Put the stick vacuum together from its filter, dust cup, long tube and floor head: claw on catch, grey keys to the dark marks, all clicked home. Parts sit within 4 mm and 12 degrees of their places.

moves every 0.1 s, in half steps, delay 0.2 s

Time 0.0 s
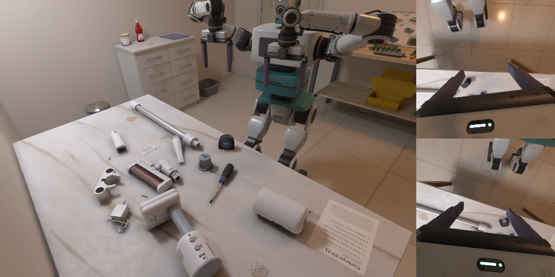C535 R503592533500600500581500441128e480536604 L568599479500600500581500441128e642543468

hold
B501500503
B505500510
B509500519
B514500529
R501500498 L501500498 B518501538
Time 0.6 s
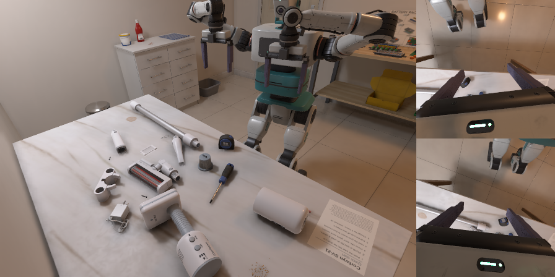C535 R504592530500600500582500442128e479536601 L570599477500600500582500443128e643543468

B522501547
B525501554
B528502561
R501500498 B531502566
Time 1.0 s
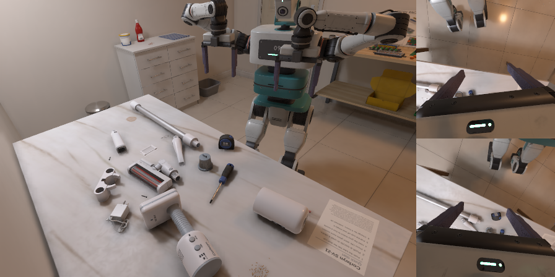C535 R506592514500600500587500451128e474536581 L577599468500600500587500451128e651543467

R502500497 L503502499 B533502571
B535502575
B536503577
B537503578
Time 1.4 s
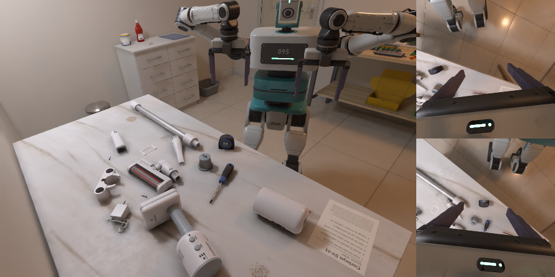C535 R517592480500600500596500473128e470536543 L597599452500600500596500473128e667543468

B537503579
B536502578
B534502575
B533502571
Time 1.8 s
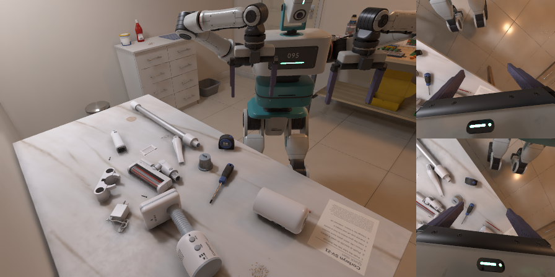C535 R537592448500600500600500497128e476536499 L621599441500600500600500497128e685543473

B531502566
B529502561
B525502554
R499500502 B521501546
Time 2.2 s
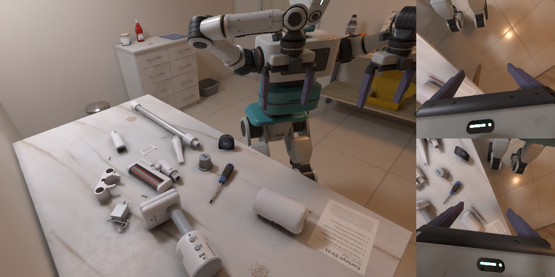C535 R560592425500600500598500518128e490536460 L644599436500600500598500519128e700543481

B518500538
B514500530
R498500499 L498498499 B509500520
B505500510
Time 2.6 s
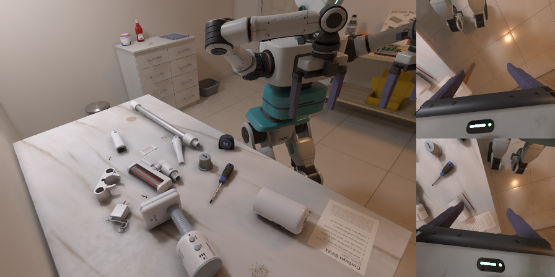C535 R577592413500600500595500532128e504536437 L658599435500600500595500532128e709543489

L497498501 B502500501
R497500501 B502500491
B505500481
B509500471
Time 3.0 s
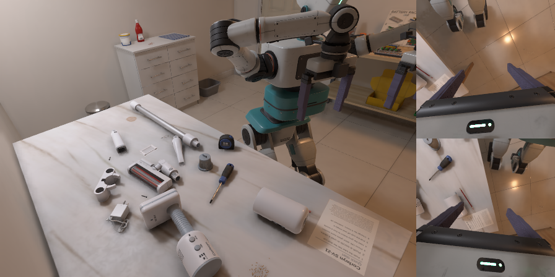C535 R580592411500600500594500534128e509536431 L661599435500600500594500534128e711543490

L499502497 B511500462
R498500499 B513499454
L498500499 B516499446
B518499439
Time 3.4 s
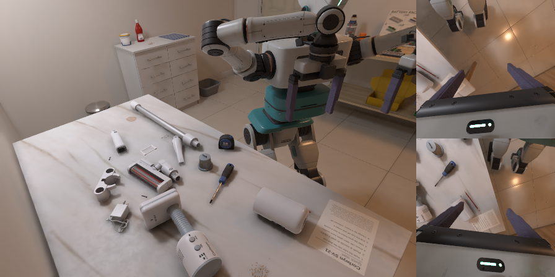C535 R570592409500600500597500524128e502536435 L653599424500600500597500524128e709543477

B519499434
B521499429
R499500502 B522499425
L498500499 B522498423
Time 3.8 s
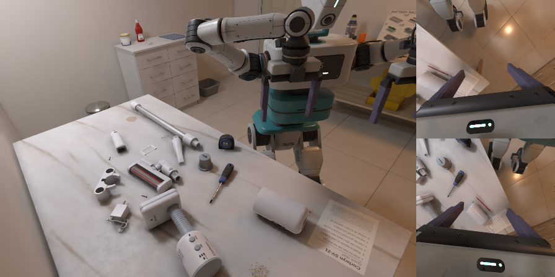C535 R553592408500600500600500508128e490536446 L638599409500600500600500508128e701543449

B522498422
B522498421
B522499422
B522499425
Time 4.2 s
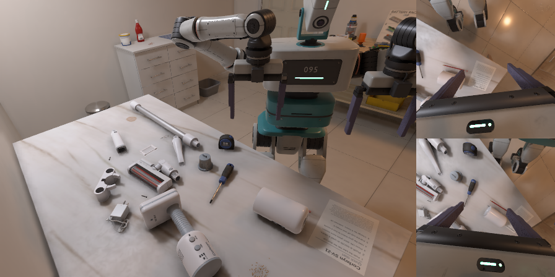C535 R527592412500600500598500481128e477536463 L609599390500600500598500481128e683543416

B521499429
B519498434
B517499440
B515499447
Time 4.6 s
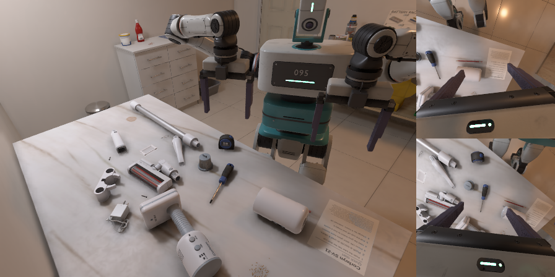C535 R506592420500600500591500459128e469536482 L581599380500600500591500459128e658543388

B513499455
L502500501 B511500463
R500500500 B508500472
L503500499 B505500482
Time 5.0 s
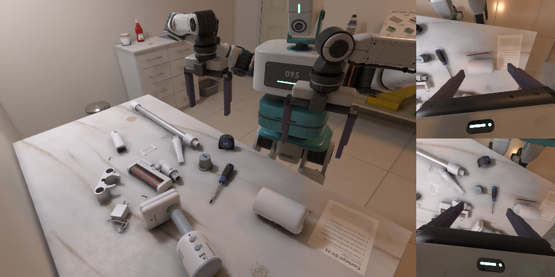C535 R493592429500600500584500446128e466536496 L561599378500600500584500446128e636543373

R501500498 B502500491
hold
hold
hold
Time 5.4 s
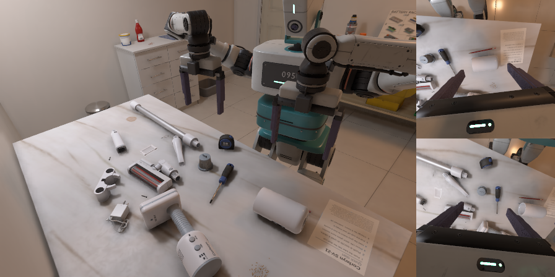C535 R489592431500600500581500441128e465536502 L555599377500600500581500442128e628543368

R500500500
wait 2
R499506502 L488506497498494503500
R498514503500500500460 L469516493496484507472
R497528505500500500460 L443528486494472513500
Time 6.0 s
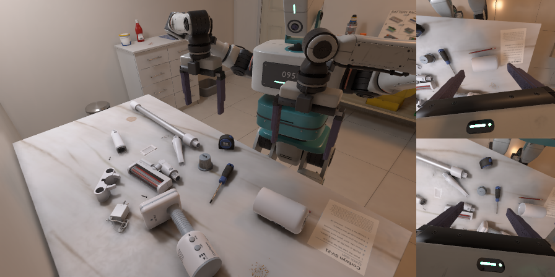C535 R490592431500600500581500442128e466536501 L555599377500600500581500442128e629543368

R496542507500500500460 L418540477493460519500
R494556510 L398552471493448526500
R493570512500502500470 L383556469493442531500
R492580514e484528514 L376558468495440535500e441516503
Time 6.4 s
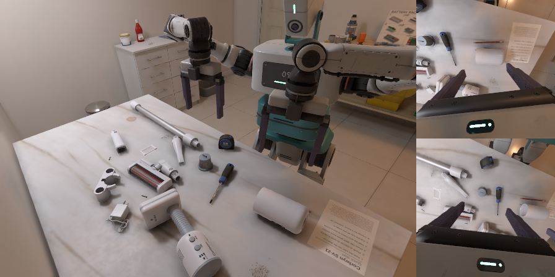C535 R489598432500600500581500442113e464539503 L543605374491600495591506460111e623545367

R490588515e486530515 L375560467498440537500e440520505
R490592515e484534511 L375560467502442539500
R492594514e484536507 L373562465502444542500
R494588510500502500500e486534503 L379570464506450539500
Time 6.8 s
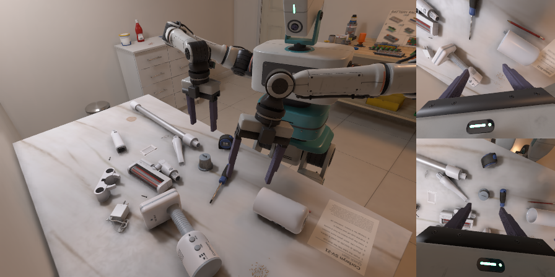C535 R487615435500600500581500441083e460546505 L517618367473595484596528503100e609549368

R495576508e489528503 L389574466507458535500
R497554505 L418558472505472526500
R500532504 L450536483503484518500
R501514503 L478516491
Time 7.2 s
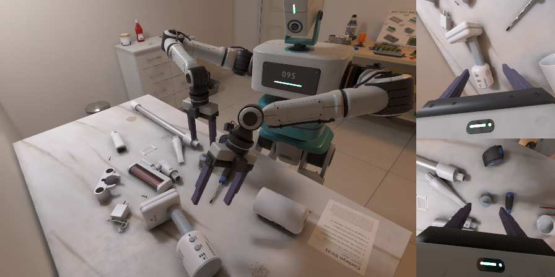C535 R486635438500600500580500440083e457553506 L490633360456586474577551538100e593560371

hold
L498500499500498500500
L501500498500498500500
L500500500
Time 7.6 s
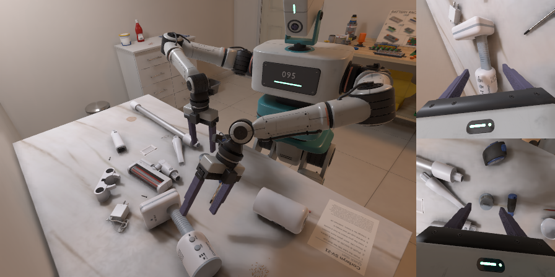C535 R486639439500600500580500440083e457555505 L484638358452583472570556544100e589564372

R500502500 L498502499500500500460
R501510498 L492510497
R501524498 L485522493
R501544498 L475542487499498502500
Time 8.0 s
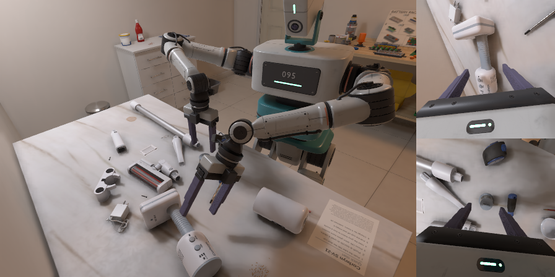C535 R486639438500600500580500440083e457555506 L483638357452583472570556545100e589564372

R502562497 L465556481
R502570497498500499500 L459564479
R501568498e496522483 L463562477
R500550500 L473546483
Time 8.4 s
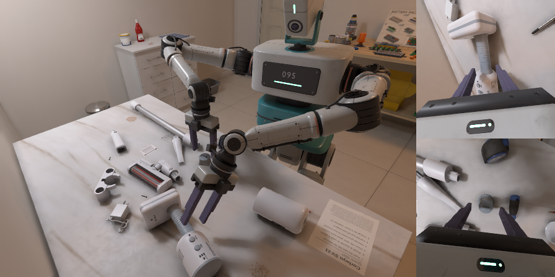C535 R486649438500600501580500440083e456558502 L478646355452583471569556546060e583571375

R500528500 L483528489
R500512500 L492512495
hold
hold
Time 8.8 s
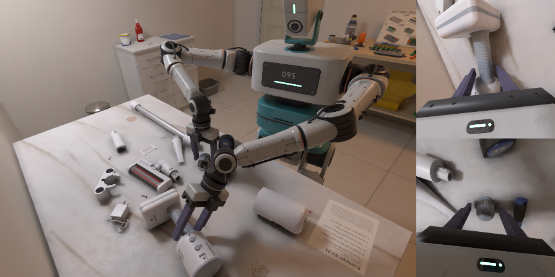C535 R486660438500600500580500440083e455562500 L472657351452583471569556546060e576581380

R500500500500500500460 L500500500498498499460
R500500500500500500460 L500500500500498500460
R500502500500500500460 L500500500500500500460
hold
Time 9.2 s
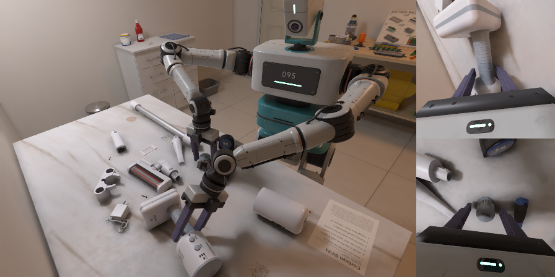C535 R486660438500600500580500440083e455562499 L472657351452583470569556546060e576582381

R500500500500500500460 L500502500500500500460
R500500500500500500460 L497500501500500500463
R500500500500500500490
R500500500500500500490
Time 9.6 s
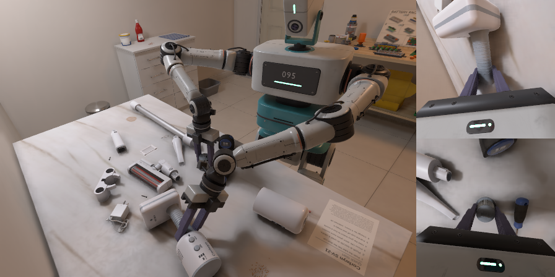C535 R486661438500600500580500440051e455563499 L472658351452583470569556546037e576582381

R500500500500500500490 L500500500
hold
hold
hold
hold
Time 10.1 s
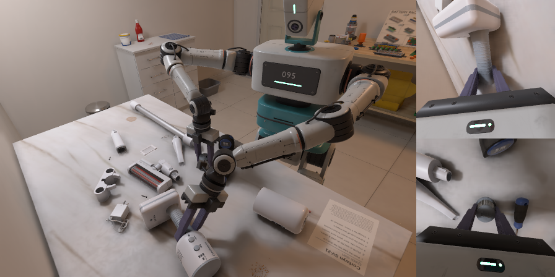C535 R486661438500600500580500440050e455563499 L472658351452583470569556546037e576582381

hold
R500492500 L500482500
R500480500 L500458500
R501464503 L502422497499498502500
R502448501 L512398496499492502500
R501438498501500498500 L537414490501480498500
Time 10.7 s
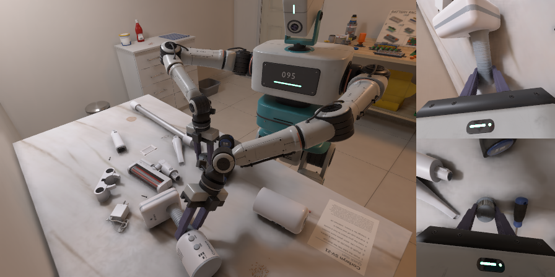C535 R486659438500600500580500440050e455562500 L472655351453583471570555546037e576580380

R505434496500504496500 L561442482501466494500
R508440491501510494500 L588464472504450490500
R513450487502516489500e506480499 L606470470505438489500
R517458480503522483500e504486493 L614476472507434488500
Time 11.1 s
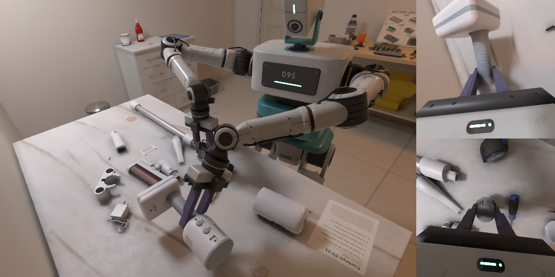C535 R486646437502600500579498439050e456558504 L479638348461585464563553557037e580568378

R522464476504526479500e503492492 L613476478509432489500
R525464471504530474500 L609476483509430489500
R527460468504534472500 L605474487511430490500
R528460466504536472500 L597474492513430491500
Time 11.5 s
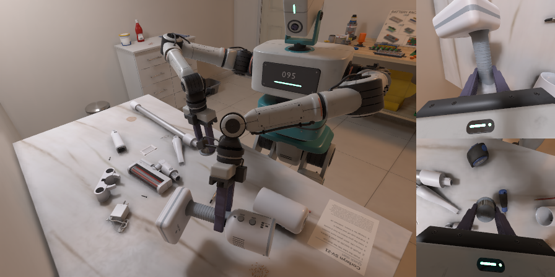C535 R490636433514599501568491427050e457555502 L503634343489590457532544584037e584560376

R528458466506536471500 L591474498513428494500
R528458466506536471500 L585474504514428497500
R529458464506536471500 L578474507513430499500
R528456463507536469500 L573474512513430499500e529490487
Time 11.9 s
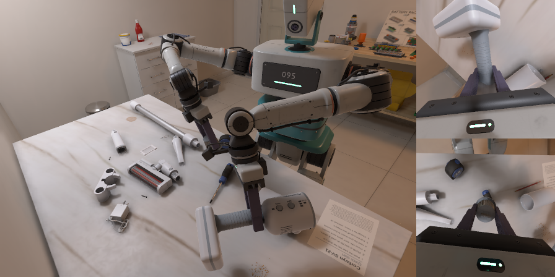C535 R496627425535594498543482411050e457555500 L525629341517593469485534593037e587558375

R527456465507534469500 L565474517513428501500e533490485
R527456465509534470500 L558474520514428504500e543492480
R527454465510534469500 L552474523513430506500e554492477
R525454464510534469500 L545474526512430507500e561490477
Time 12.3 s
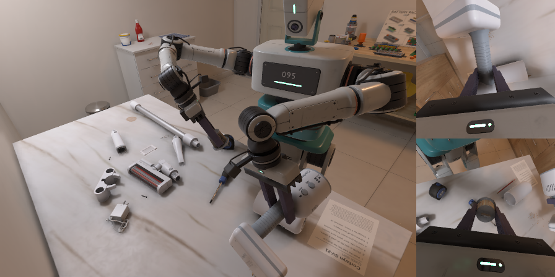C535 R502617417554584491513482403050e457556498 L541625344528596492437524574037e593557372

R525456464510532469500 L539474529512428507500e568490479
R525454464510532466500 L532474532511428509500e580488482
R524454461510532466500 L527472533509430513500e591488483
R523454463511530467500 L520472536508430514500e596490489
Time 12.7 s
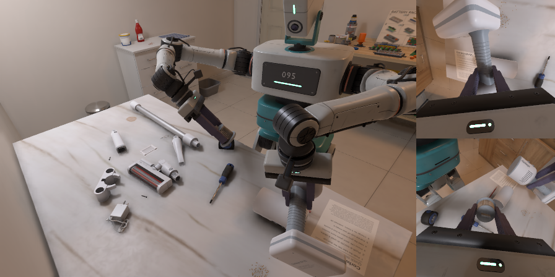C535 R508607409569570482484491402050e457557496 L551620349520597517406514531037e607555366

R525454464512530465500 L514472537506428513500e596488497
R521456466511528467500 L509474539503428514500e597488504
R519460469509524470500 L505474541502428515500e597490511
R522468472509520475500 L501474543500428514500e588490517
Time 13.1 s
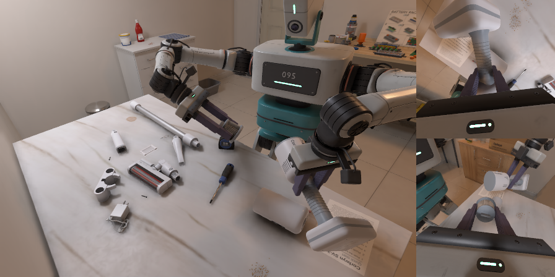C535 R513597400580552470460507408050e456559496 L555615357497596527403504476037e628553364

R523478474507516478500 L497472543499430513500e574488521
R525488478504510486500 L493472541497436512500e557484522
R526496481503506492500 L492476535498446511500e539482520
R520502487500504496500 L494482525497462508500
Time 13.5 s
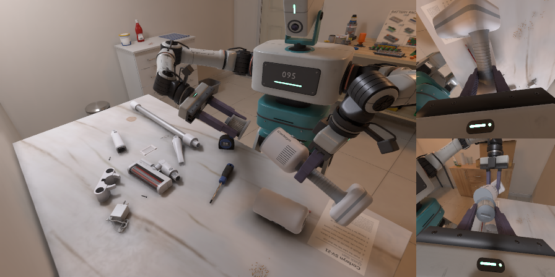C535 R518590394583539460449522417050e456561496 L556610366473595517431494427037e648550367

R511504493 L498488515498478503500
L500492507500490500500
R502500501
L500496500
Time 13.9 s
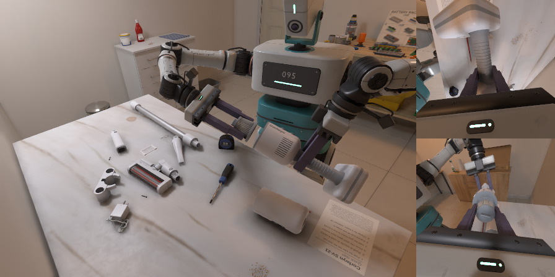C535 R522590390583535458448525419050e456561494 L554607371463593505458488410037e654547370

hold
R500500500
R506500499
R511498497
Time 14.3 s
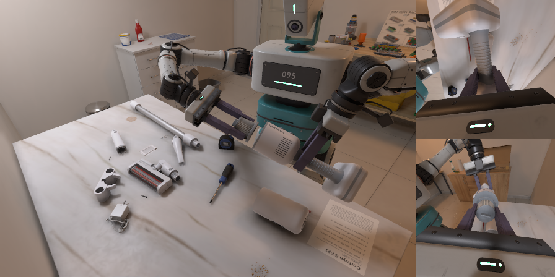C535 R523590390583535458448525419050e456561494 L554607371463593505459488410037e654547370

R511496497501500503500
R511498497501502503500
R516504493
R520506491
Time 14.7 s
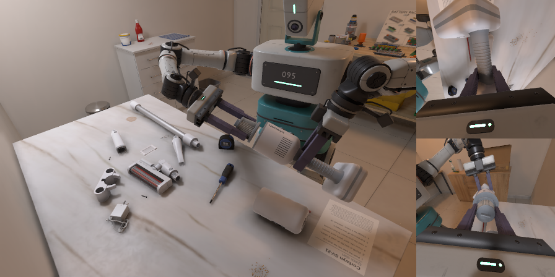C535 R524590390583536458448525419050e457561493 L554607371463593505459488410037e654547370

R522508490e505494484
R525510490
R529512487
R533514488 L490488508
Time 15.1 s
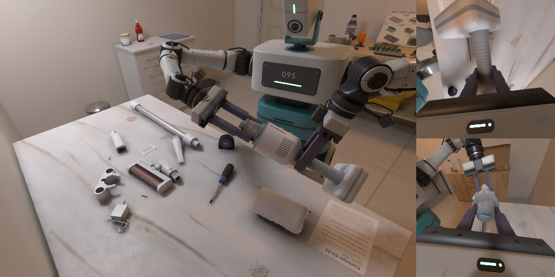C535 R527591388582536457447525419050e457560491 L555607371463593505459488410037e655548370

R531510491
hold
R526508493
hold
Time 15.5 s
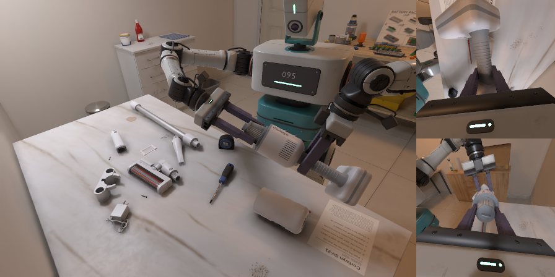C535 R529592387582537457447525419050e458560489 L557609370465594504459489409037e655548370

R522508495
R504500505
R487492513
R483490513
R486494508
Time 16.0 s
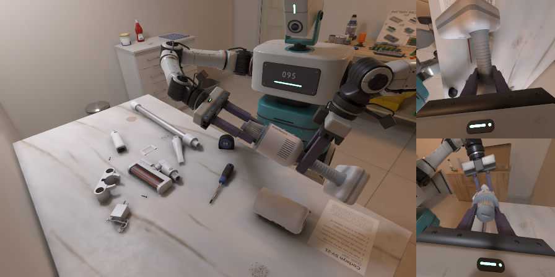C535 R528591388582537457447525419050e457560490 L555608371465594504459489410037e655548370

R490496505
hold
hold
R497500501500500500526
R501502498
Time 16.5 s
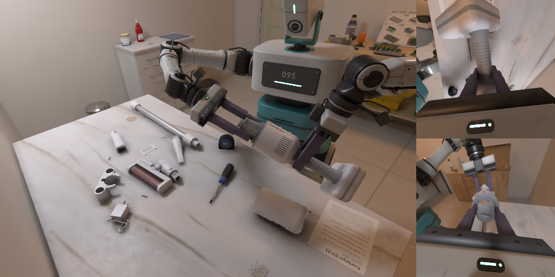C535 R526590389582537457447524419050e457560492 L554607372464593504459489410037e653547370

hold
R495500504
R485492509
R474486515
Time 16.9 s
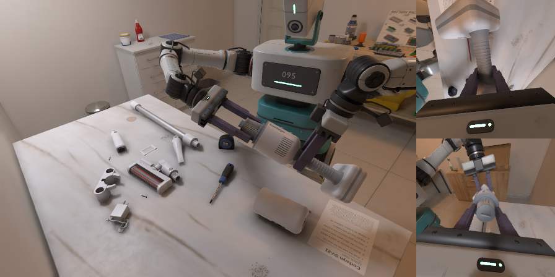C535 R527590389582537457446524419068e457560492 L554607371464593504459488410037e654547370

R462482526506500499500e499488525
R457482532508502498500e498488534
R472488522506502499500e493512522
Re491534506
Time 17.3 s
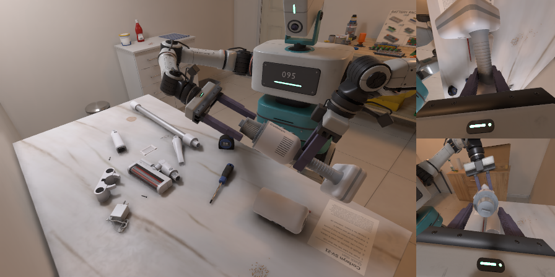C535 R523589391582537457447525419076e457559496 L554607371463593505459488410037e654547370

R500500500e492542497
Re493544496
Re494546494
Re496544495
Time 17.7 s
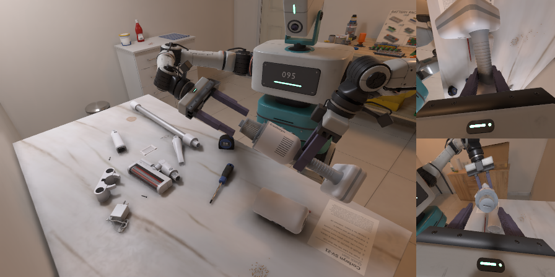C535 R518587395582538457446528421076e455565498 L554607371463593505459488410037e654547370

Re497548493
Re499546490
Re502544489 Le500504500
Re504550486
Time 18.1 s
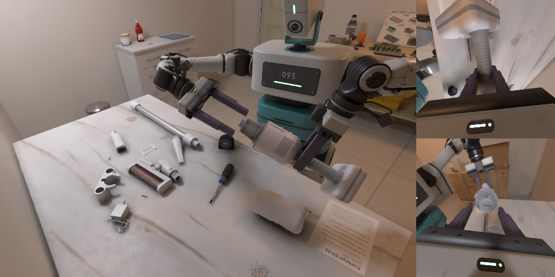C535 R517586395582538457446528421076e454575497 L554607371463593505459488410037e654547370

Re506548483
Re507544485
R504502505504502500540e507542488 L500496500
R518510513522510499540e505524492 L492490497499502502500
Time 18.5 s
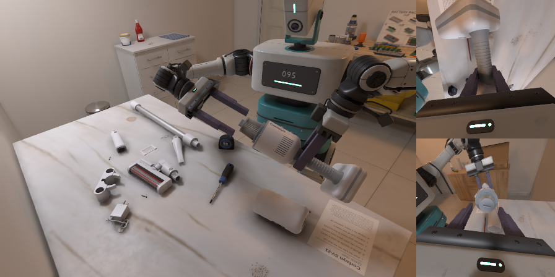C535 R518586395582538457446528421076e455585494 L554607372463593505459488410037e654547370

R531520522540518497540e499494502 L483484494496504502500
R545528526554526496540 L460474485489508503500
R554536527566534496521 L434462473482512503500
R553540524569540496500 L407450463474516505500e417460500
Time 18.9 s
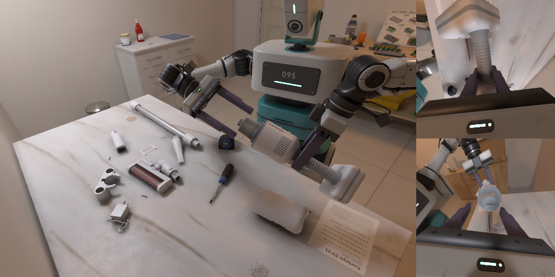C535 R521589397579544458441541431097e456590493 L552606371462593504458487410037e653547370

R550540517566542496500 L392442458468518506500e404458506
R546538513565546498500 L387438455466520505500e398464512
R542538508562550499500 L385438454467520503500e397472518
R538538500558554501500 L383438453466520502500e393478525
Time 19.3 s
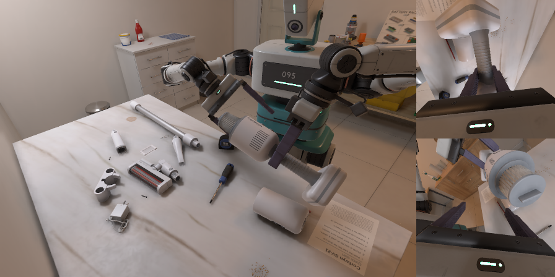C535 R533598402569562464429567478118e455580491 L533597363460591491448469420037e635539370

R534538495557556503500 L385436454466520502500e394486530
R530538490554558503500 L393438457467518500500e398492535
R526538485551560506500 L405444460469516500500e406498538
R520536479548562506500 L427456469476512501500
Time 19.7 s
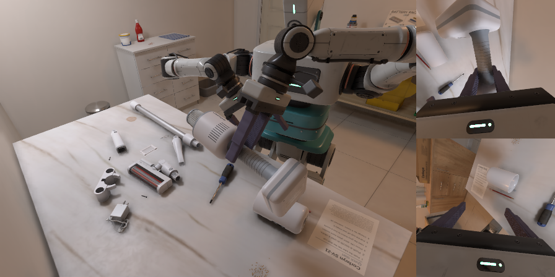C535 R541606402555578471432563538118e459569480 L507585353457587476436452440037e611535375

R517536473544566509500 L453468478483506501500
R514536466540568511500 L480480487490502501500
R510534461538568512500 L496488495
R503534457534570514500
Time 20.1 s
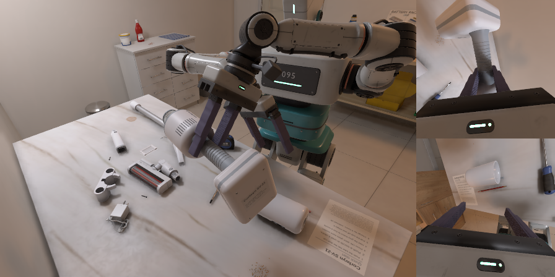C535 R546615397539590480459536584118e468559466 L490577346455582465431443455037e593536382

R500536451530572516500e582464440
R496538446526572519500e589474440
R492538441523570519500e591496441 L502492501
R491546443517564518500
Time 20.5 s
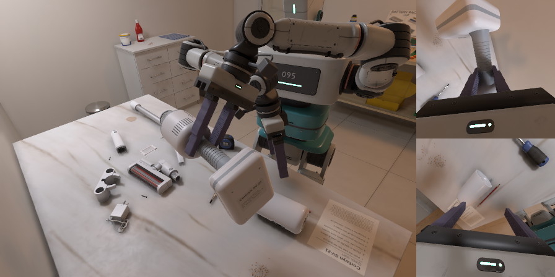C535 R547623387521597490508509599118e484551451 L489576346454581464431442456037e593536383

R490548449511554516500
R492534464506538513500
R495518478502522508500
R497506489500510504500
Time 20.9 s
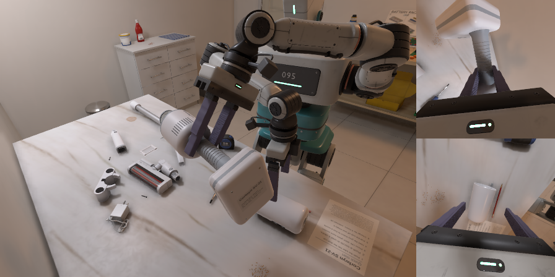C535 R545633375504600499553499585118e503554439 L489576346454581464431442456037e592536383

hold
hold
hold
hold
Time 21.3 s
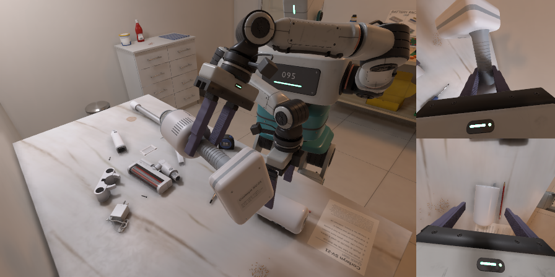C535 R544636372500600500562500578118e508556437 L489576346454581464431442456037e593536383

hold
L503494502
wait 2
R502502501
R502512501
R502528501
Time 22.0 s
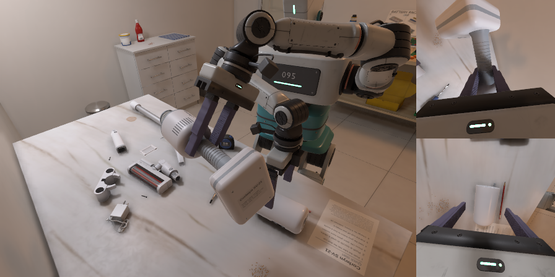C535 R544635372500600500562500579118e508555437 L489576346454581464431442456037e593536383

R502550501
R502570501501500498500
R502578501
R502574501
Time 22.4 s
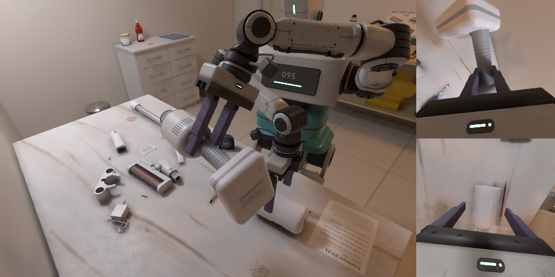C535 R544640372500600500562500579118e508559436 L489576346454581464431442456037e593536383

R500556500
R500534500499500502460
R500516500499500502460
R502504501498500499460
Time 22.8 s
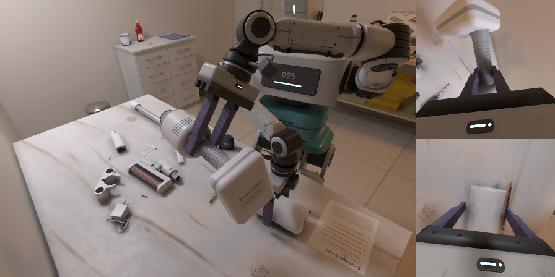C535 R545658372501600501562499579118e509567434 L489576346454581464431442456037e593536383

hold
R500498500500500500460
R500498500500500500490
R500498500500500500490
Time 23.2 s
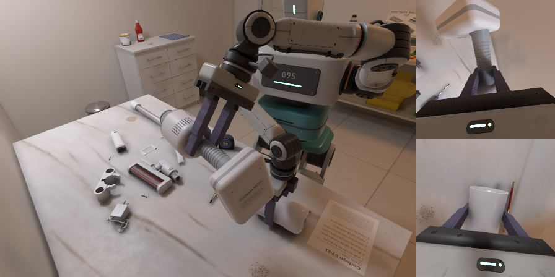C535 R544660372501600500562500579087e508568434 L489576346454581464431442456037e593536383

R500498500500500500490
hold
hold
hold
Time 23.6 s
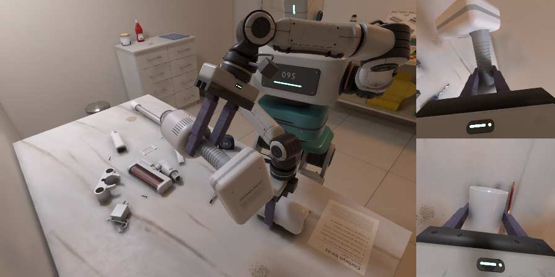C535 R544660372501600500562499579087e509569434 L489576346454581464431442456037e593536383

hold
hold
hold
R501498503
hold
R502496501
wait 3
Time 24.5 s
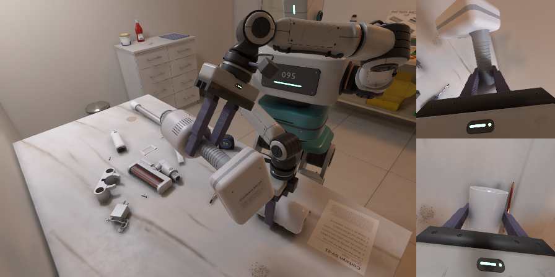C535 R545660372501600500562499579087e509568434 L489576346454581464431442456037e593536383

R500482500 L502496504500502500500
R501462503 L504498505499504502500
R501432506500498500500 L507502507500504504500
R501412513500494500500 L511508509500506504500
R507420535497482501500 L514514511500510507500
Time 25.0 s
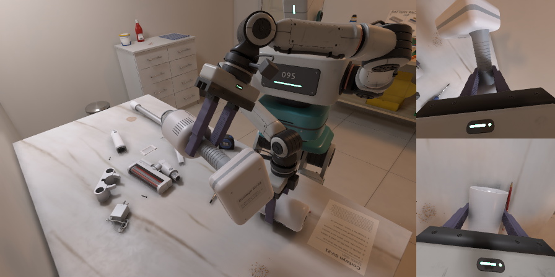C535 R545656372501600500562500579087e508566434 L489576346453581465431442457037e594536382

R510438563494470501500 L517518515502512508500
R511452592493454500500 L520522517503514511500
R511460611493442500500 L522526521501516513500
R508462616493436500500 L526532523502518515500
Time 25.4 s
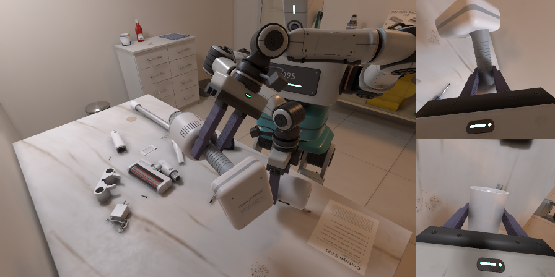C535 R546639380500600497551502586087e502553440 L492580348446578469432438462037e602537377

R503462613492434497500 L527536524503520518500
R496462604493432496500 L529538525503522518500
R490462595493432496500 L528538527501522517500
R485460588494432494500 L528536527500520519500e562540480
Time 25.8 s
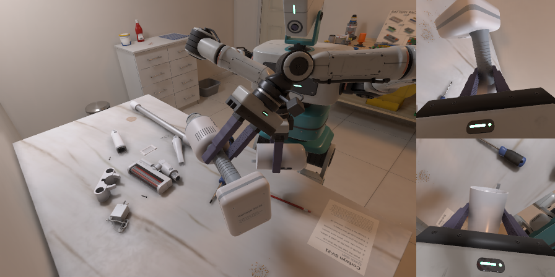C535 R547631404503599490506510599087e487543454 L497588352433571478435430470037e617543369

R479460579494432491500 L528536527500520519500e560542483
R471462569496432491500 L526534526500520519500e555544487
R466462561496432491500 L526530523500518519500
R458462552496434491500 L523526519501514517500
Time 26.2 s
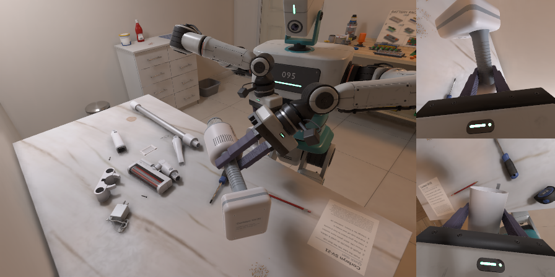C535 R544622423513598488456517588087e472543471 L503598358421560491442421481037e632553364

R451462545499434490500 L520520517500512514500
R444462536500432488500 L515518517500510512500
R439462526500434488500 L513514513499508509500
R439466514502442489500 L511510509500506507500
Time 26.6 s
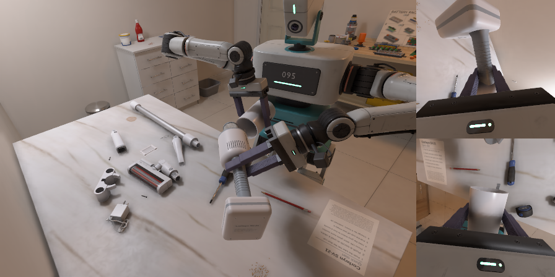C535 R535613435525597494420524555087e461552487 L508605363413549501451414487037e642563362

R446472499503450492500 L510504504500504507500
R461484476503466495500 L505500503
R474494458504480498500 L503496502
R488500459e511494464
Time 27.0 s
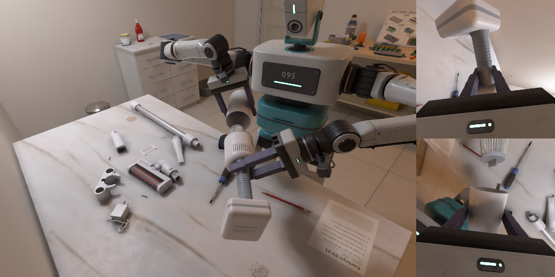C535 R523607439532595505407530519087e457559493 L510608364411545506455411489037e646568362

R497502470500498500500 L502496501499502502500
R501502484
R500500496
hold
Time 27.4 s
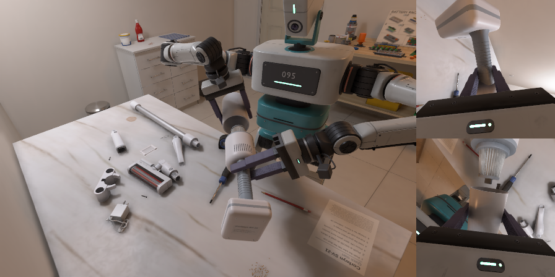C535 R518606430532594512405531507087e459559485 L511608365410543507456411490037e646569362

hold
R503500488
R507502474499502502500
R507504469499504502500
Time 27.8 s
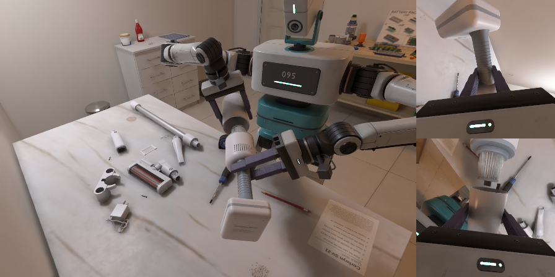C535 R518606430532594511405532507087e459559485 L511608365410543507456411490037e646569362

R506504471
R505504473
R501504472
R499502471
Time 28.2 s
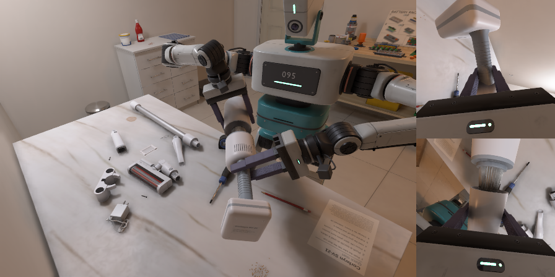C535 R520607423532594510405531508087e461558480 L511608365410543507456411490037e646569362

R499502471
R501502472
R498502473
R499502471498500499500
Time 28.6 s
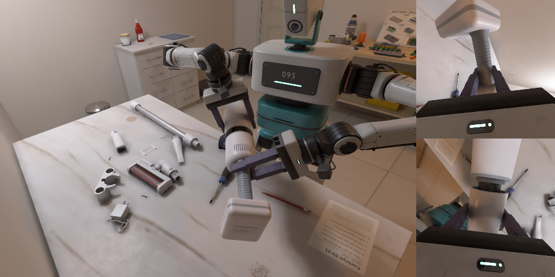C535 R520608417532594510405531508087e463559475 L511608365410543507456411490037e646569362

R499502471
R500500469
R498500466
R498500473
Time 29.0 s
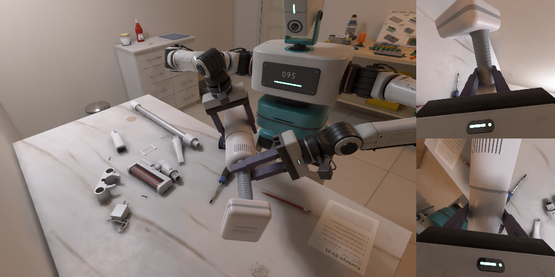C535 R519609411532594511405531508087e465559470 L511608364410543506456411490037e646569362

hold
R499498483
hold
R500498486
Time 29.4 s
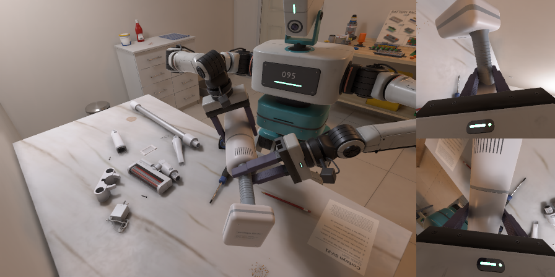C535 R519609409532594512405531506087e467560468 L511609361410543505456411489037e646570362

R500496504
R501492522
R501492522
R502494515
R499496509
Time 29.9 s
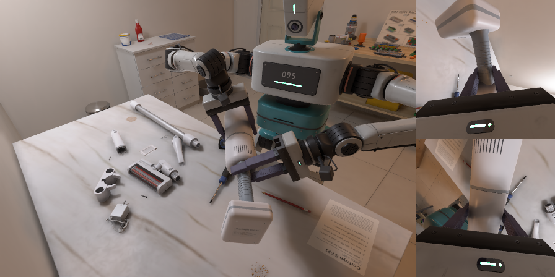C535 R519609411532594511405531507087e465560470 L511608364410543506456411490037e646569362

hold
hold
R500496504
R500496504497502501529
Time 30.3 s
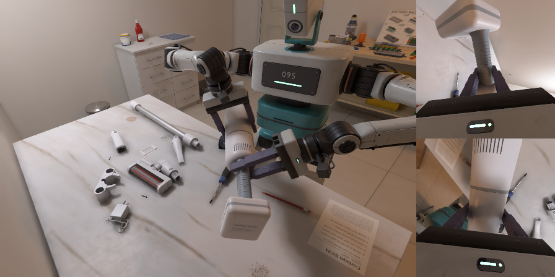C535 R520608413532594511405531508087e465559472 L510608365410543507456411490037e646568362

R500496500
R498496496
R498496496
R498496499
R496484500
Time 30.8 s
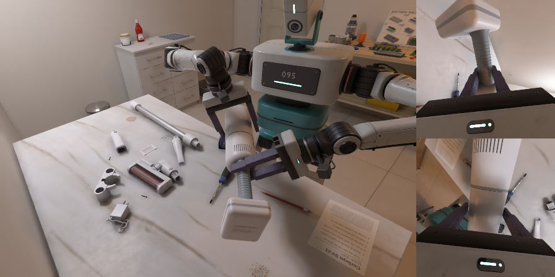C535 R519608412532594510405531508112e465559471 L511609365410544506456411491037e646569362

R489468498500500500500
R480438494
R471412494500500500460
R464402497498498499460
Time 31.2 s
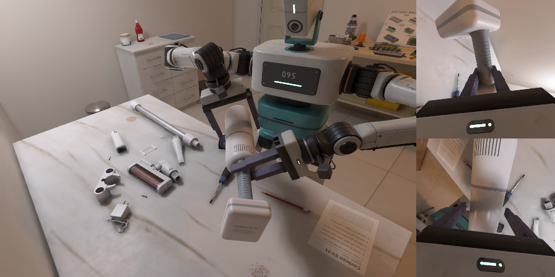C535 R518604412532594510405531509116e465558472 L511609365410544506456411491037e646569362

R459408505497496498460e516448512
R451430521492494497500e500454542
R443460542485492498500
R438502565480488494460
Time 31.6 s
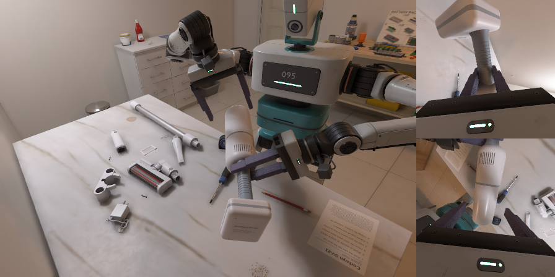C535 R510584411533594509406533507116e468549472 L511609364410543506456411491037e646569362

R437538581476486492474
R439556589474486493500
R443560592473484495500
R443562592473484495500
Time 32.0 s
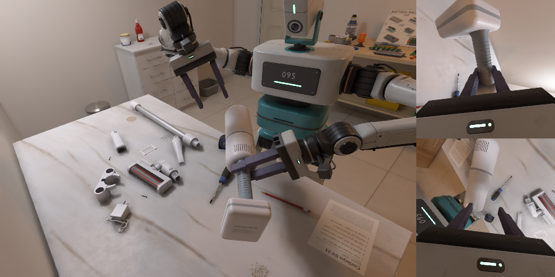C535 R497583424537593498407536494076e459553493 L511608365410543506456411491037e646569362

R441562591473484495500
R440560592472486496500
R440560592473486497500
R440560592472486499500
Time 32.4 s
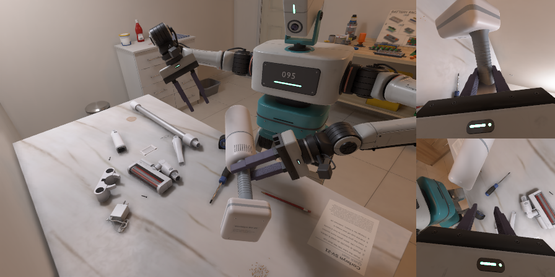C535 R484597444542589482411537475050e456569525 L511608365410543506456411491037e646569362

R441560591471486501500
R441558591471486501500
R440560592473486502500e560514573
R438560591472486504500e554514557 Le503506499
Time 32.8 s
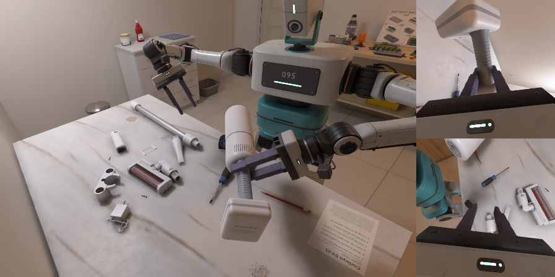C535 R471611464545583467414530458050e468577553 L511608365410543506456411491037e646569362

R439560589471486505500e545508542
R440560592471488505500e532506527 Le502490501
R440560592471490505500e519512514
R442560589470490507500
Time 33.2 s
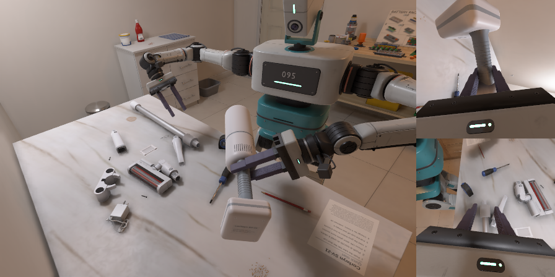C535 R457624484548574453419518444050e480579566 L511608365410543506456411491037e646569362

R445562584471490508500
R455562568474490507500
R465558552479492508500
R476540535486494508500
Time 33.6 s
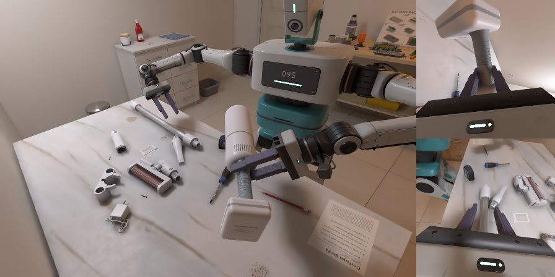C535 R444638504549563441423501437050e481581567 L511608365410543506456411491037e646568362

R485522521491496506500
R494510510
hold
hold
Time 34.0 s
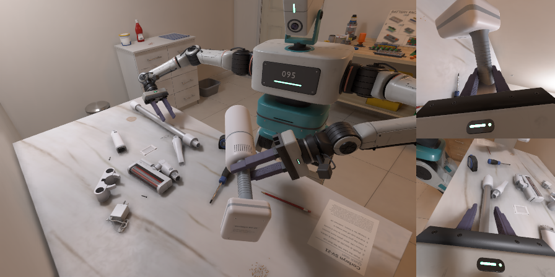C535 R439647513549557435426489434050e476582562 L511608365410543506456411491037e646568362

hold
hold
R500502500
hold
hold
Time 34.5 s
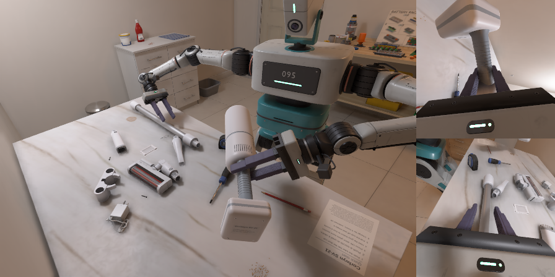C535 R438647513549558435426489434050e475582562 L511608364410543506456411491037e646568362

hold
R507506493
R513512482
R523524467501500498500
R530534455
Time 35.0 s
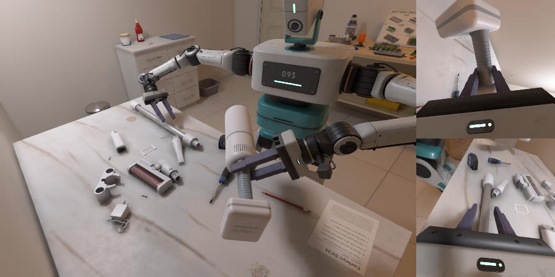C535 R439648512549558435426489434050e475582562 L511608365410543506456411491037e646568362

R535538451e507506507
R536538454e504508505
R527528468
R516518482500500500460
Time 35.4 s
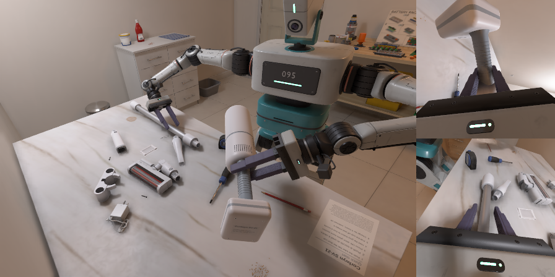C535 R444654505550558435426490434050e477582563 L511609364410543506456411491037e646568362

R507510493500500500460
R502502497500500500460
hold
R500500500500500500460
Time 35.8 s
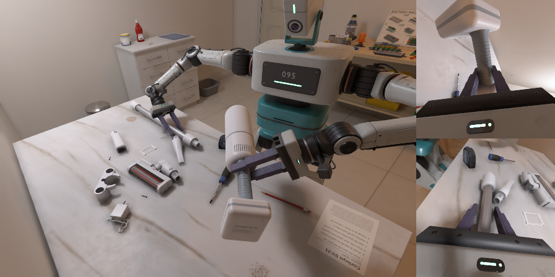C535 R449660498550558436426490434050e477582563 L511608365410543506456411491037e646568362

R502500501500500500469
hold
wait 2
R500484500 L509496501504498498500
R500464500 L520496498507494493500
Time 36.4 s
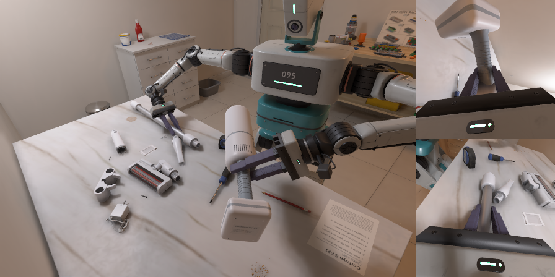C535 R449660498550558436426490433030e477582563 L511608364410543506456411491037e646568362

R501436498500500500500 L539498494510490485500
R504414493499500497500 L555500492511488479500
R511418474504498490500 L572502486512484470500
R521434452507498481500 L587504481514478462500
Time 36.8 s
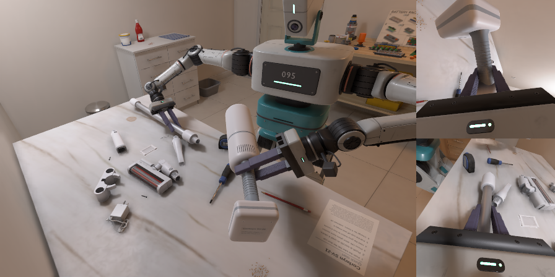C535 R449652498550557435426490434030e480582566 L515609363413550504450414486037e648565363

R534446427511498471500 L596504478515474460500
R546452408515498465500 L603504479515472460500
R555454400522496462500 L604504478514470459500
R561452399527494460500 L604502478512468458500e512470515
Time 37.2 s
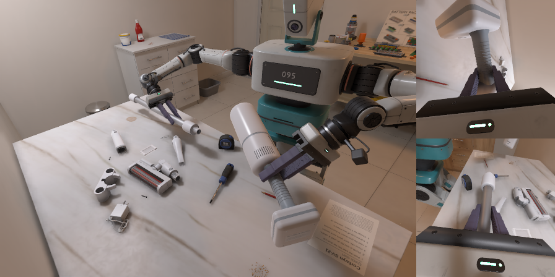C535 R454637487558553438426504433030e478580564 L533610359430571496433433469037e656559367

R564452401532492461500 L605502479509466459500e508470514
R567452405534492460500 L604500480506468461500e504476512
R571450410539492463500 L596500482503470464500e504480509
R575452415542490467500 L582498485505474470500e500484507
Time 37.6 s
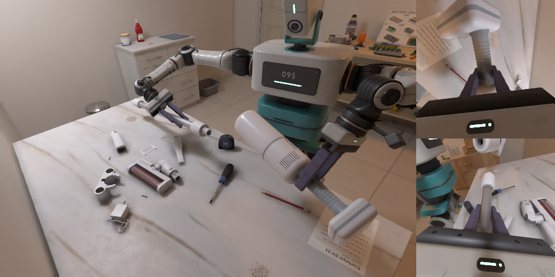C535 R467627465575543451435539435030e467579551 L556612354458590488427459446037e659553370

R572454422542488470500 L562496487502480478500e499486506
R567458431540490473500 L545496493501486484500
R561468439532492482500e482486423 L525494497501492491500
R555478450524494489500e489484439
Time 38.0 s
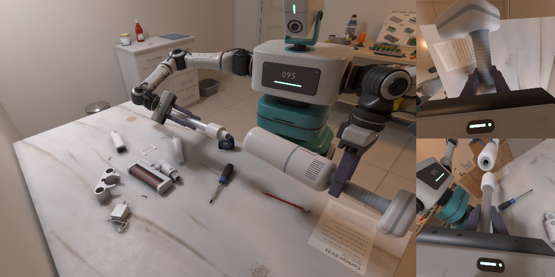C535 R483616445589534469454573449030e457578532 L573613350483597483431476431037e659550372

R538488465513498494500
R523496479504500498500 L502494501
R510498492
hold
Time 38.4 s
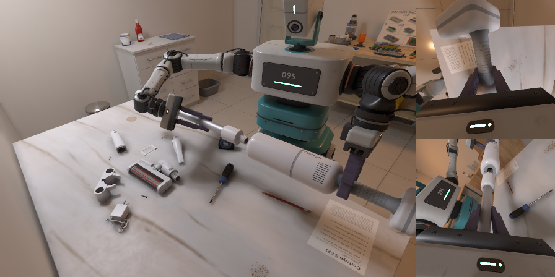C535 R495611434593529480465585462030e454575518 L577613350488598482433479429037e659549372

R499500502502500501500
hold
R500500500
R506498494503500502500
R510498487505500503500
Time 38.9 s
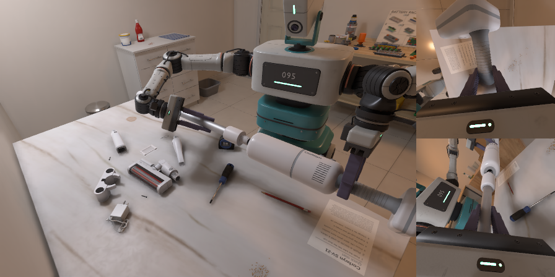C535 R496611433594529480466586462030e454575517 L577613349488598482433479429037e659549372

R513498487
R515500488
R516500486
R514500485
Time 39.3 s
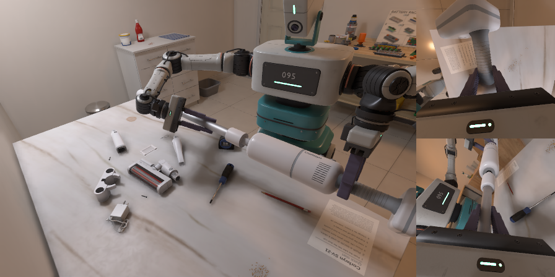C535 R498611430593530481465586463030e454575515 L577613349488598482433479429037e659549372

R510498492
R503498499
hold
hold
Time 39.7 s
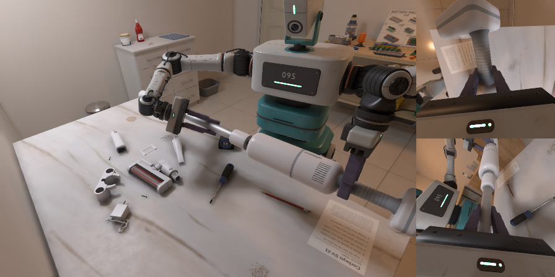C535 R501611428593530481465586463030e453575513 L577613349488598482433479429037e659549372

R510500492
R518500483
R523498479
R523498479
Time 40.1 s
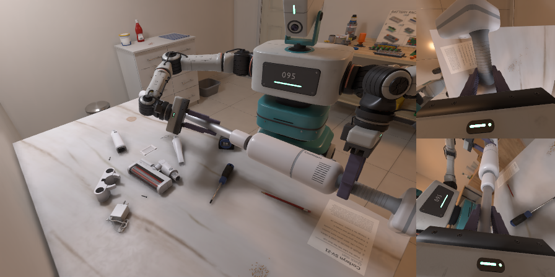C535 R502611427593530480465586463030e453575512 L577613349488598482433479429037e659549372

R524500480
R528498478
R524498480 L489492514
hold
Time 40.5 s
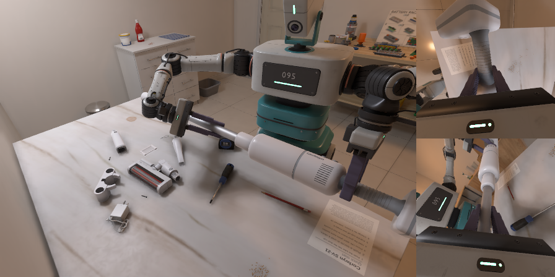C535 R505611423594530481465586463030e453576509 L578613348489598482433479429037e660550372

hold
hold
R501496506
R486496519
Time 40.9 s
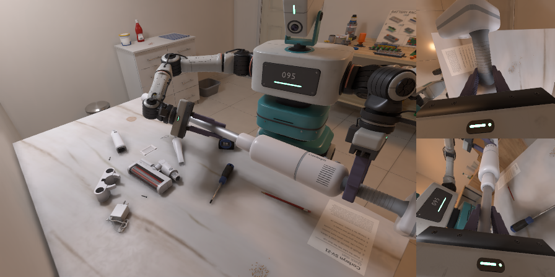C535 R506611422594530481465586463030e453576508 L579613347489598481433479429037e661550372

R483498520
R486500515e500494514
Re501492510
hold
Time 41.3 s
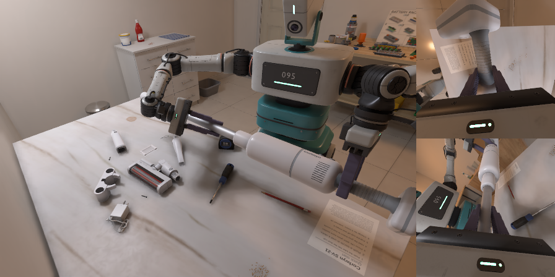C535 R504611425594530481465586463030e453576511 L576613350488598482433479429037e659549372

R491502506
hold
L504490498
R496498507498504499500 L498476496499502497500
R497496508496506495500 L488452497495504492500
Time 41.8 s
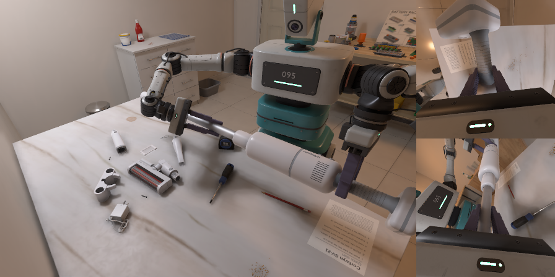C535 R504611426594530481465586463030e453575511 L576613350488598482433479429037e659549372

R493492519490510486500 L469416500491508485500
R491490530486514482500 L451386503485514479500
R492494532485516479500 L441380508483514478500
R494504529487514480500 L446400511484512480500
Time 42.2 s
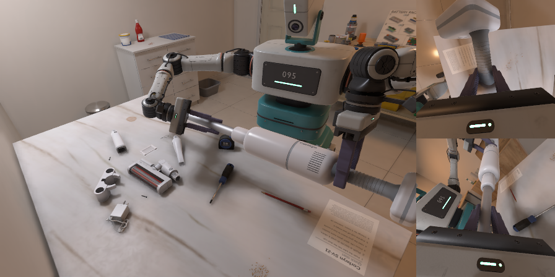C535 R503610427594522476469586460030e454577516 L573603349494597478429480433037e652542372

R497528520493510489500 L460458508491510487500
R500552512498506496500 L479514503496506495500e469492504
R501566503 L493548500498502499500
R499562502503500502500 L502554501
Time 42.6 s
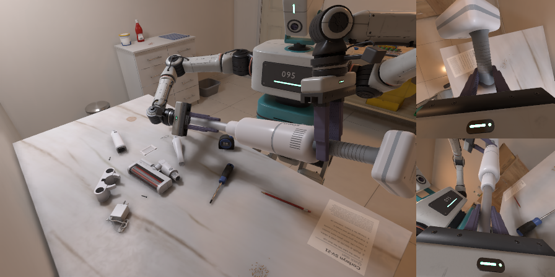C535 R502613434593502465479585451030e455582525 L560586351507594466419485443037e632530376

R501542503 L503536502
R501520503 L502514501502500501500
hold
hold
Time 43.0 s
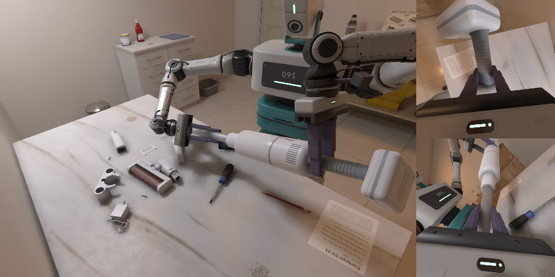C535 R502624434593502464480585451030e455587522 L560596351507594465419485443037e631532374

hold
R499502502502500501526
hold
hold
R496502502
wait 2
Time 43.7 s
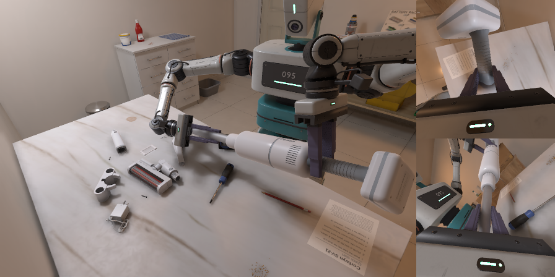C535 R502625434593502464479585451036e455587522 L560597351507594466419485443037e631533374

hold
hold
R496500502
R484498507
R468498513e498492496
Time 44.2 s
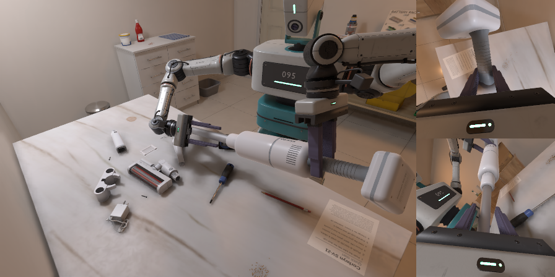C535 R502625434593503464479585452056e455587522 L560597351507594465419485443037e631533374

R448500519501498506500
R432502519500498514500 L501494503
R435510506503496530500 L507500507504498498500
R443518493505492545500 L517510511508494495500
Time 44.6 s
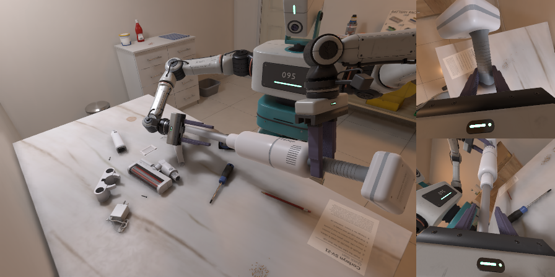C535 R492625437593506465477585452056e455585522 L560597351507594465419485443037e631533374

R441524482506486563500 L533524516513490491500
R432528476508482574500 L546538521519488488500
R426528475511478577500e496446446 L552550526522486488500
R422528477511476577500 L555556529523486486500e511522486
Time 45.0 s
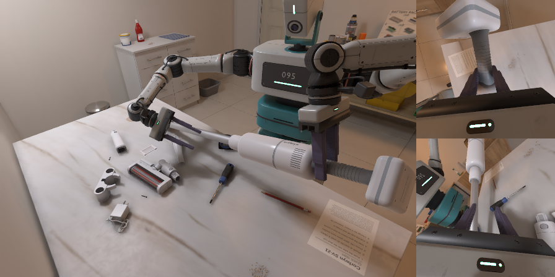C535 R480629436589536471454575452056e454580518 L564600353512595471421491439037e632535373

R418526477513474577500 L556560531525486487500e512524484
R417526479515472573500 L554562534525486487500e512530484
R423532483517472567500 L553564536525486487500e512536484
R433538486517474560500 L552564535525488487500e512536484
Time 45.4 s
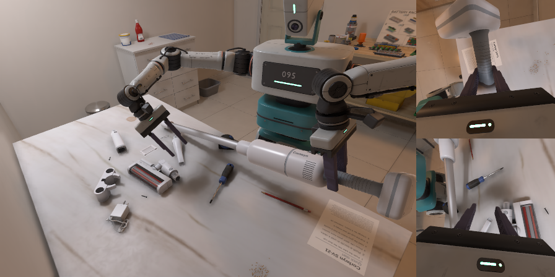C535 R461635429551586492426539445056e454568506 L578616359525596491429512431037e635540370

R450530490512480545500 L549564535526488488500e510538485
R468516494508488529500 L544566535526490488500e505540484
R485508498505496515500 L534566528526492488500e493542484
L523564519526494488500
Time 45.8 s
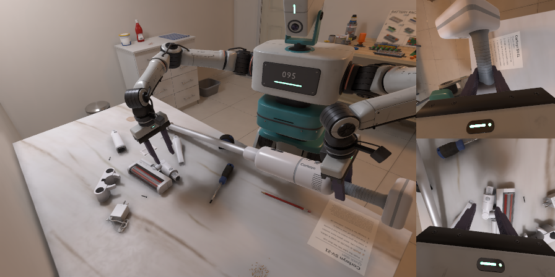C535 R448642426514599508426516435056e456562493 L589632367533593512438532428037e639549366

R499502502 L511564509525496490500
L503562502522498490500
L500554500518500494500
L499540497511500497500
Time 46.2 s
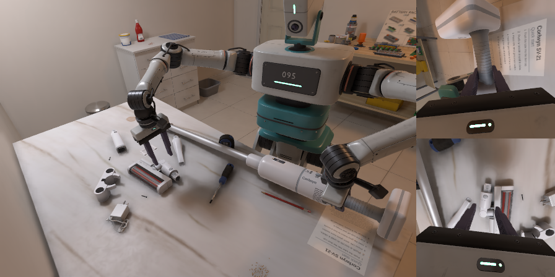C535 R446642426510599510425514435056e457561491 L594646370539587529444548433037e636559362

L498522499
L500510500
L499504502
L499502502498500499500
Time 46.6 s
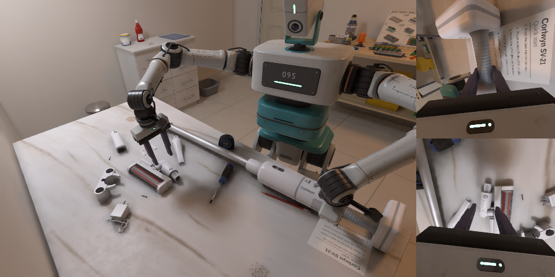C535 R446642426510599510425514435056e457561491 L594657370541583538445556438037e631566360

hold
hold
R505508503500488500500
R511516509500476500500
R513520510498468499500
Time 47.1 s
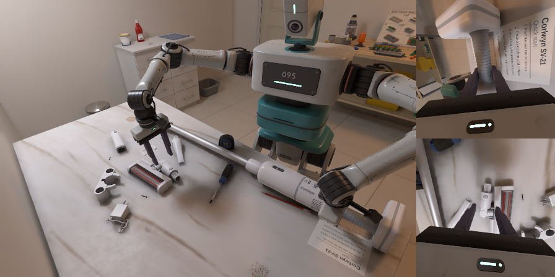C535 R446642426510599510425514435056e457561491 L594657370541583539445556438037e631567360

R511522509498466499500
R509528508500476500500
R507534504500488500500
R503536502
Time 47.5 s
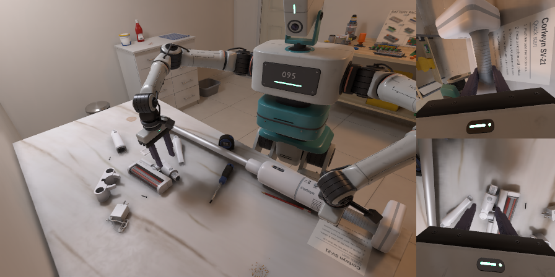C535 R449646428508599511442514420056e456563493 L594657370541583539445556438037e631567360

R503532502
R504524505
R506518506
R505522508
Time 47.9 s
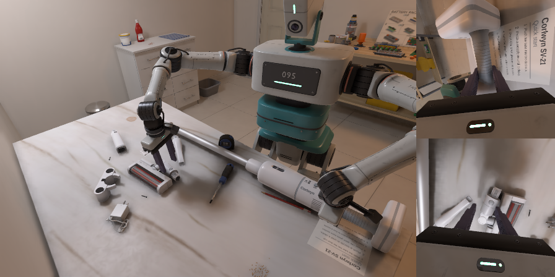C535 R450654429507599512446514417056e456566492 L594657370541583539445556438037e631567360

R501520506
R501522503
R502526501500500500460
R500518500500500500460
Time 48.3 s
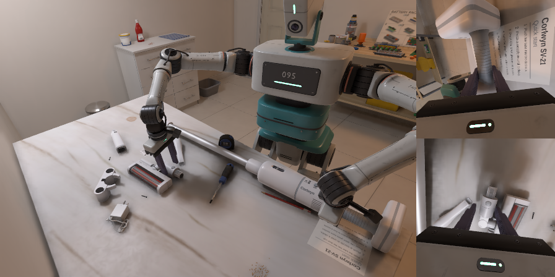C535 R451658430507599512446514417056e455568493 L594657370541583539445556438037e631567360

R498506499500500500460
hold
R500500500500500500460
R502500501500500500490
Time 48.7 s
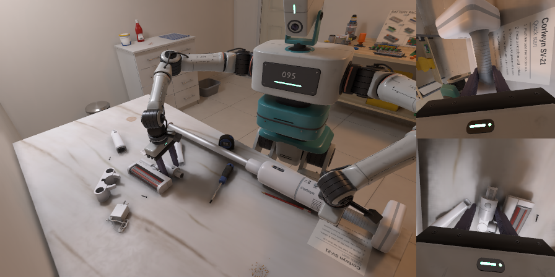C535 R451662430507599512446514417050e455569492 L594657370541583539445556438037e631567360

R500500500500500500490
R500500500500500500490
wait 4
R500484500
R499462502502498504500
R491432506516496524500
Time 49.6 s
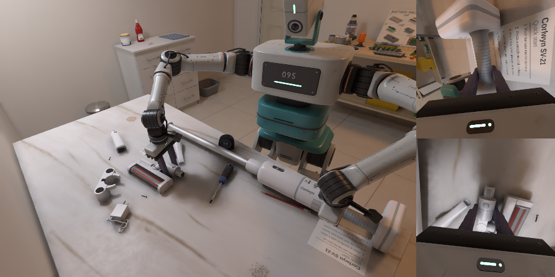C535 R451662430507599512446514417044e455569492 L594657370541583539445556438037e631567360

R483412515526494542500
R479422534519496533500
R471450557e498468541
R461476584502504501500
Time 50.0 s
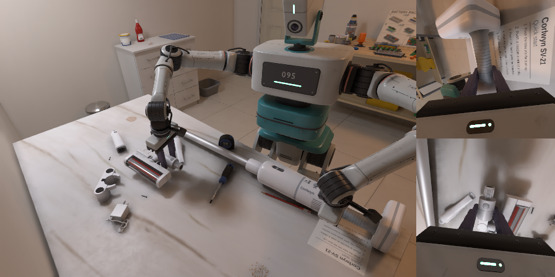C535 R449649432491597522446514417044e457562489 L594657370541583539445556438037e631567360

R457490603502504501500e486514602
R453496617501504503500e489534616
R451494620501506503500e500532618
R449494619501506503500e511528611
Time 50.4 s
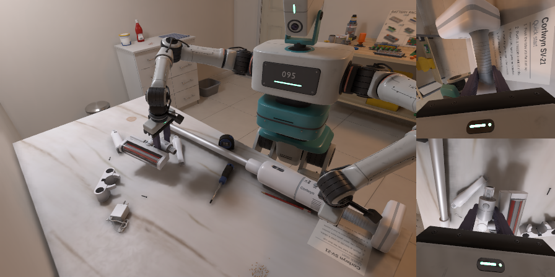C535 R441643449487596526444514418044e455560505 L594657370541583539445556438037e631567360

R449496619502506504500e518534603
R450496622
R451496620502504501500
R449496619502506501500
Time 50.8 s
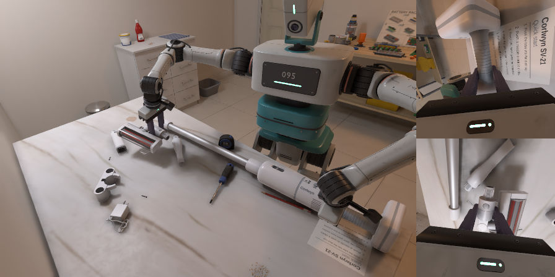C535 R430642476487596526441514421044e457567531 L594657370541583539445556438037e631567360

R446494620502506504500
R448494621502504504500
R448494621502504504500
R448494621502506504500
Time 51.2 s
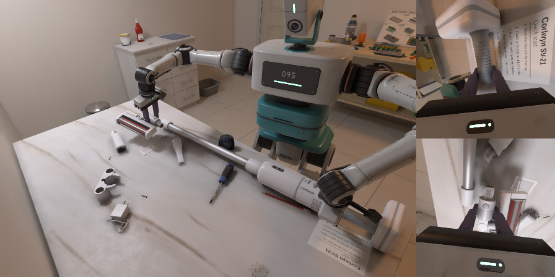C535 R419642503488596527438514423044e466578550 L594657370541583539445556438037e631567360

R450494617502506504500e527532529
R456500605502504504500
R466508585502504504500
R486526548498504499500
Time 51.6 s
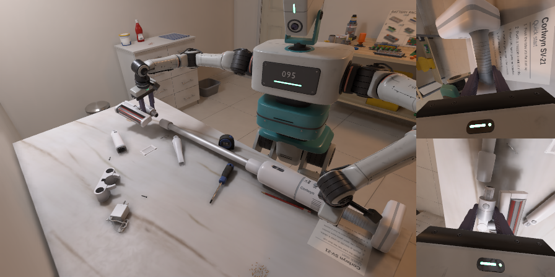C535 R410642527489595528435514425044e473586559 L594657370541583539445556438037e631567360

R509544513493502493500
R525554483483502485500
R535556467476506478500
R528542470481504481500
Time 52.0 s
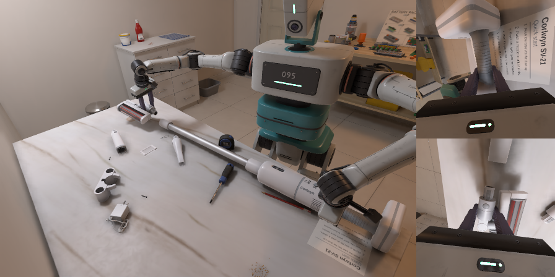C535 R406647542492596527433515427044e476588562 L594657370541583538445556438037e631567360

R517524480489502491500
R508510491
hold
hold
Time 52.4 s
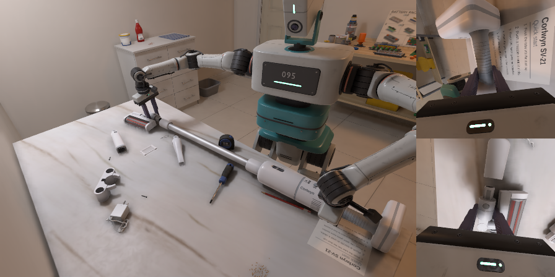C535 R412658536507599514434515427044e475587560 L594657370541583539445556438037e631567360

hold
R503496495
R506496490
R506496487501498503500
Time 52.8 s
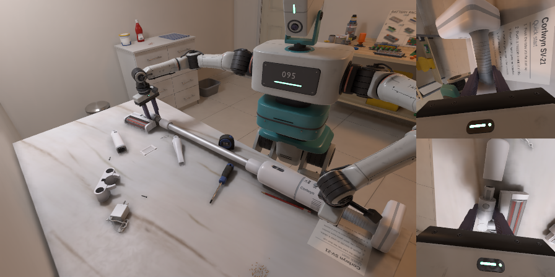C535 R413659536507599513433514427044e475587561 L594657370541583539445556438037e631567360

R505496489
R510496487499498502500
R514496485
R517496485501500503500
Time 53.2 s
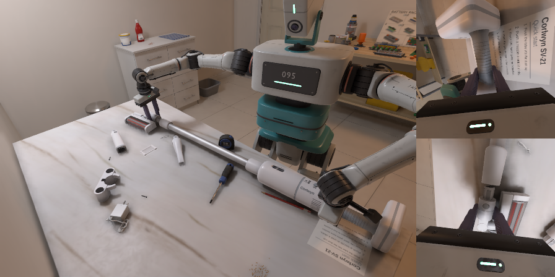C535 R414658533506599513434514426044e475587561 L594657370541583539445556438037e631567360

R518496483
R516496482 L498502503
hold
hold
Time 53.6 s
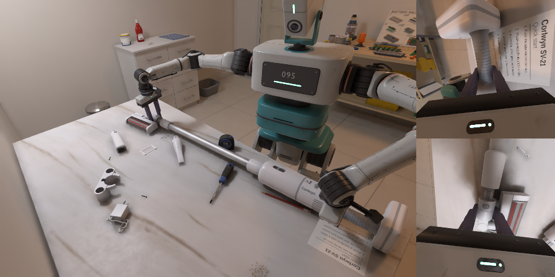C535 R416658532504599515434514426044e477588562 L595657369542582538445556438037e631567360

hold
R496498500
R485498509e494502494
R485498512
hold
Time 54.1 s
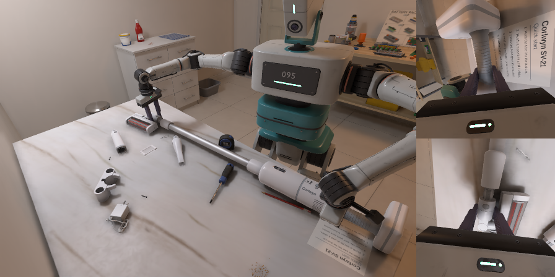C535 R416658531505599514434514426044e476588562 L595657369542582538445556438037e631567360

hold
hold
R500500500
R499502502501500503500
R499502502
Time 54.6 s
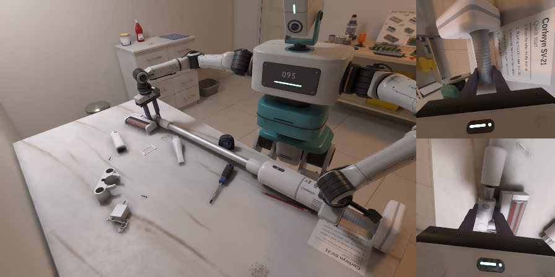C535 R414658533505599513434513426044e476588561 L594657370542582538445557438037e631567360

R500502500501500503500
R505502496
R510500492
R514498490
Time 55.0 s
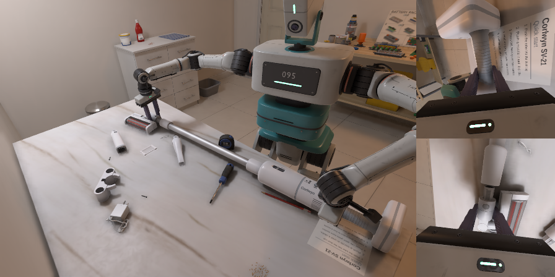C535 R414659533504599514434513426044e476588562 L594657370542582538445556438037e631567360

R514498490
R507498493
hold
hold
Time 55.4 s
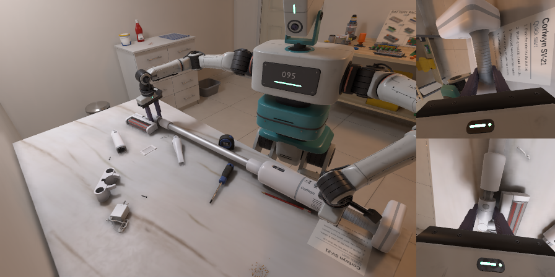C535 R417659531503599514434513426044e477589563 L594657370542582538445557438037e631567360

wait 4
R498500499
hold
hold
R500498500
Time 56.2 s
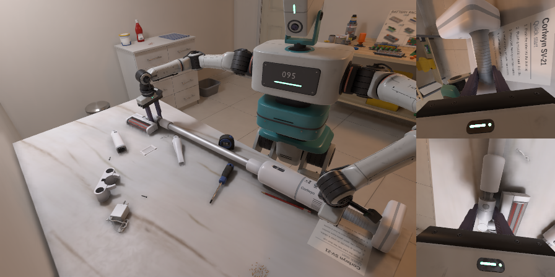C535 R417659531503599514434513426044e477589563 L594657370542582538445556438037e631567360

R501498498
R510498492
R517498485
R521498482
R522498480
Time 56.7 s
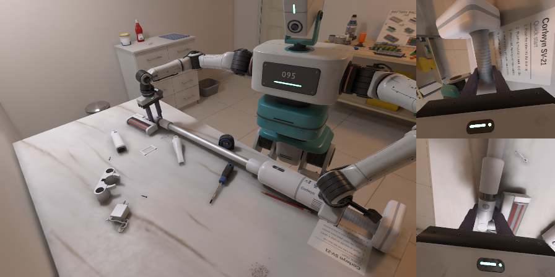C535 R418659530503599514434513426044e477589563 L594657370542582538445557438037e631567360

R522498480e503506502
R522498480e503506502
R521498482e502502501
R517498485e502502501
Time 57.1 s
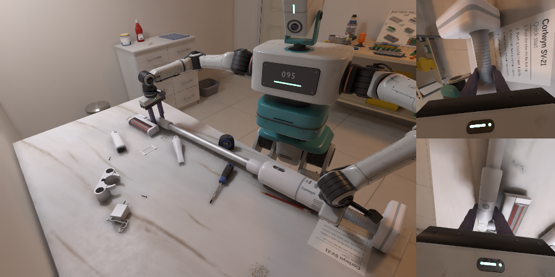C535 R421659527502599515433512426044e478589564 L594657369542582538445556438037e631567360

R514498485498498496500e500502500
Re500500500
hold
hold
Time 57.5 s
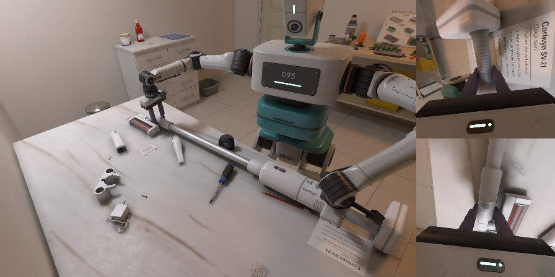C535 R422659526502599515433513427044e478590564 L595657369542582538445557438037e631567360

R498498499
R486498510
R482500514
R484500514
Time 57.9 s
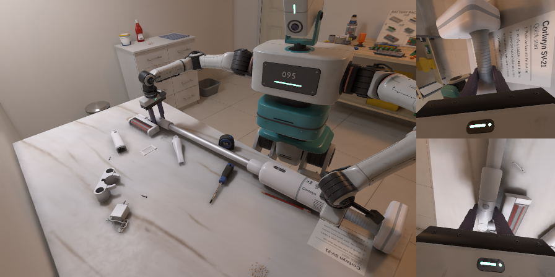C535 R421659527502599515434513426044e478589563 L595657369542582538446557438037e631567360

hold
R492498509
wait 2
R499504502 L506500494
R504510498498500499500 L506498494497500501500
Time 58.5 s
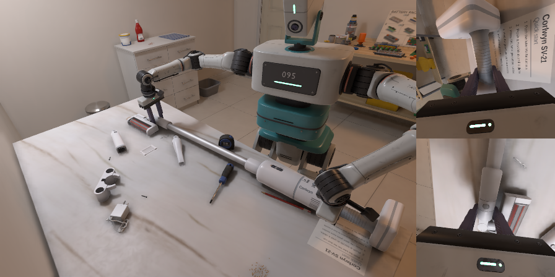C535 R419659528504599514434513426044e477588563 L593657371542582538445556438037e630567360

R505512496e503506502 L506496494498500499500
R504512498500500500514e499510497 L505502496498500496525
Re502502501 L504502498
hold
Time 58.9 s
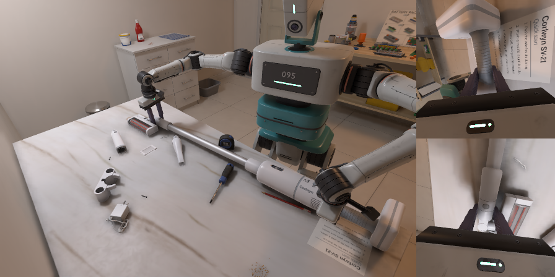C535 R420660528504599513434513426044e477589563 L593656370542583537445556438037e630566360

R500500500 L502500497
R498494499500500500500 L500496496
R499484497 L494486494
R499470497 L487476490
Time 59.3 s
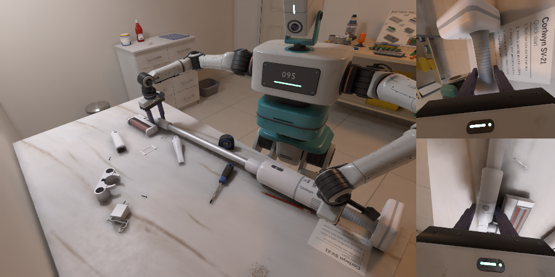C535 R420662528504599514434513426058e478589563 L593657370542582537446556438047e630566360

R499450494 L478458482
R498432492e493498493 L473442476
R498416492e489500488 L477424481
R498408496e487486490 L486412489
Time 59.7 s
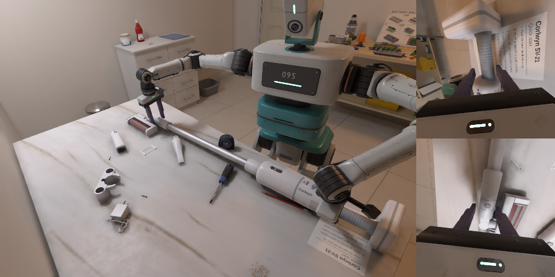C535 R420655527504599513434513426058e477588563 L591651368543583537446556437062e628564361

R500412500e486472492 L495414497
R503424499e488474493 L500424500
R500440500e489482491 L502440501
R500458500e492480495 L500458500
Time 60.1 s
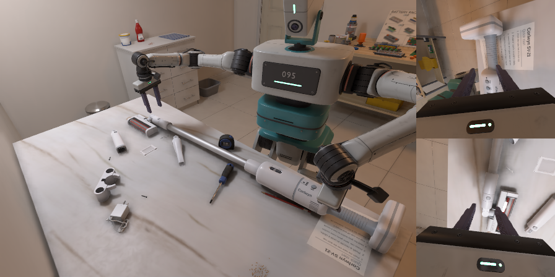C535 R419635526504599513434512426058e475586561 L587633365543583537446556437062e627557362

R498480499 L499478502
R500496500 L500494500
hold
hold
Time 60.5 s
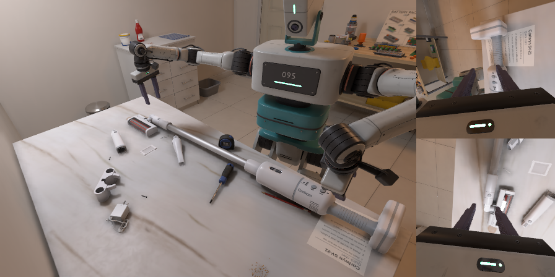C535 R419626526504599513434513426058e474582560 L587623365543583537446556437062e628552364

hold
hold
L500502500
hold
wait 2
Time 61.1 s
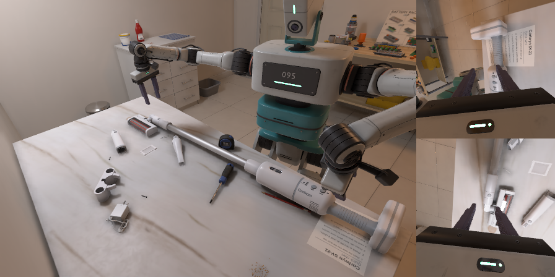C535 R419626526504599514434513426058e474582560 L587623365543582537446556437062e628553364

hold
hold
hold
hold
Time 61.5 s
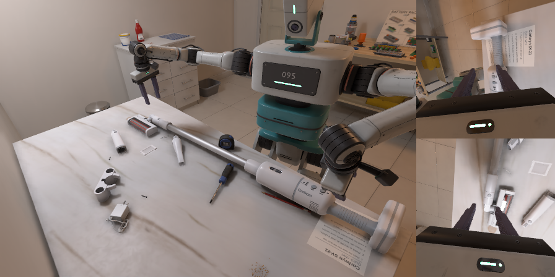C535 R419626526504599514434513426058e474582560 L587623365543582537446556437062e628553364

hold
hold
hold
hold
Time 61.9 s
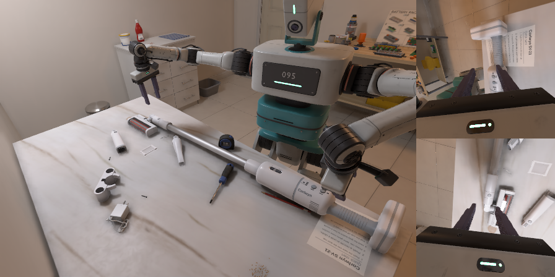C535 R419626526504599514434513426058e474582560 L587623365543582537446556437062e628553364

done
